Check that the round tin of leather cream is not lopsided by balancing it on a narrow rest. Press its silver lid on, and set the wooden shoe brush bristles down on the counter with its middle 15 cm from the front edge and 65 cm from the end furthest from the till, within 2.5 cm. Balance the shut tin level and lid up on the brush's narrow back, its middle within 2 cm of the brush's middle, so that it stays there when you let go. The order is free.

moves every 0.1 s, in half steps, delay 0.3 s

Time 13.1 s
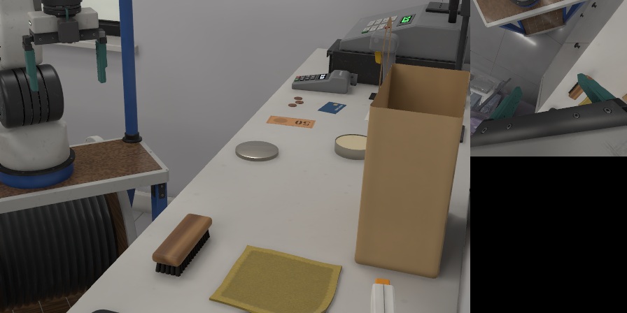C525 R427604544500600500591500542110

hold
R506504498500502500500
R514510492500506500500
R532520482500514500500
R550532472500522500500
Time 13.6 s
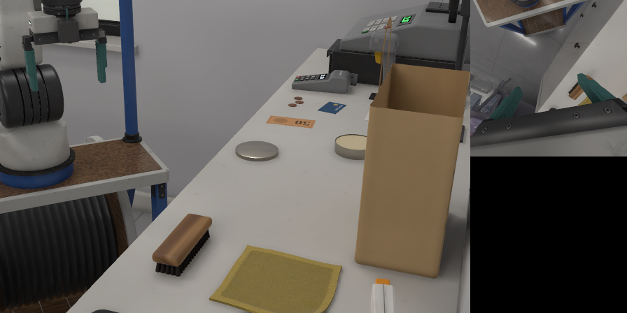C525 R427604544500600500591500541110

R564544462500526500500
R572548458500530500500
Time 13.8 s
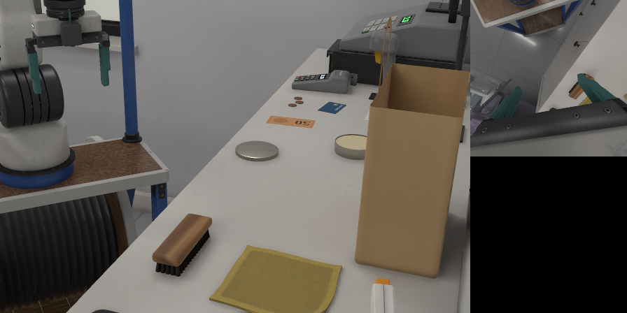C525 R431606542500600500593500536110

R578550456500534498500
R578552456500534498500
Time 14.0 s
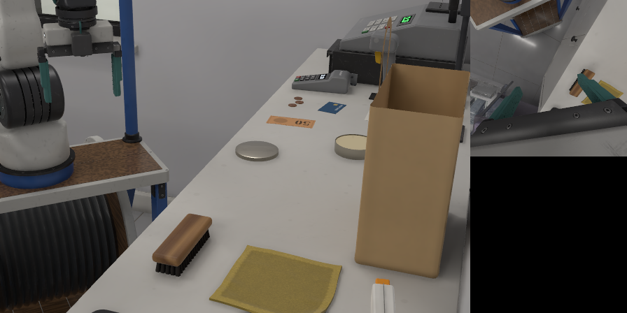C525 R437611538500600500596500527110

R578552454498534500500
R578552456498532500500
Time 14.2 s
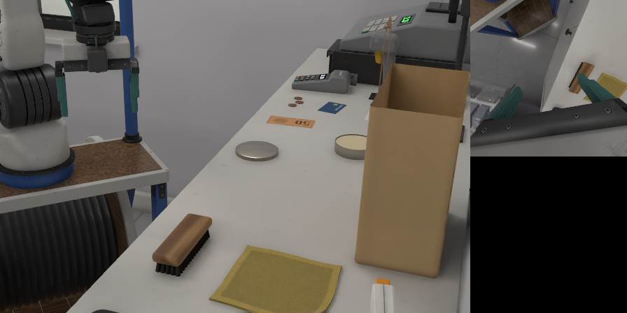C525 R446616533500600500599500514110

R574556458500532498500
R572560458500534498500
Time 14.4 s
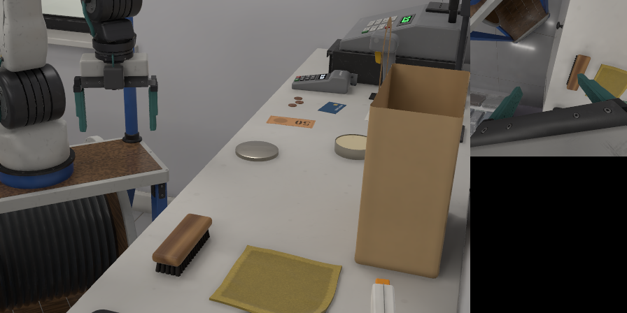C525 R455622528499600500600501501110

R566566460500534498500
R562572464498532498500
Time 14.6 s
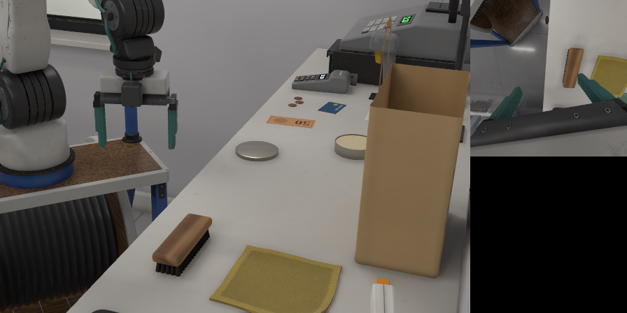C525 R463628523499600500599501489110

R546570472498524500500
R530566484500512500500
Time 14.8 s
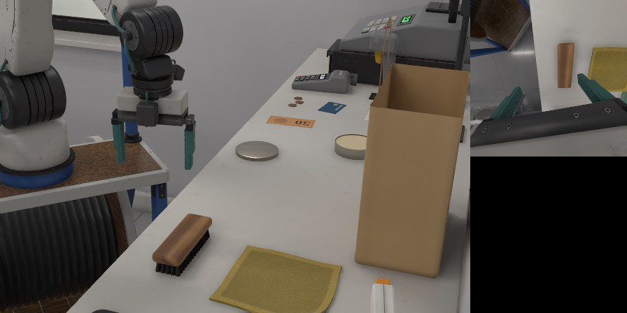C525 R470636519500600501597501476110

R516550492
R506532496
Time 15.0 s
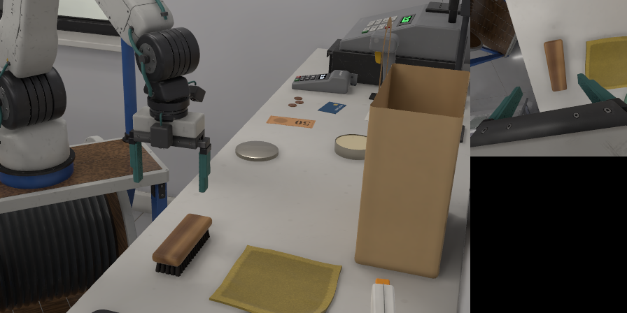C525 R476644516499600500594501466110

R502518498
R500510500
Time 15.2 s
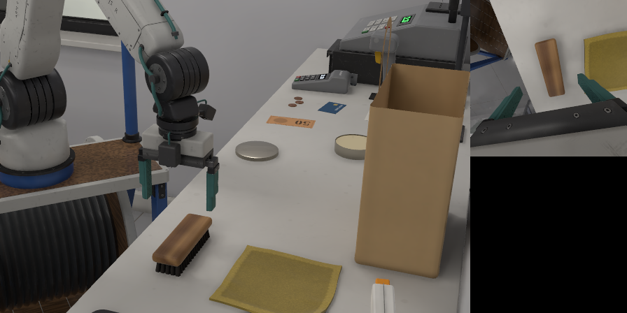C525 R478650515499600500594501465110

R500504500
hold
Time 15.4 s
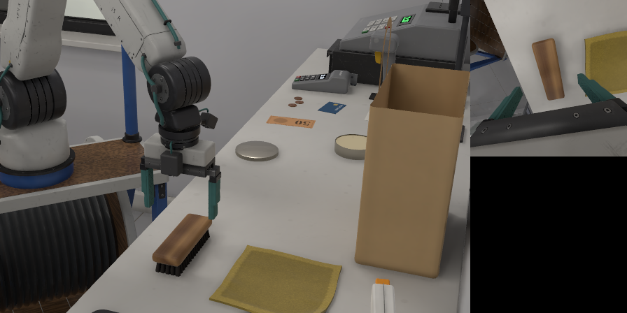C525 R478652514500600500594500465110

hold
R500502500
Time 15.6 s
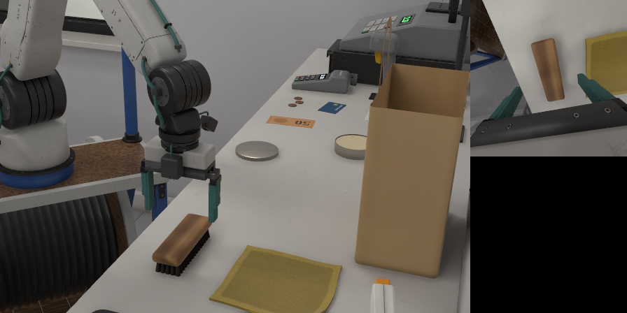C525 R478653514500600500594500465110

R500510500
R502520500
R504538500
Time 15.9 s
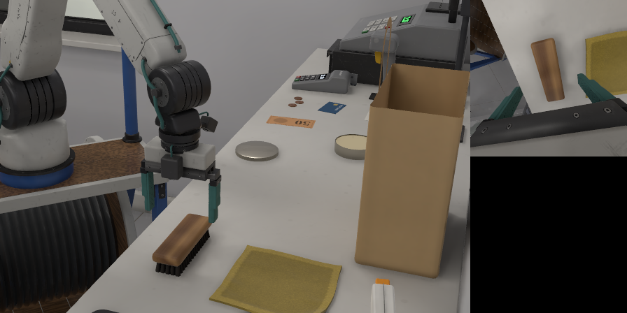C525 R478653514500600500594500465110

R504554500
R502554500
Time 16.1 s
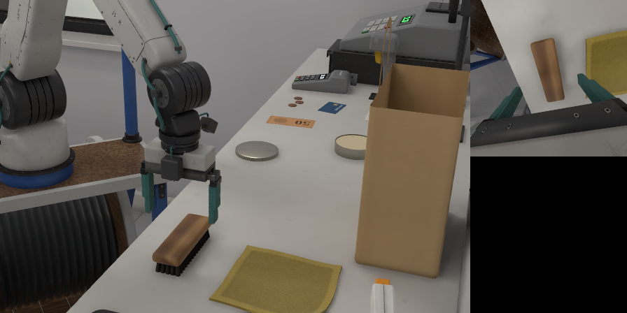C525 R478654514500600500594500465110

R502542500500500500460
R502528498500500500460
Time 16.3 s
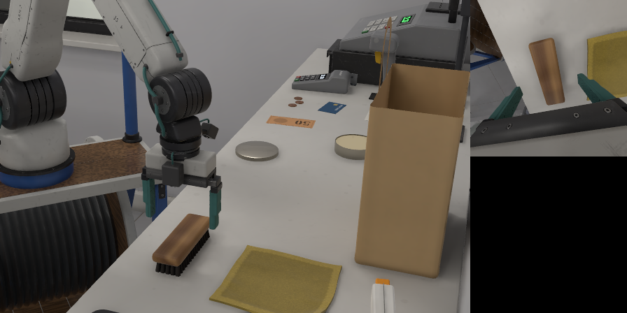C525 R479659514500600500594500465110

R500518500500500500460
R498508500498500498460
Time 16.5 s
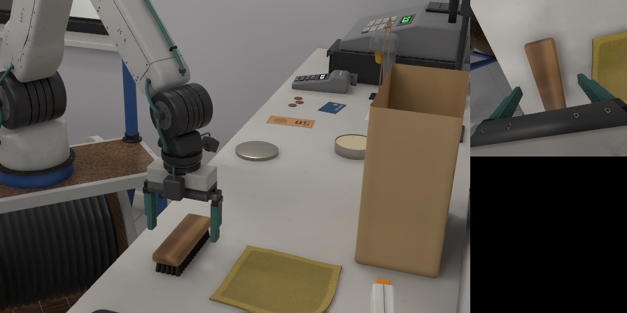C525 R479665514500600500594500465110

R500500500498500498460
R500498500500500500460
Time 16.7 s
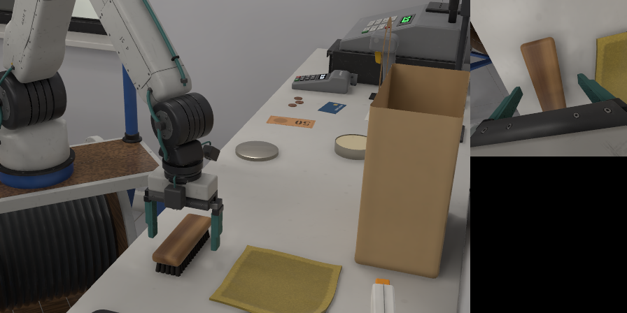C525 R479668514499600501594501465089

R500500500500500500460
R500500500500500500460
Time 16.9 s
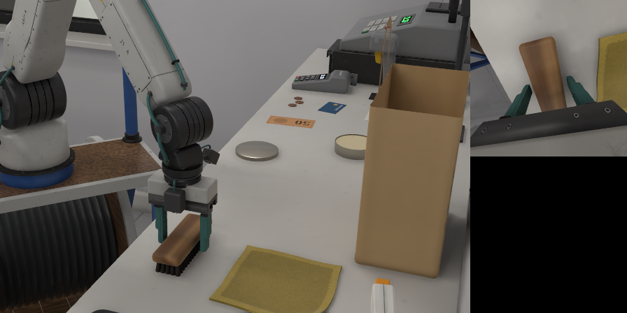C525 R479668514500600500594500465070

R500500500500500500460
R500500500500500500490
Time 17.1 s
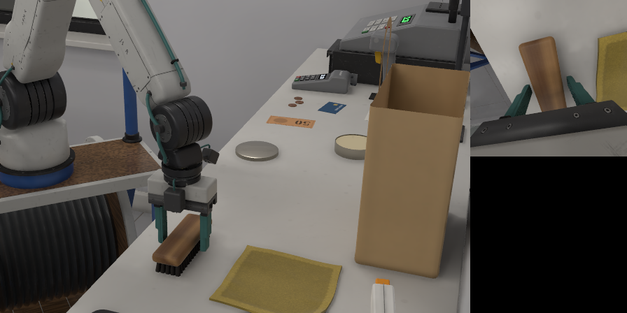C525 R479668514500600500594500465059

R500500500500500500490
R500500500500500500490
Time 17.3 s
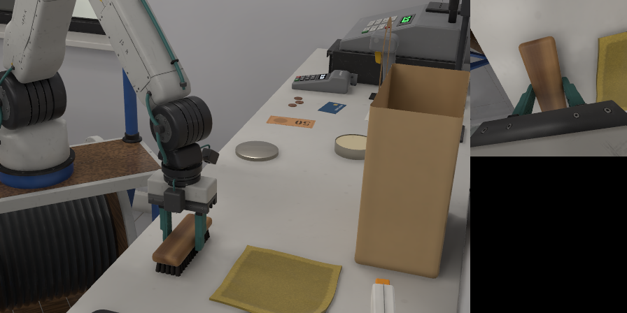C525 R479668514500600500594500465051

hold
R500498500
R500488502
R502476504
R510462516
R522454534
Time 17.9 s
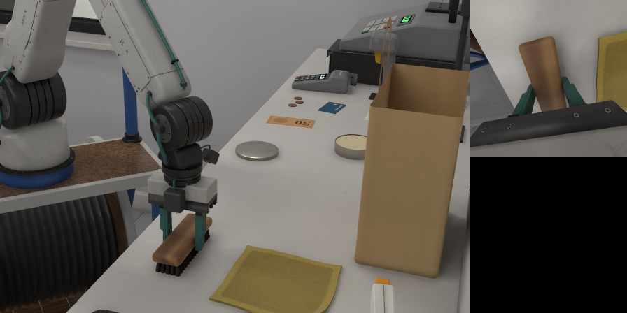C525 R479667514500600500594500465051

R536462556
R546482572
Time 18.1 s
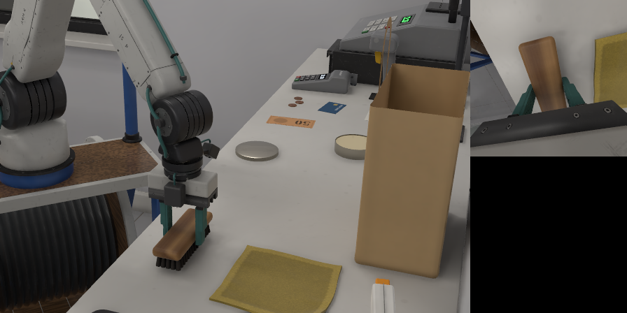C525 R480663516500600500594500465051

R553494582
R553498584
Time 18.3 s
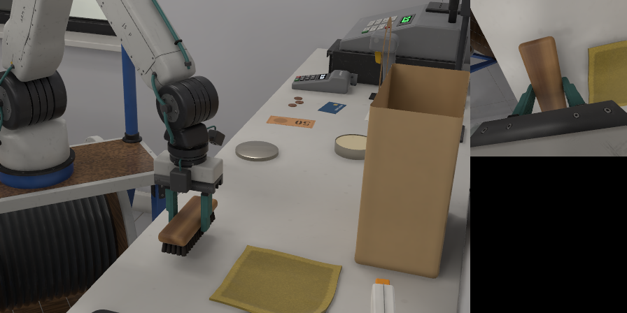C525 R484659521500600499594500465051

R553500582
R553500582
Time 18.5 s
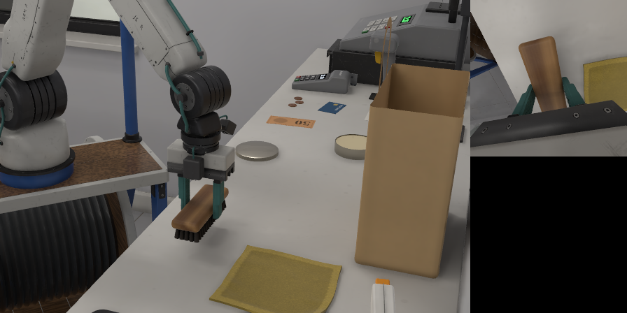C525 R490658530500600499594500465051

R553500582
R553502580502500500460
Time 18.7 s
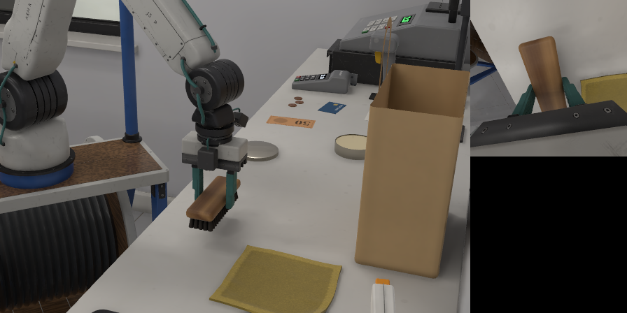C525 R495658539500600499594500465051

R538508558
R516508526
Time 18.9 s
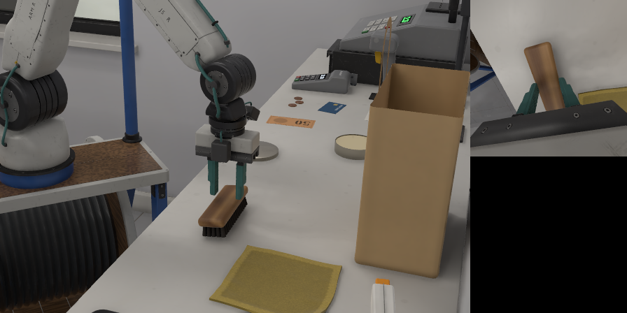C525 R501658548500600499594500465041

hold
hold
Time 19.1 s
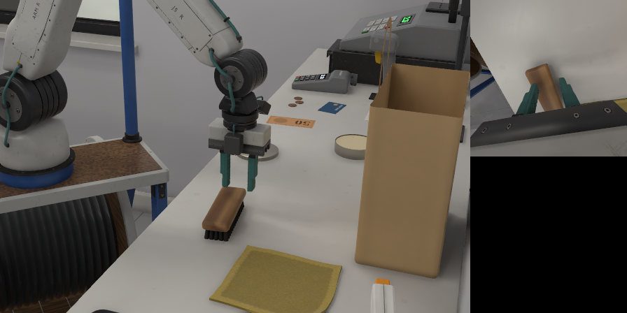C525 R506659555500600500594500465041

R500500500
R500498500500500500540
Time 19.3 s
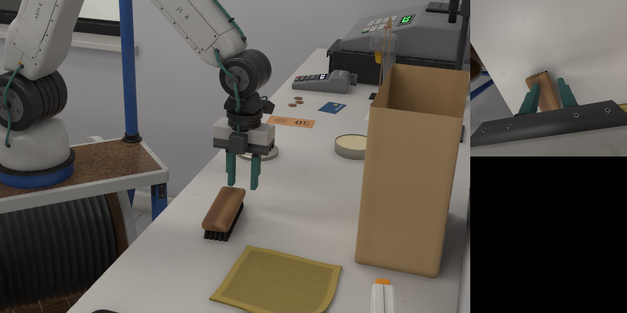C525 R506659556500600500594500465005

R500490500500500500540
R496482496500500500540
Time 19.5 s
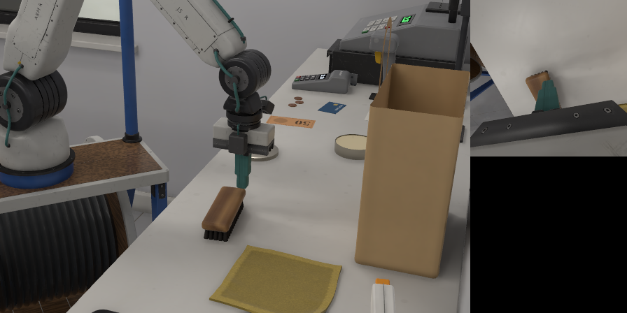C525 R506659556500600500594500465000

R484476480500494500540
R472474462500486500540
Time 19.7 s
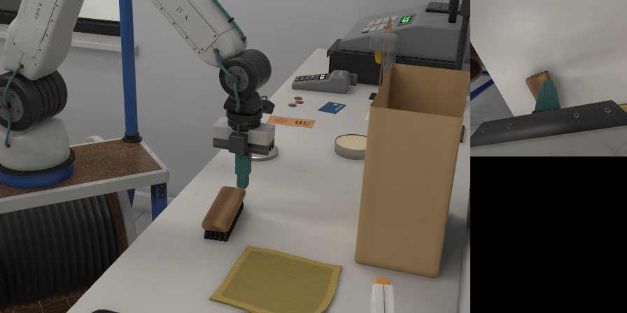C525 R506659556500600500594500465000

R466484454500484500540
R468496456500488500540
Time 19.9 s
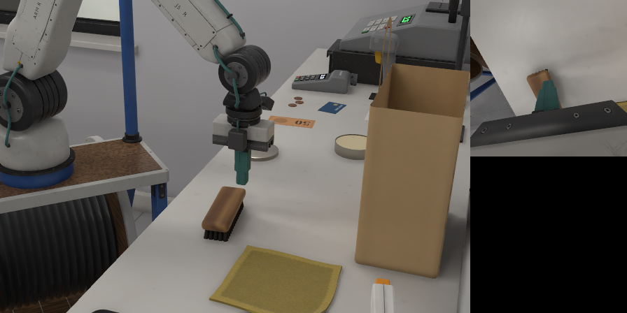C525 R505656554500600500594500467015

R476504468500494500540
R486504480500498500530
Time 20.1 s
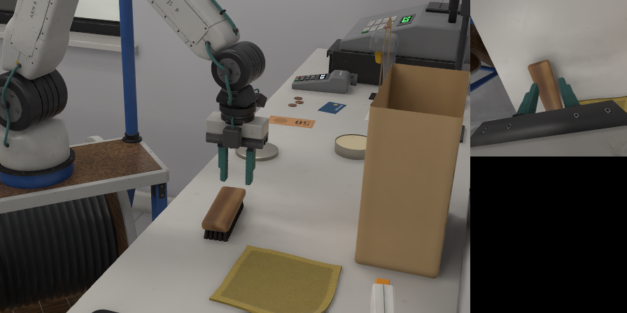C525 R501654549500600500596500473055

R492504488
R496504494
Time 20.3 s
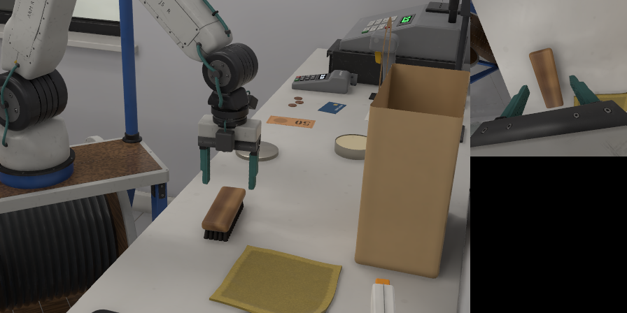C525 R498654545500600500597500475095

R498504498
hold
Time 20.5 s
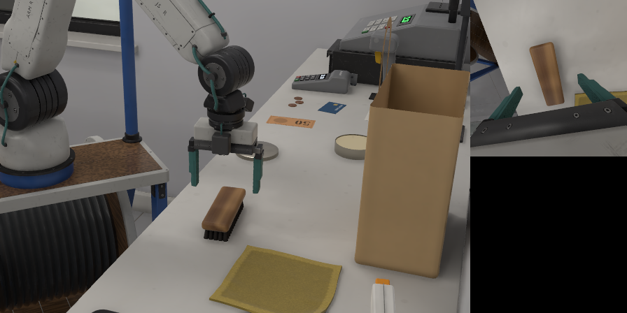C525 R497655544500600501597500476110

hold
R500508500
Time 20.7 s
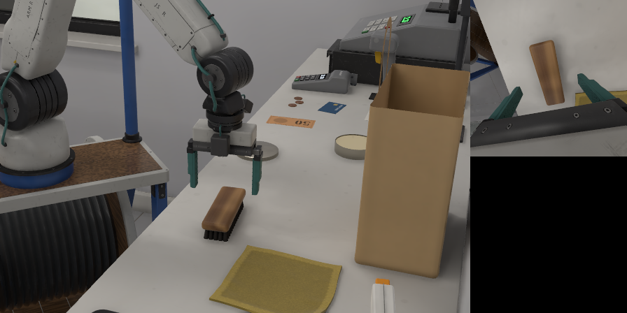C525 R497655544500600500597500476110

R502518498
R502534496
R500544496
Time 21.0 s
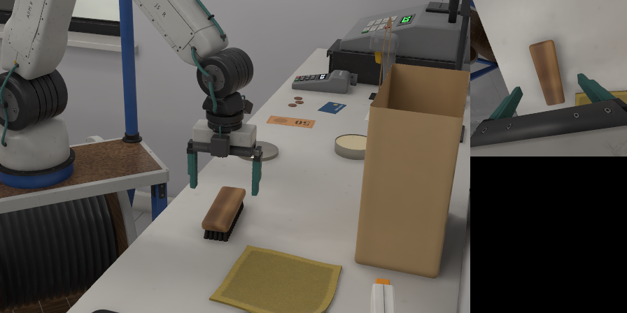C525 R497655544500600500597500476110

R500544498
R500534500498500500460
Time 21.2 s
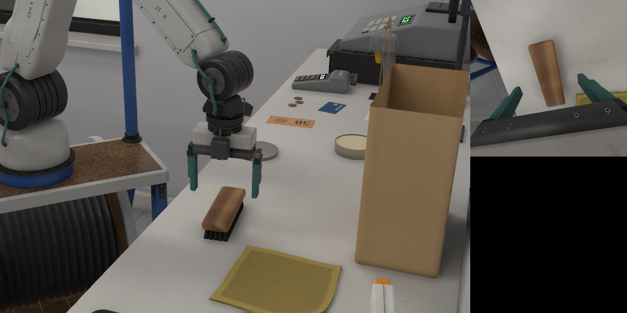C525 R497658543500600500597500476110

R500524500498500500460
R500514500500500500460
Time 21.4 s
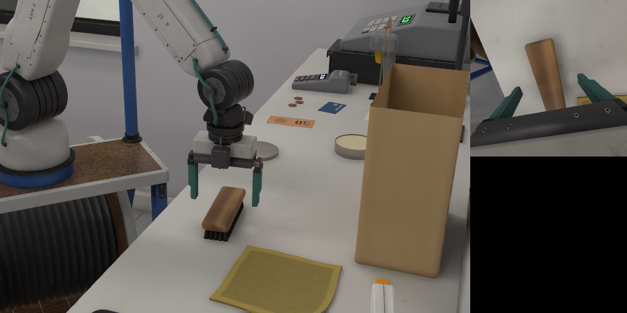C525 R497663543500600500597500476110

R500506500
R500500500500500500460
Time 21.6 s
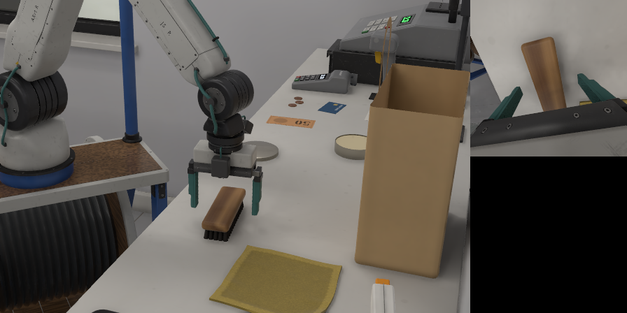C525 R497667543500600500597500475110

R500500500500500500460
R500500500500500500460
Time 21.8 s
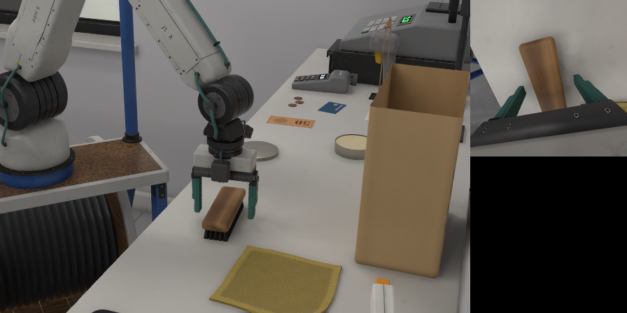C525 R497668543500600500597500475070

R500500500500500500460
R500500500500500500460
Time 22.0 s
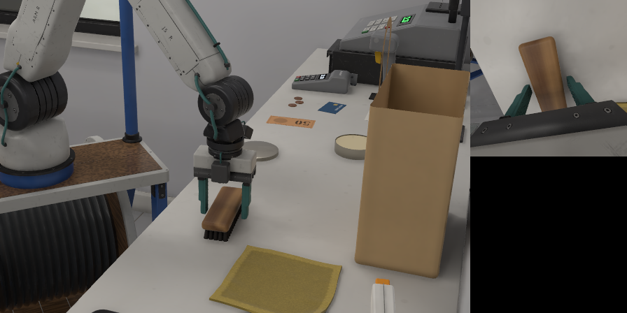C525 R497668543500600500597500475070

R500500500500500500490
R500500500500500500490
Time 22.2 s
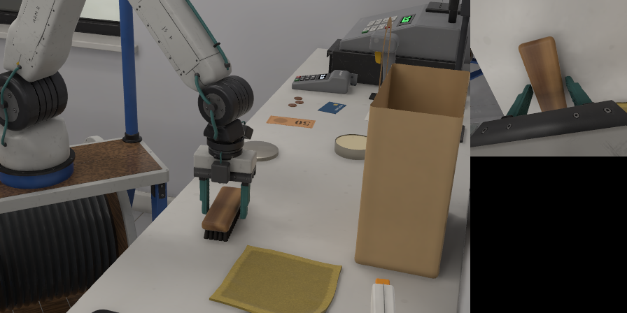C525 R497668543500600500597500475051

R500500500500500500490
hold
R500498500
R502486502
R506474508
R520466532
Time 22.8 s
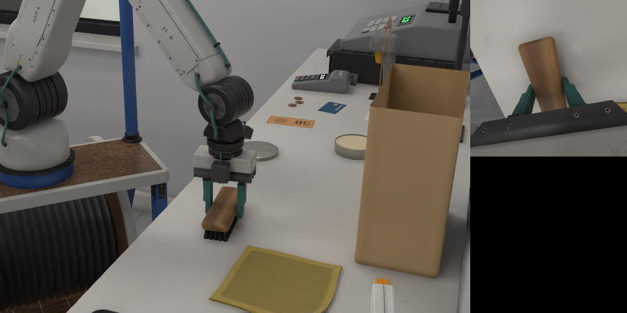C525 R497668543500600500597500475051

R534468556
R546484572
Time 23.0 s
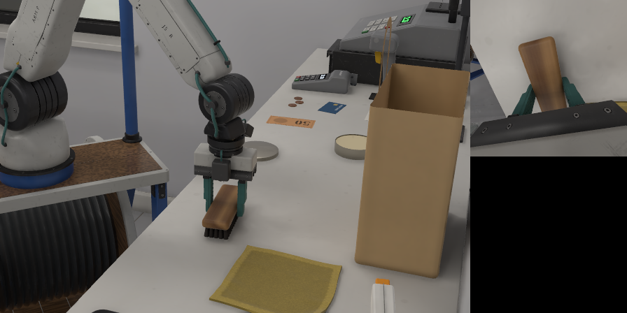C525 R498665544500600500597500475051

R550504574
R538522556
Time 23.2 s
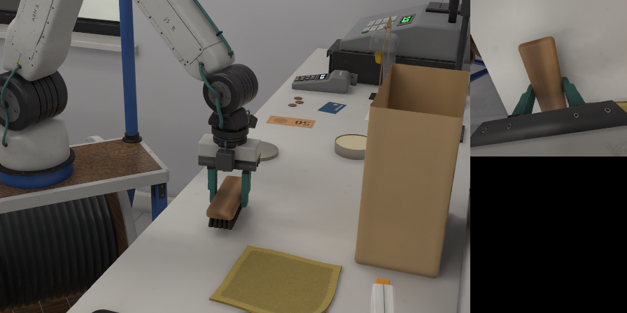C525 R502662550500600500597500475051

R520532532
R508528514
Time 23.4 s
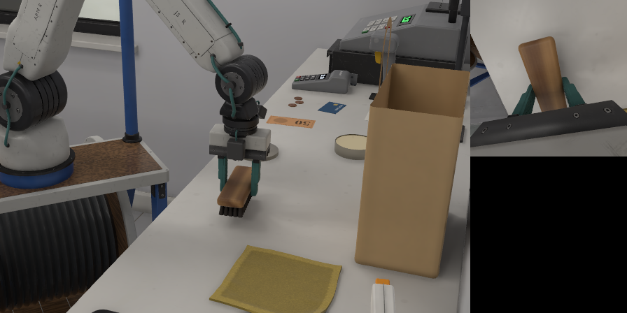C525 R507662558499600500597501475051

R504518506
hold
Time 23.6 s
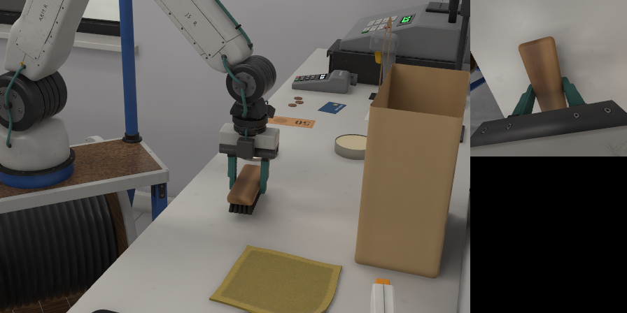C525 R510666561499600500597501475051

R500502500
hold
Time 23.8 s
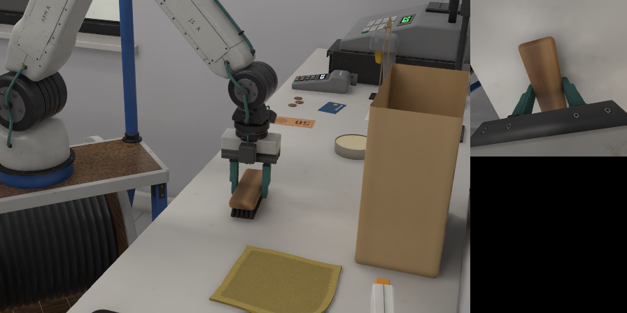C525 R510668562500600500597500475051

hold
R498500500500500500516
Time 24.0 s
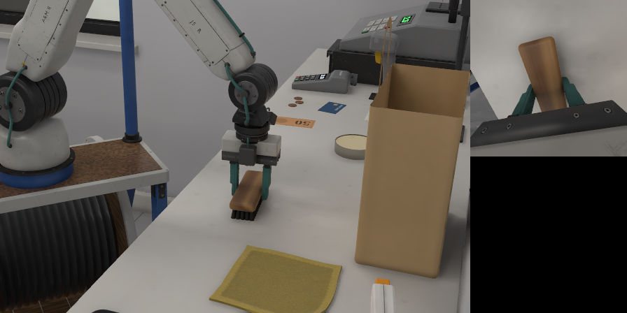C525 R510668562500600500597500476051

hold
hold
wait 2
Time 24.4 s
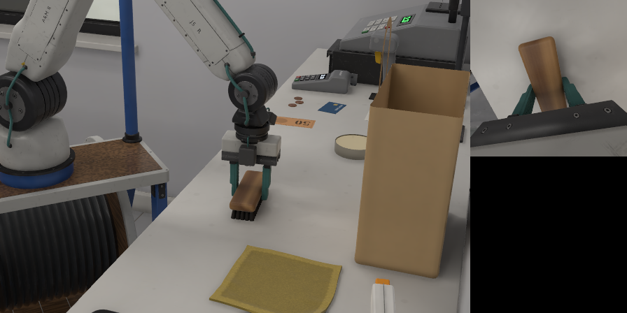C525 R510668562500600500597500476051

hold
R500498500500500500540
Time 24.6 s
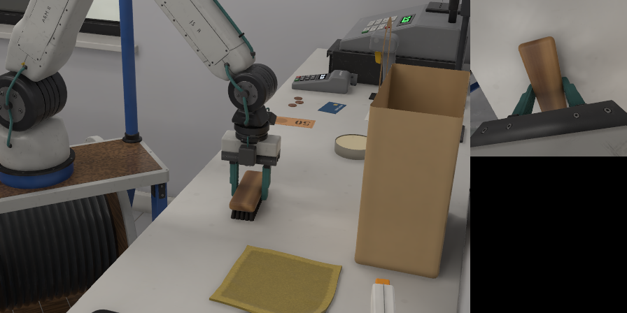C525 R510668562500600500597500476067

R500486500500500500540
R500472502500498500513
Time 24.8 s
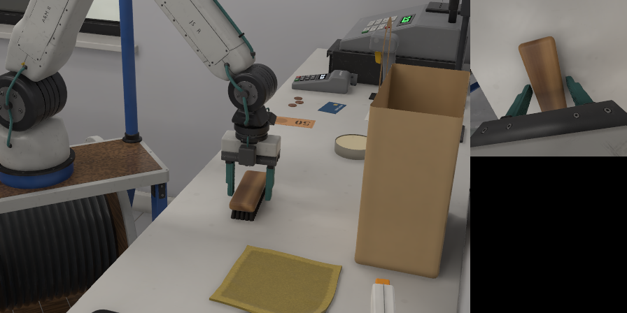C525 R510668562500600500597500476067

R502448510500492500500
R504434524500484500500
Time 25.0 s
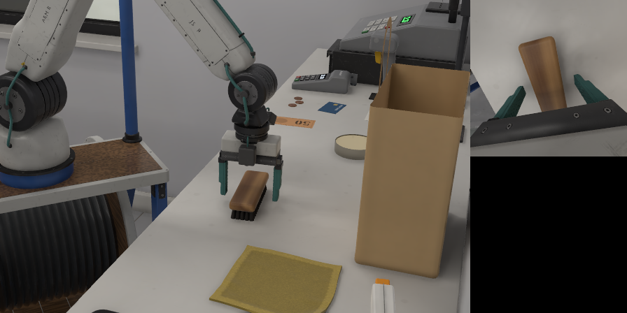C525 R510667562499600500597500476107

R504446554500476500500
R509470582500470500500
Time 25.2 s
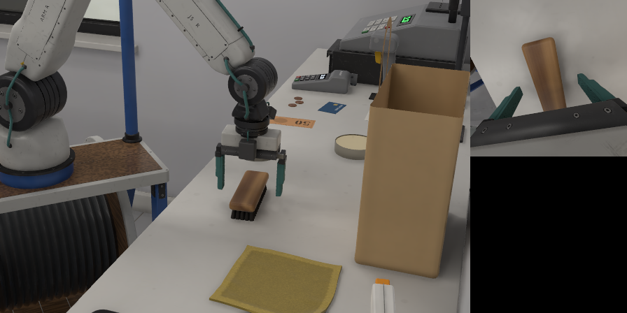C525 R510662563499600500598500478110

R511486600500466500500
R511496606500466500500
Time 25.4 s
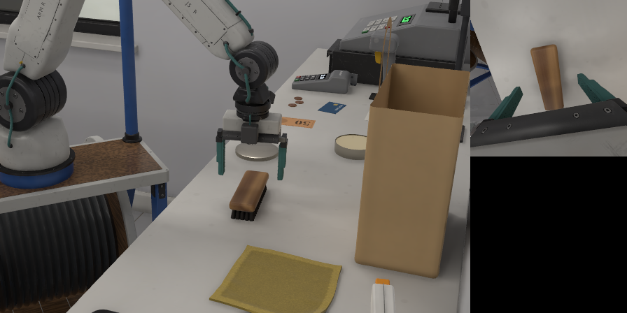C525 R511656568500600500599500487110

R511500608502466500500
R511500608502464500500
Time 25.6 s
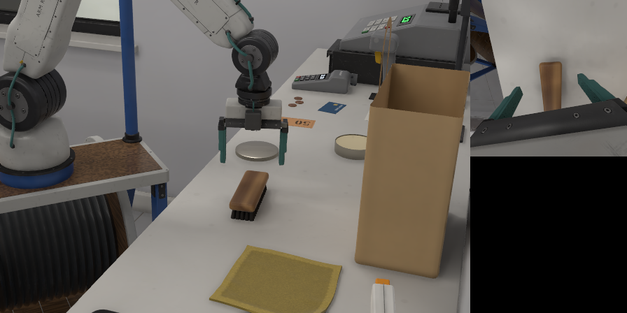C525 R512654579500600499600500500110

R511500608502464500500
R511500608500466500500
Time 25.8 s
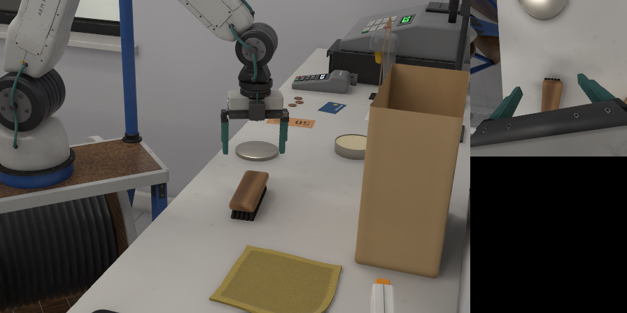C525 R513654591500600500599500513110

R511502608500466500500
R511508604502466500500
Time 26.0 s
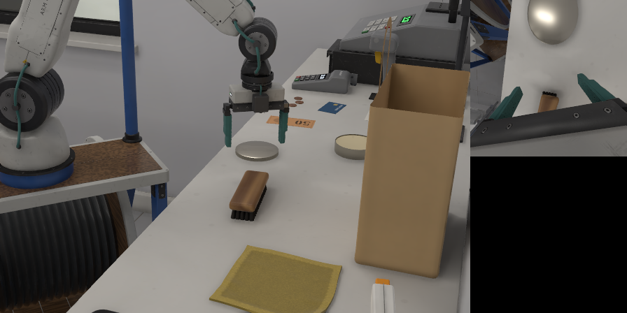C525 R515654603500600500596500527110

R509526580502472500500
R506542552502478500500
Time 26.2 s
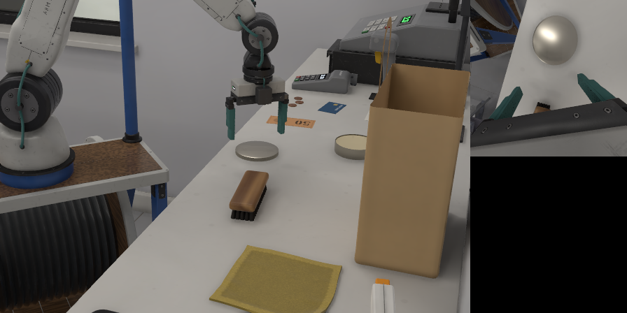C525 R516654615500600499592501539110

R502540526502488500500
R500528510
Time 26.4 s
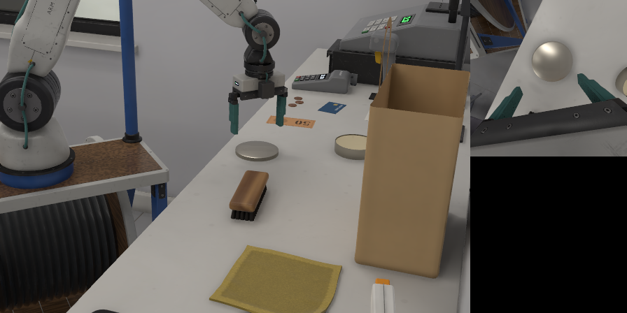C525 R517656625500600499587501549110

R500516502
R502508500
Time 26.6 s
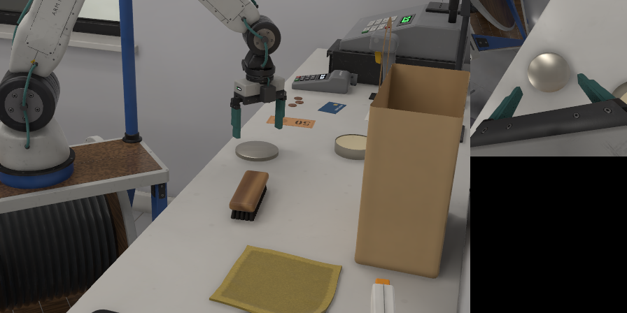C525 R517661628500600500584501554110

R500504498
hold
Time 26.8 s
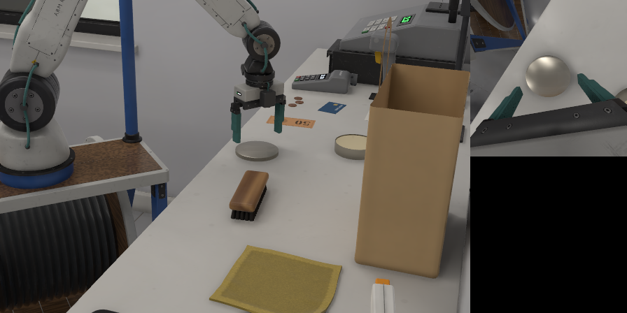C525 R517663628500600500584500554110

hold
hold
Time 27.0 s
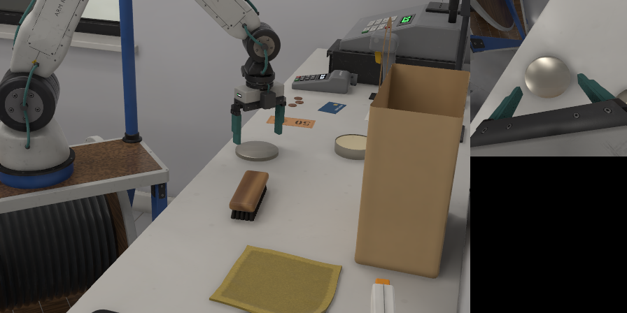C525 R517664628500600500584500554110

R498506498
R498514498
R498520496
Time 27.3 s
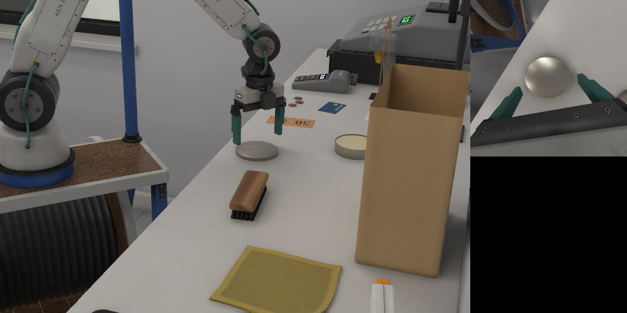C525 R517664628500600500584500554110

R498524496
R498522498
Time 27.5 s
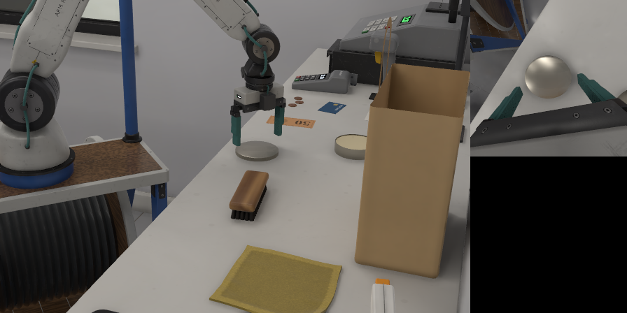C525 R517665628500600500584500554110

R500520500
R500516500
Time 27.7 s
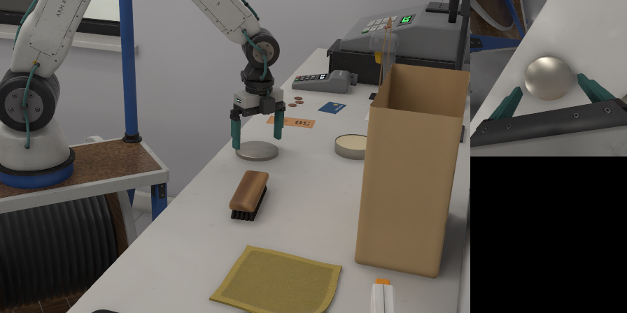C525 R517668627500600500584500554110

R500512500
R500506502
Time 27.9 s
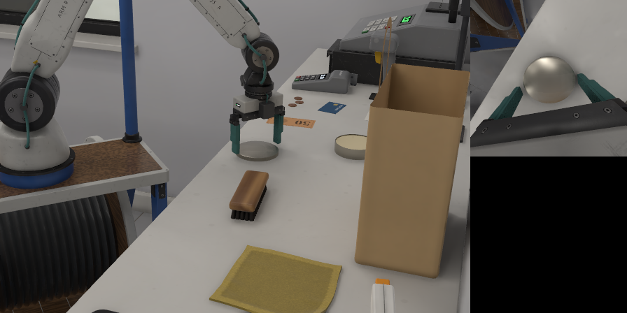C525 R517670627500600500584500554110

hold
R500500500
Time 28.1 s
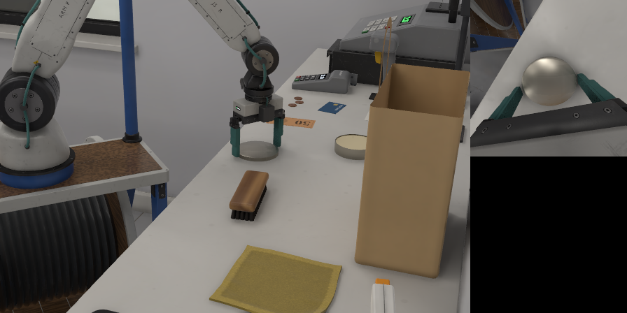C525 R517671627500600500584500554110

R500500500500500500460
R500500500500500500460
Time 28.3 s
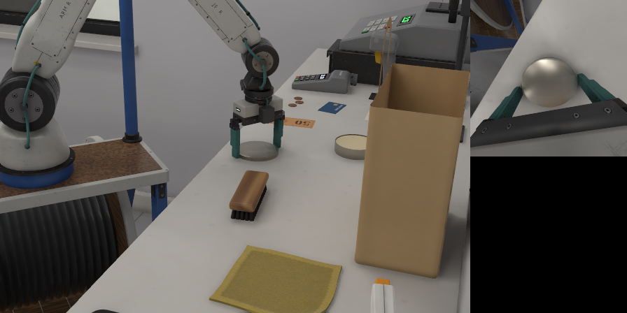C525 R517672627500600500584500554110

R500500500500500500460
R500500500500500500460
R500500500500500500490
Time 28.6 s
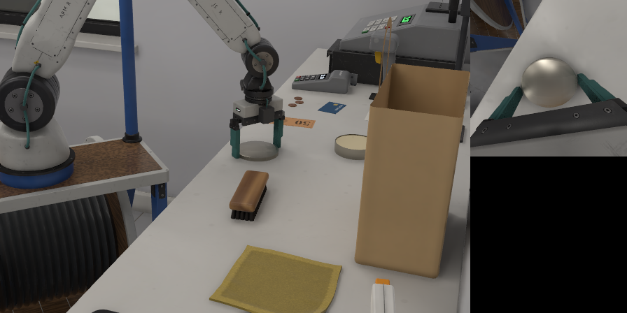C525 R517672627500600500584500554103

R500500500500500500490
R500500500500500500490
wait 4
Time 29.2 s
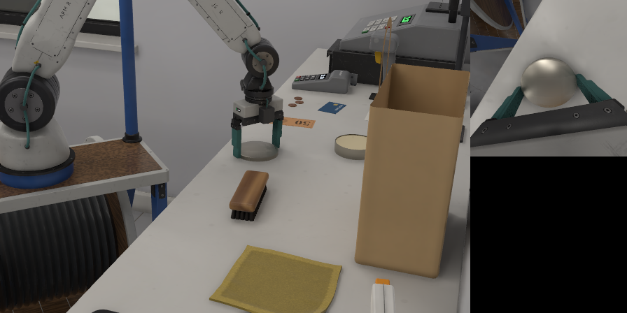C525 R517672627500600500584500554103

R500488500
R500472500500498500500
R504448500500490500500
R514430500500480500500
R538430502500474500500
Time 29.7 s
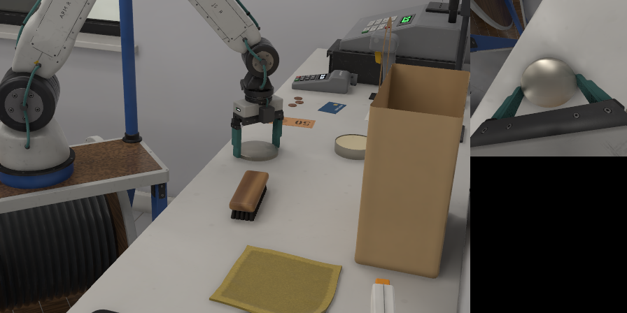C525 R517670627500600500584500554103

R566446502500470500500
R586470501500466500500
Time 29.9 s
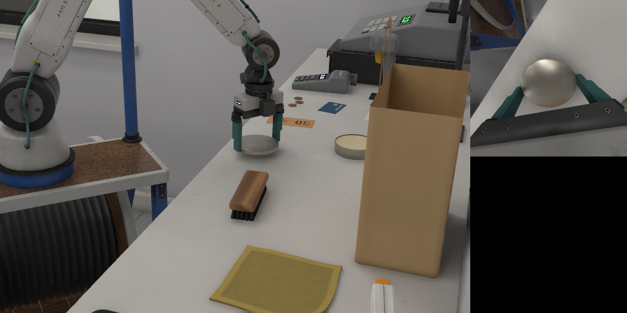C525 R518664627500600500581500558103

R598490503500466500500
R602500505500466500500
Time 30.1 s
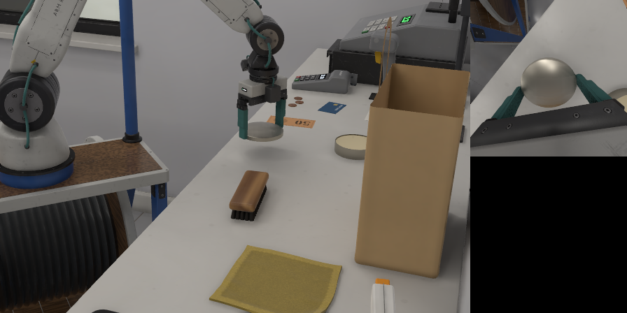C525 R523656628500600500575500567103

R604500503500466498500
R604500503500466498500
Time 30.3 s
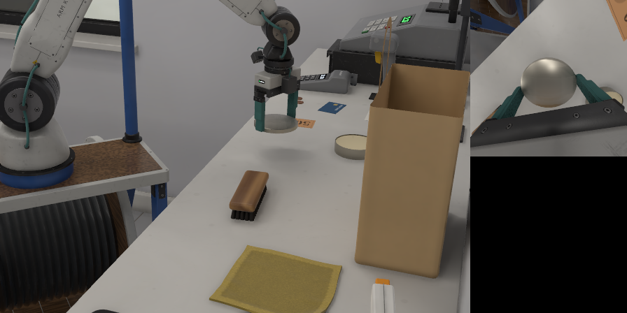C525 R533654628499600500565500576103

R602500503500466500500
R602502501500468500500
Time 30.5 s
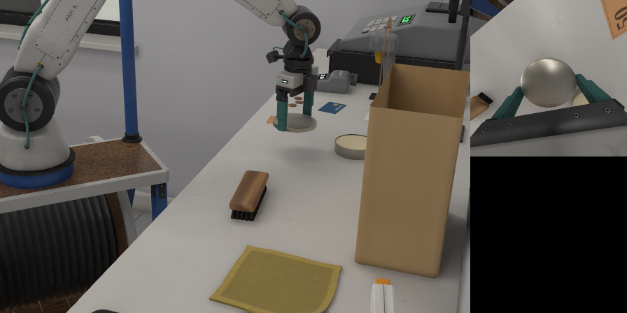C525 R545654628499600500554500584103

R600502501500470498500
R586504503500482498500
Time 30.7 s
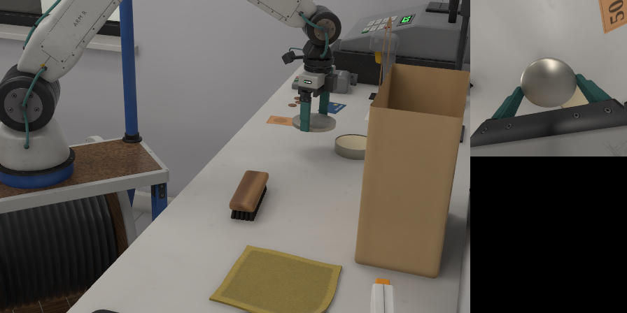C525 R556654629499600500543500590103

R570506504
R548510502
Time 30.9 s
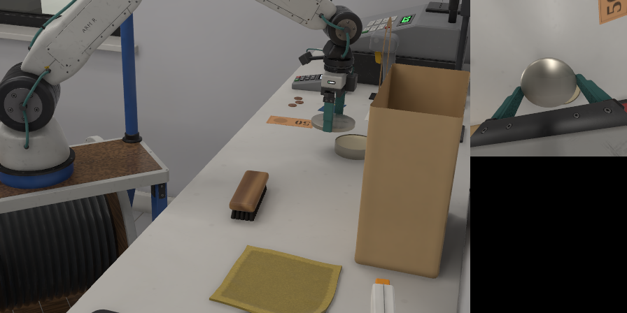C525 R567654629499600500532500595103

R526512500
R512508500
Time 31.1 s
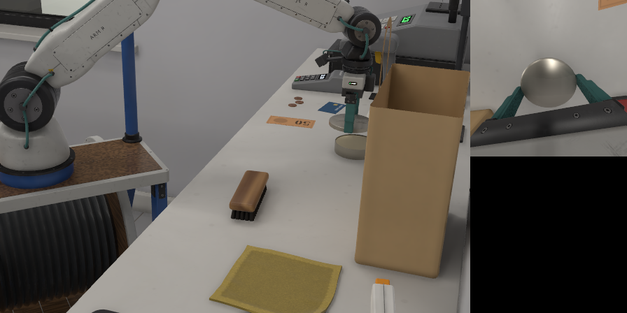C525 R576654629499600500527500596103

R504506500
R500502500
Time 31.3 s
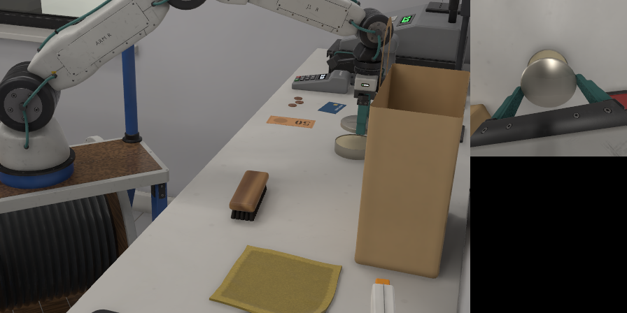C525 R581655629499600500527500596103

hold
hold
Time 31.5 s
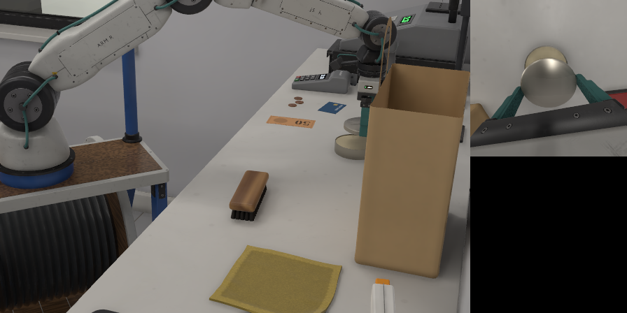C525 R582657629500600500527500596103

hold
R494504502
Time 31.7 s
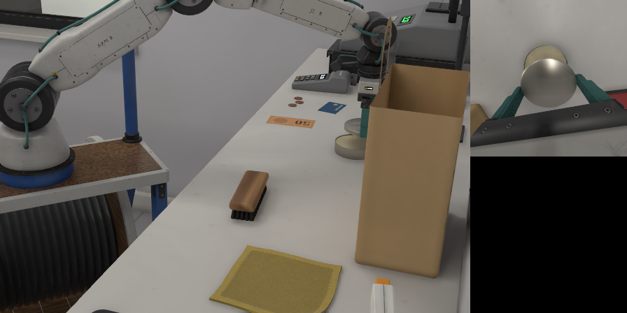C525 R582657629500600500527500596103

R488510504
R478520504
R474528504
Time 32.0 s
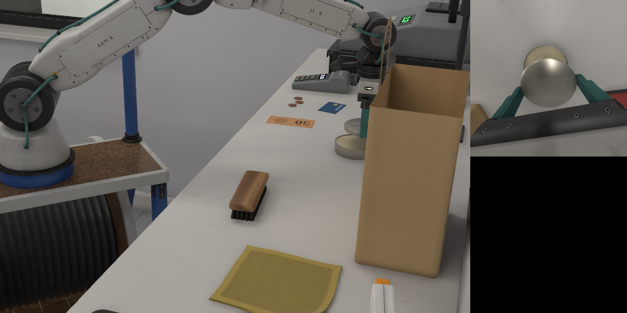C525 R581657629500600500527500596103

R480528504
R490524502
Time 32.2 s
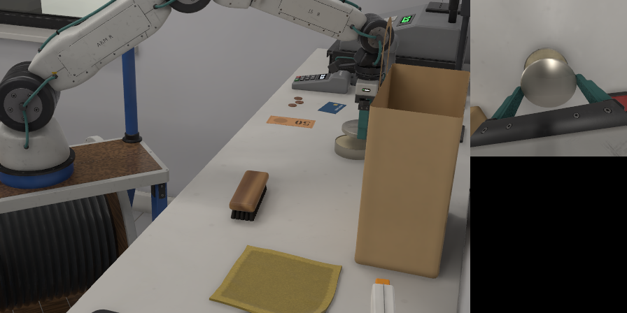C525 R579659630500600500527500596103

R498520500
R500518500
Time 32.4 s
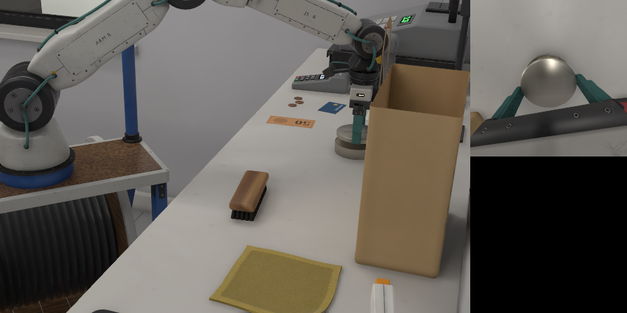C525 R577663630500600500527500596103

R500514500
R500512500
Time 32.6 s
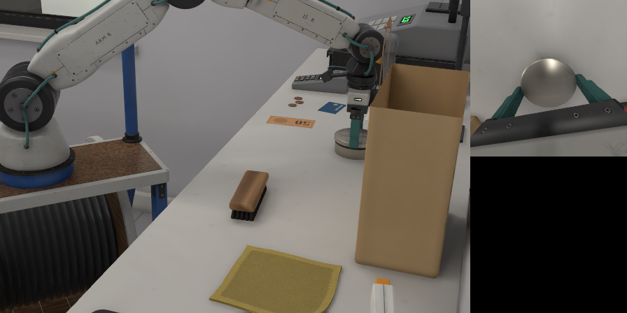C525 R577665630500600500527500596103

hold
hold
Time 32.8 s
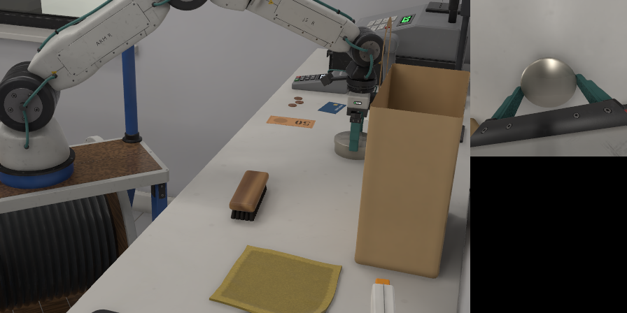C525 R577666630500600500527500596103

hold
R500500500500500500500
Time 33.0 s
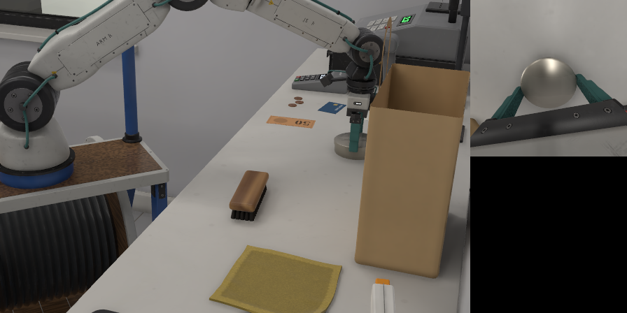C525 R577667630500600499527501596103

hold
hold
hold
R500500500500500500510
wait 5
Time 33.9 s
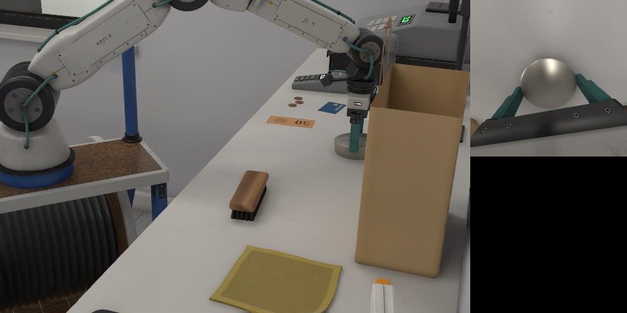C525 R577667630500600499527501596103

R500496500
R498488500
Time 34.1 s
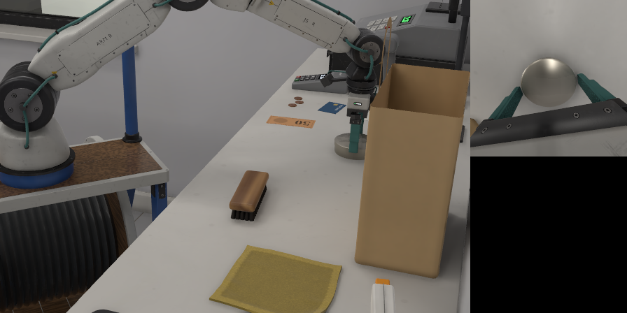C525 R577667630500600499527501596110

R498482500502498500500
R500484500
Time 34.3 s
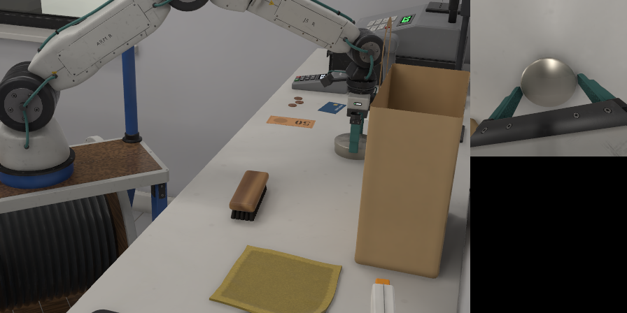C525 R577666630500600499527501596110

R500488500500500500500
hold
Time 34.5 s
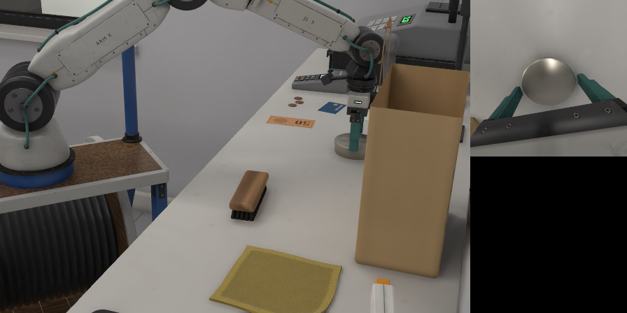C525 R577664630500600500526500596110

hold
R500500500500500500468
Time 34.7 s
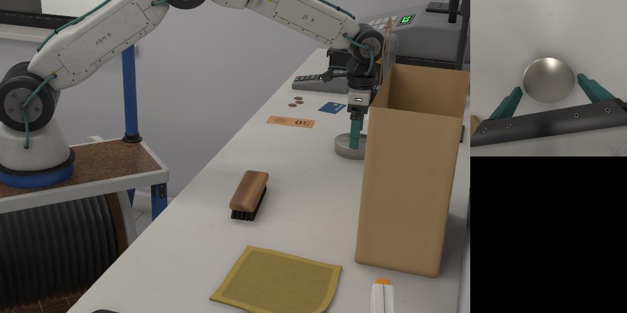C525 R577663630500600500526500597110

hold
hold
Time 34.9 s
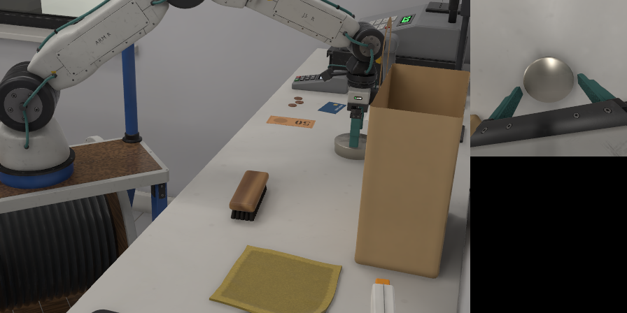C525 R577663630500600500526500596110

hold
R500500500
R500504500
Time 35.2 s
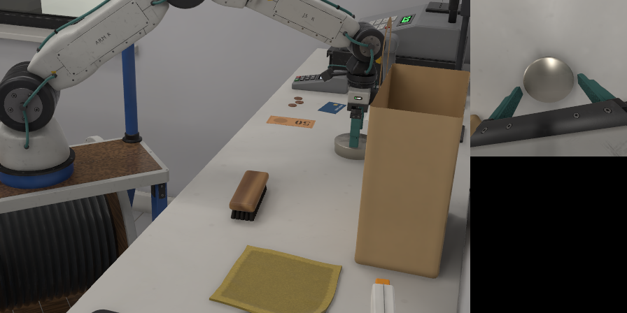C525 R577663630500600500526500596086

R500510500
R500516500
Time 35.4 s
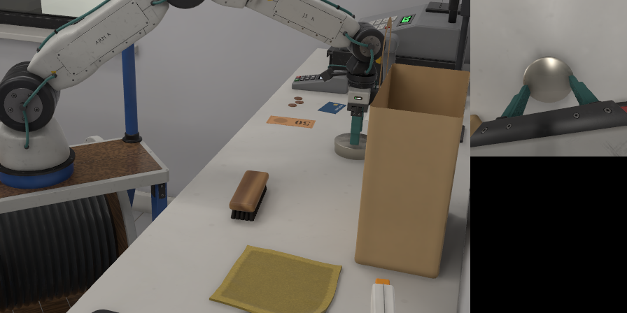C525 R577663630500600500526500596078

R500518500
R498522500
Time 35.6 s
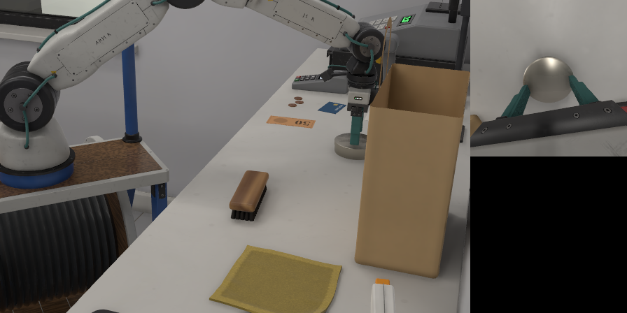C525 R577664630500600500526500596078

R498532500
R500536500
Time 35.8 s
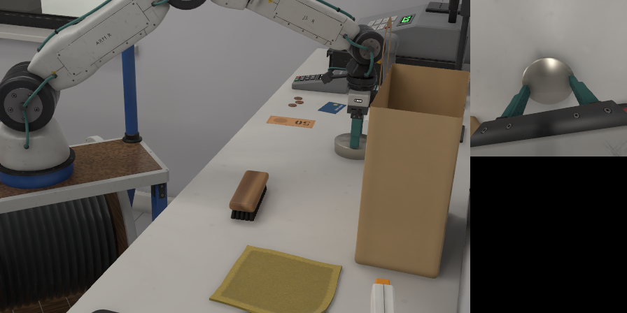C525 R577665630500600500526500596078

R500542500
hold
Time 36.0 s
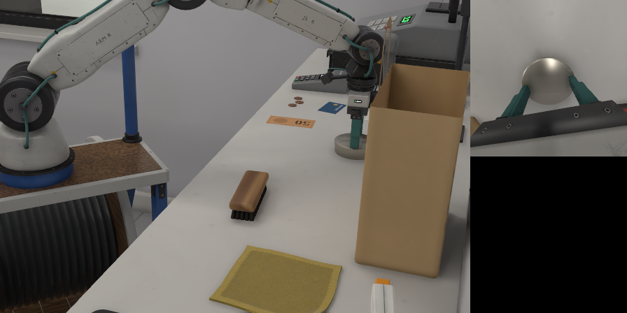C525 R577665630500600500526500596078

R500544500
hold
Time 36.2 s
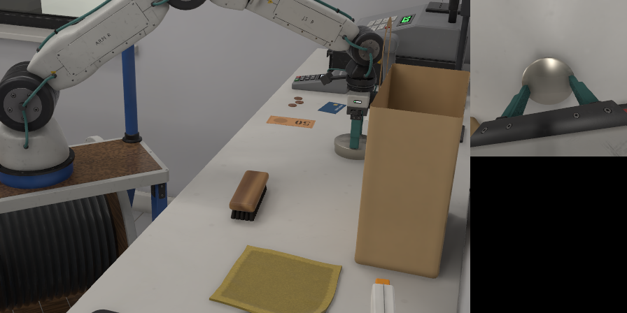C525 R577665630500600500526500596078

hold
R500522500
R500504500
R500498500
R500494500500500500532
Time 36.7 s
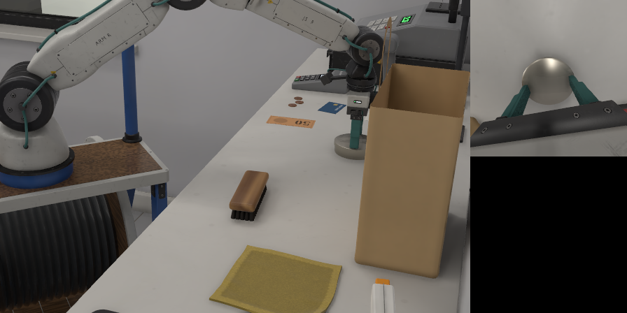C525 R577665630500600500526500596078

R500494500
hold
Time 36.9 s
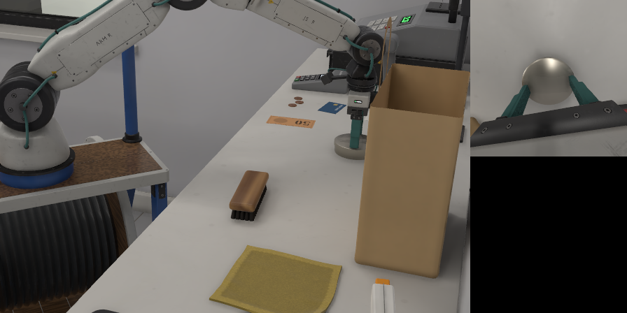C525 R577665630500600500526500596078

hold
hold
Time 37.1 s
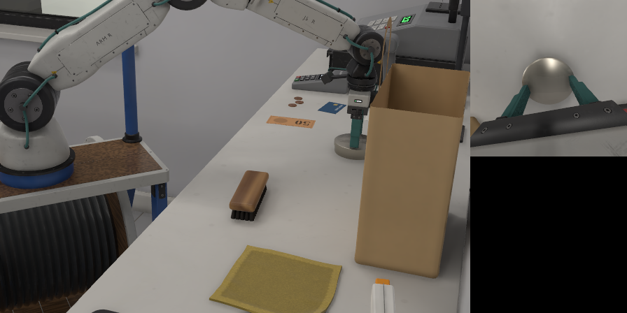C525 R577664630499600500526500596078

hold
hold
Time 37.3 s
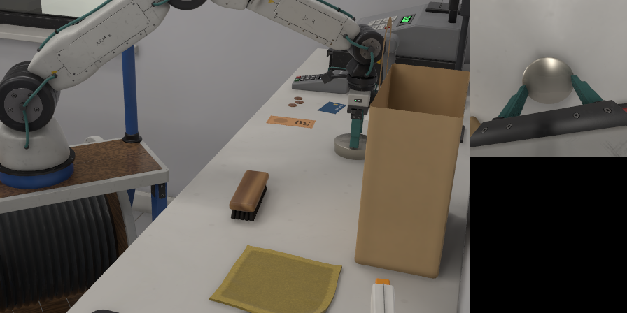C525 R577664630499600500526500596110

R500504500
R500512500
R500518500
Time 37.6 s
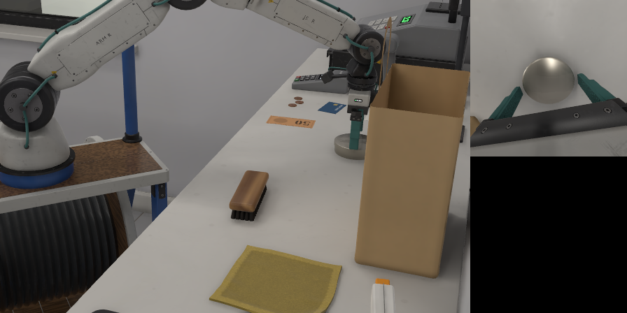C525 R577664630500600500526500596110

R498520500
R498518500
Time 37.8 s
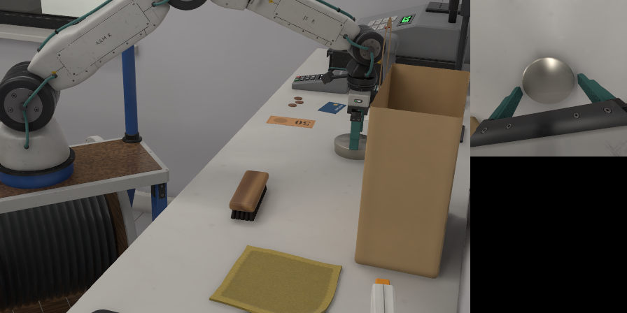C525 R577666630500600500526500596110

R500512500
hold
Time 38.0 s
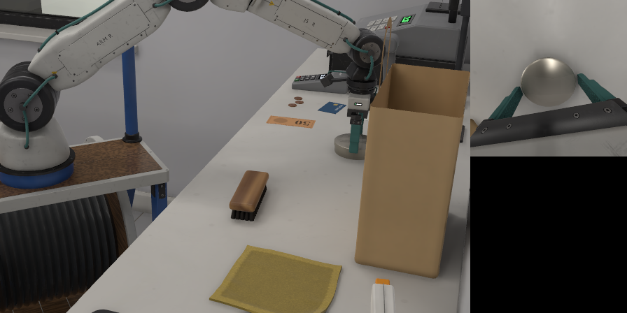C525 R577668630499600500526500596110

hold
R500500500500500498460
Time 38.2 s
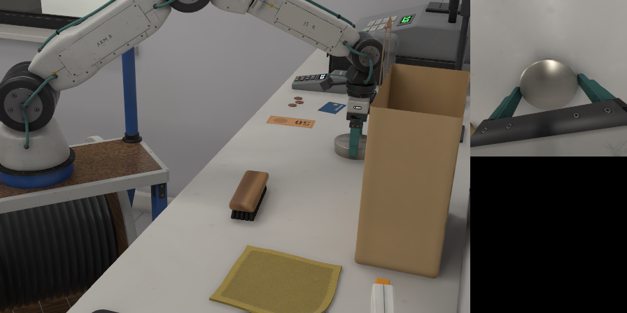C525 R577669630499600500526500596110

R500500500500500498460
R500500500500500500460
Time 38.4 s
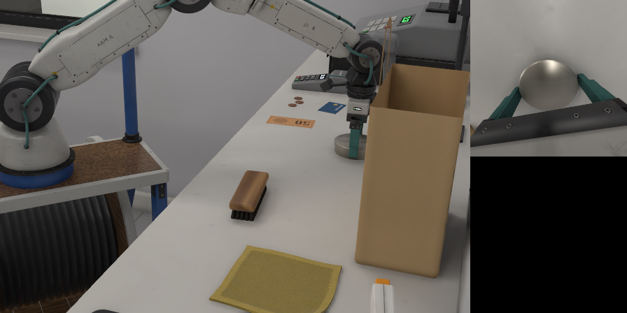C525 R577669630499600500526500596110

R500500500500500500460
R500500500500500500490
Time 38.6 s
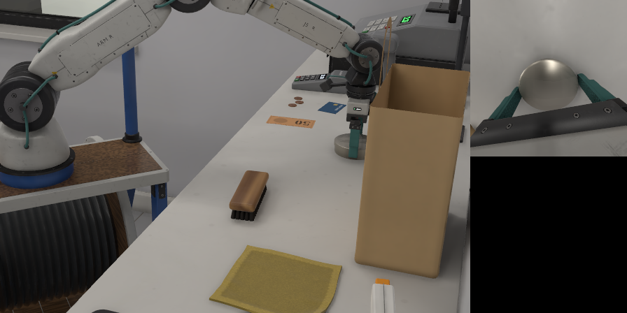C525 R577669630500600500526500596103

R500500500500500500490
R500500500500500500490
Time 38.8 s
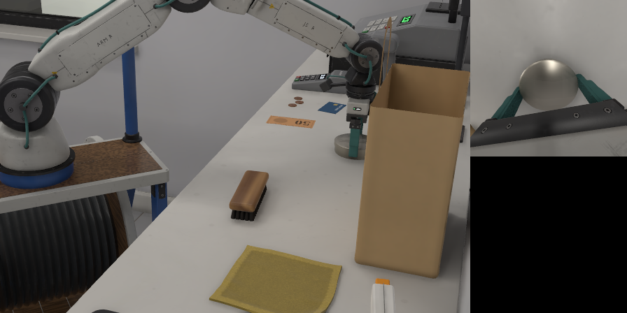C525 R577669630500600500526500596102

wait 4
R500488500
R498470498
R494442494500504500500
R486424486500506500500
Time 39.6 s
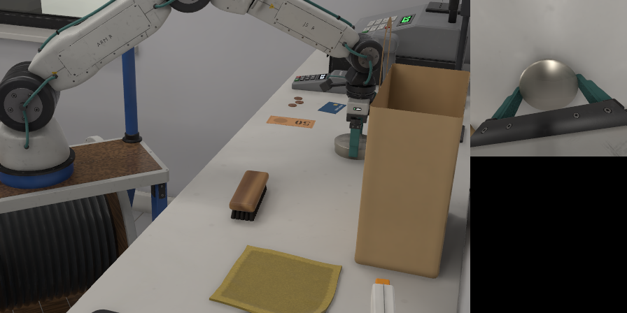C525 R577669630500600500526500596102

R466428466500510500500
R446450444500516500500
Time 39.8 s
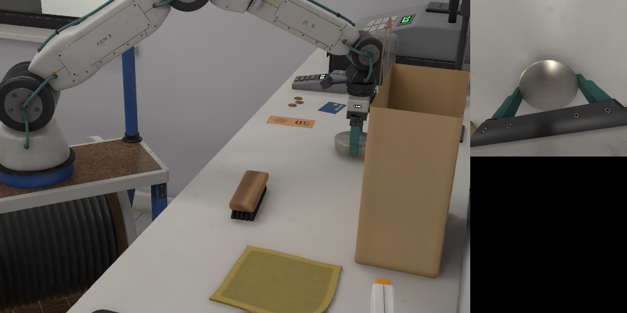C525 R576665630500600500527500596102

R434474430500518500500
R428490424500518502500
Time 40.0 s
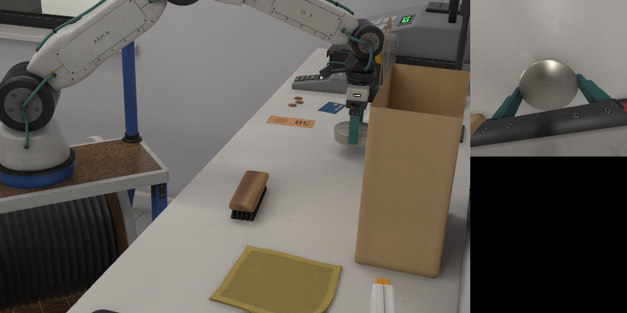C525 R574657628500600500529500596102

R424498422500518502500
R424498422500518500500
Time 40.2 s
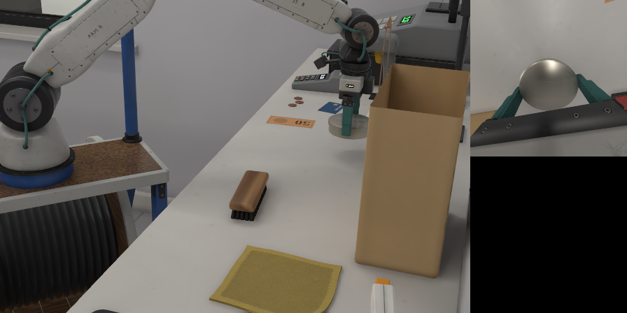C525 R568652621501600500536500593102

R426498422500518500500
R426498422498518502500
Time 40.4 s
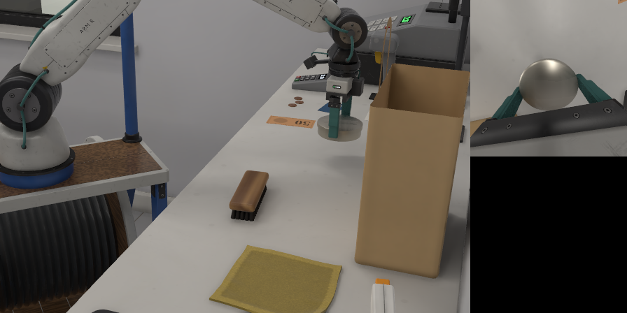C525 R559652612500600500542500591102

R426498422498518502500
R424498422500518500500
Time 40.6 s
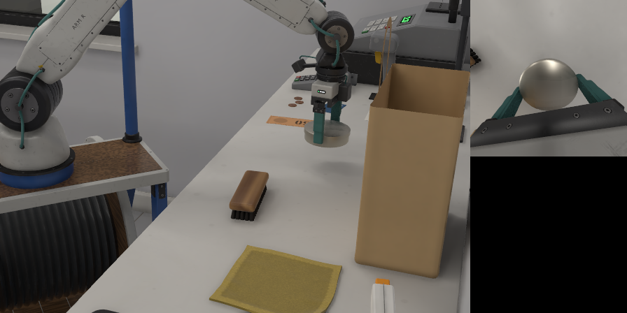C525 R551652604500600501548499587102

R424498422500518500500
R426498424500518500500
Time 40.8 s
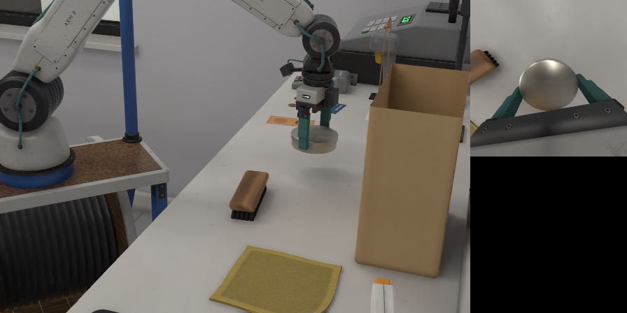C525 R543652595500600500554500584102

R426498424500518502500
R428498424498516502500
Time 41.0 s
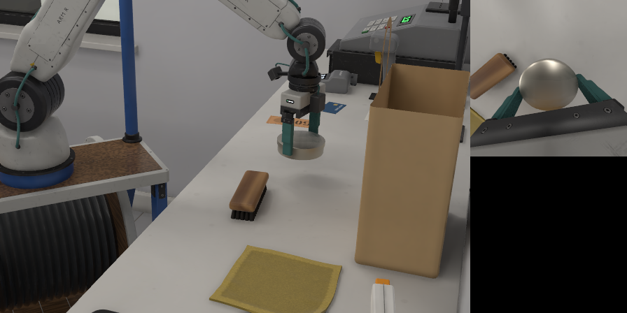C525 R534652587500600500560499580102

R436500432498512500500
R446504444
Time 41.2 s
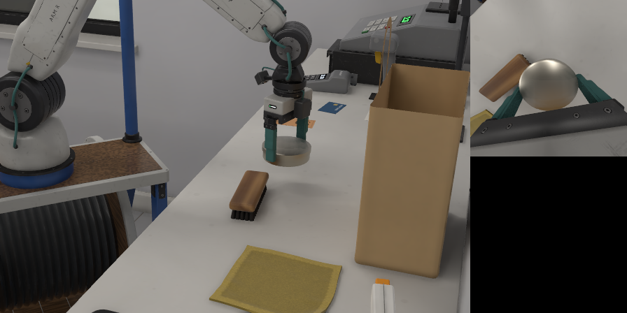C525 R526652578500600501566499576102

R462508460500502500500
R478510476
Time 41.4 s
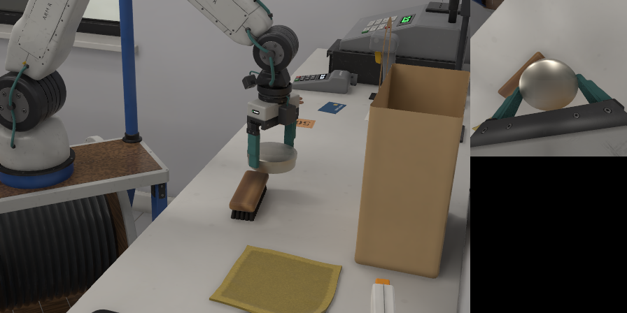C525 R518652570500600500570500572102

R490508490
R496506496
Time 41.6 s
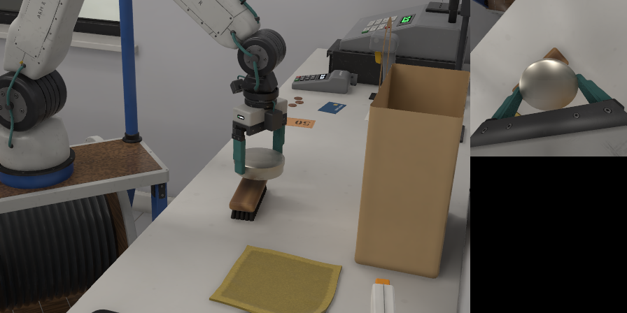C525 R512653565500600500571500571102

R500502500
hold
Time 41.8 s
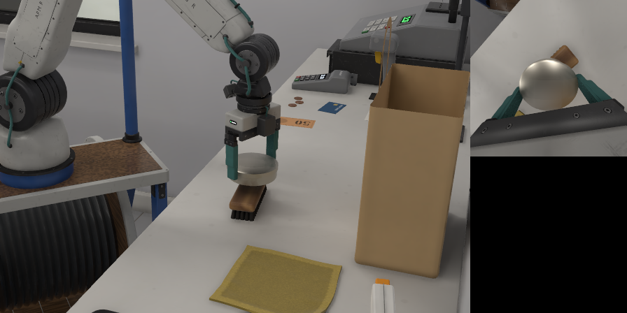C525 R510654563500600500571500570102

hold
hold
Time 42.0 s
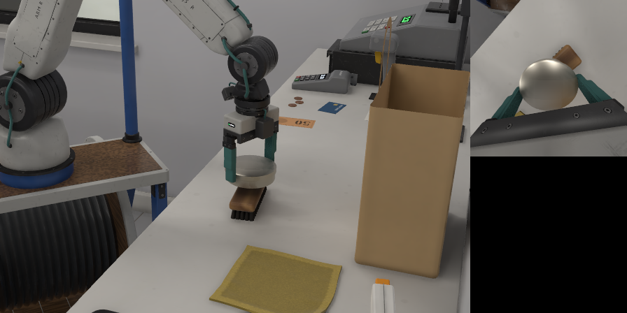C525 R510655562500600500571500570102

R500506500
R500512500
R500516500
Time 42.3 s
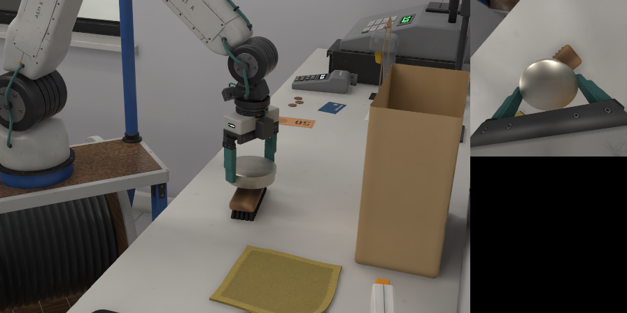C525 R510655562500600500571500570102

R498514500
R500512500
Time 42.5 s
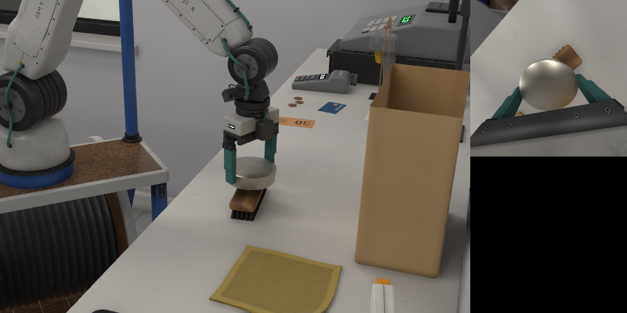C525 R510656562500600500571500570102

R500508500
R500504500
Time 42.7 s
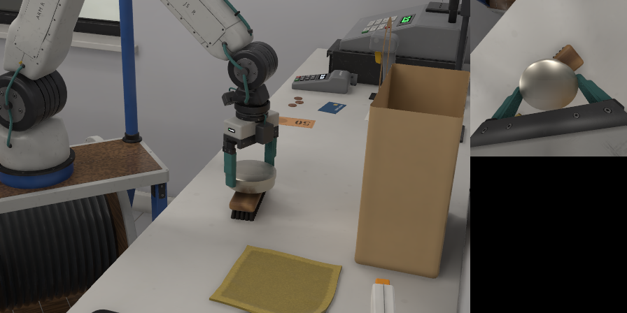C525 R510658562500600500571500570102

hold
hold
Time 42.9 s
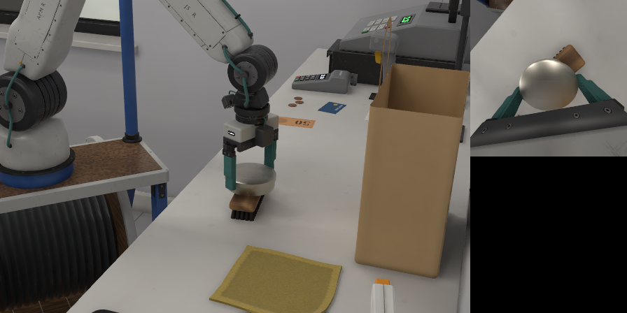C525 R510660562500600500571500570102

R500502500500500500510
hold
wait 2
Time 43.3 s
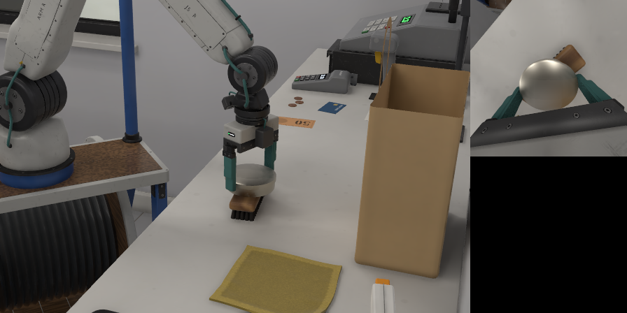C525 R510660562500600500571500570102

R498494500
R498486500
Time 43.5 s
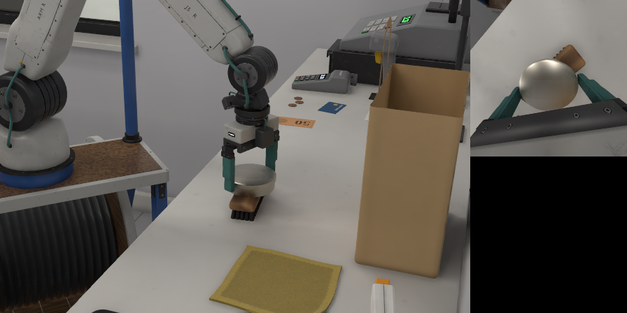C525 R510660562500600500571500570110

R500476500
R502466500
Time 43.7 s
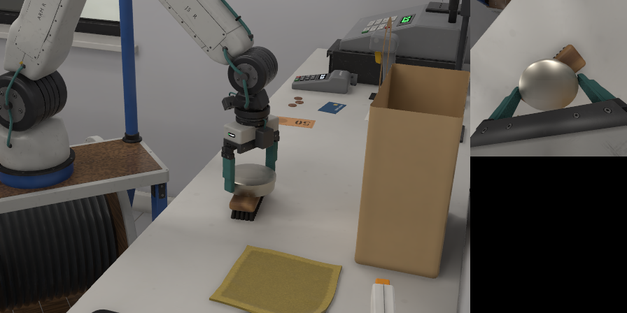C525 R510659562500600500571500570110

R500450500
R500432500
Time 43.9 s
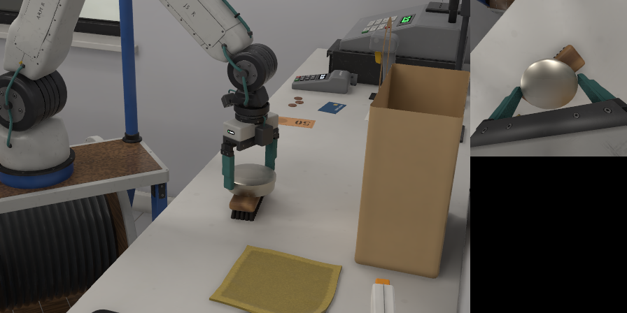C525 R510657562500600500571500570110

R500426500
R500432500
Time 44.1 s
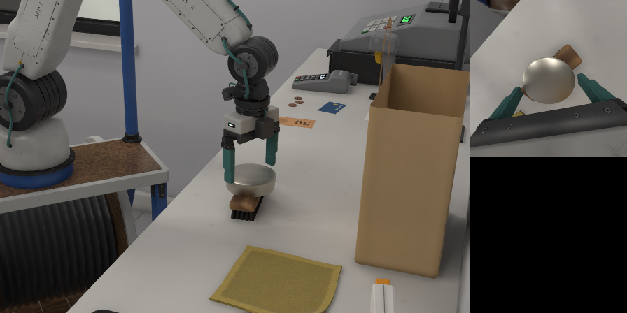C525 R510652562500600500571500570110

R500446500
R500464500
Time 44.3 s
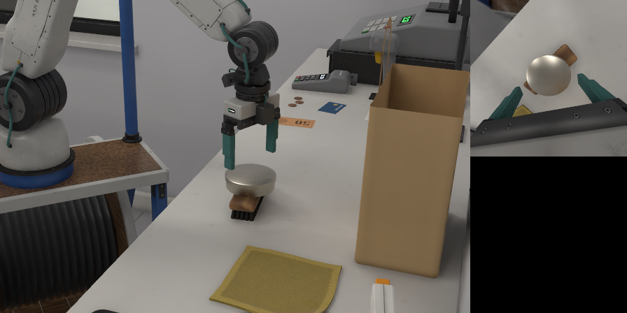C525 R510643562500600500571500570110

R500482500
hold
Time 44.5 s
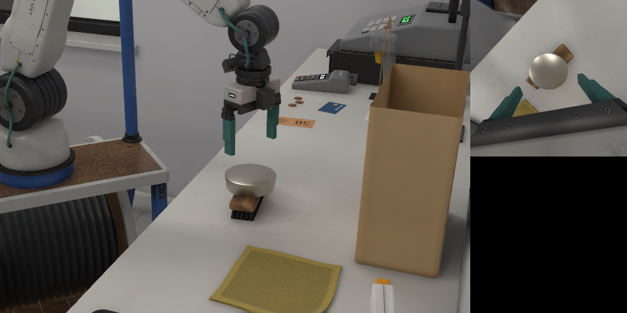C525 R510637562500600500571500570110

hold
hold
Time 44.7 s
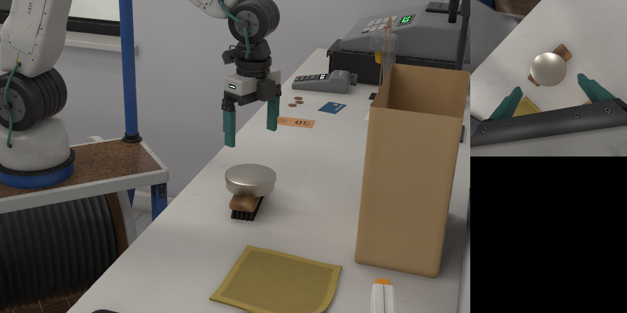C525 R510635562500600500571500570110

hold
hold
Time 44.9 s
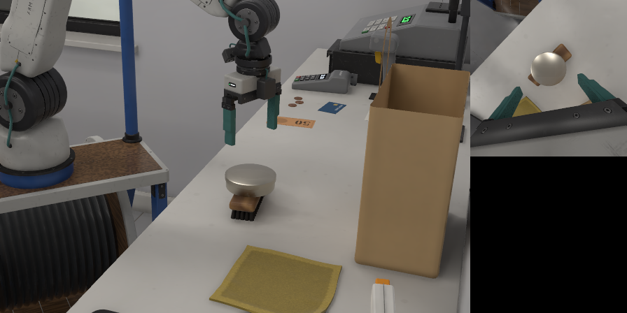C525 R510635562500600500571500570110

hold
hold
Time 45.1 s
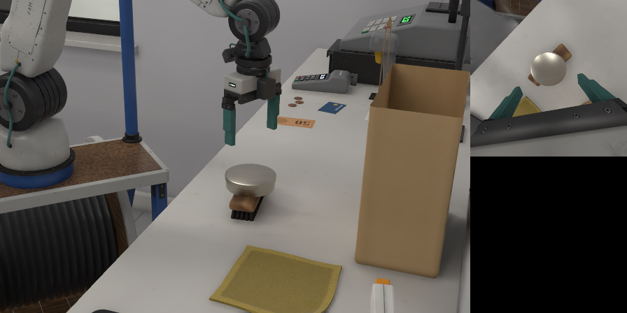C525 R510635562500600500571500570110

hold
hold
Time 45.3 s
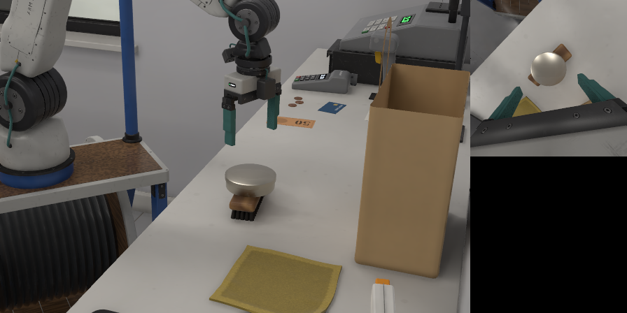C525 R510635562500600500571500570110

hold
hold
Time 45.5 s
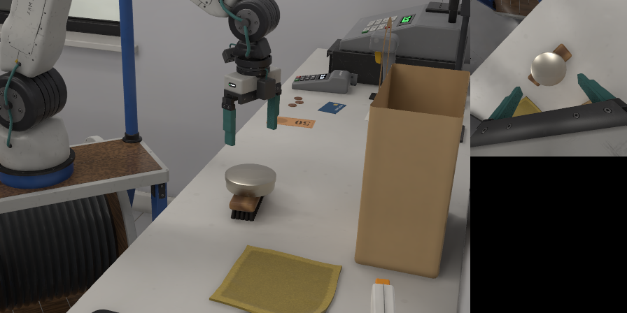C525 R510635562500600500571500570110

done
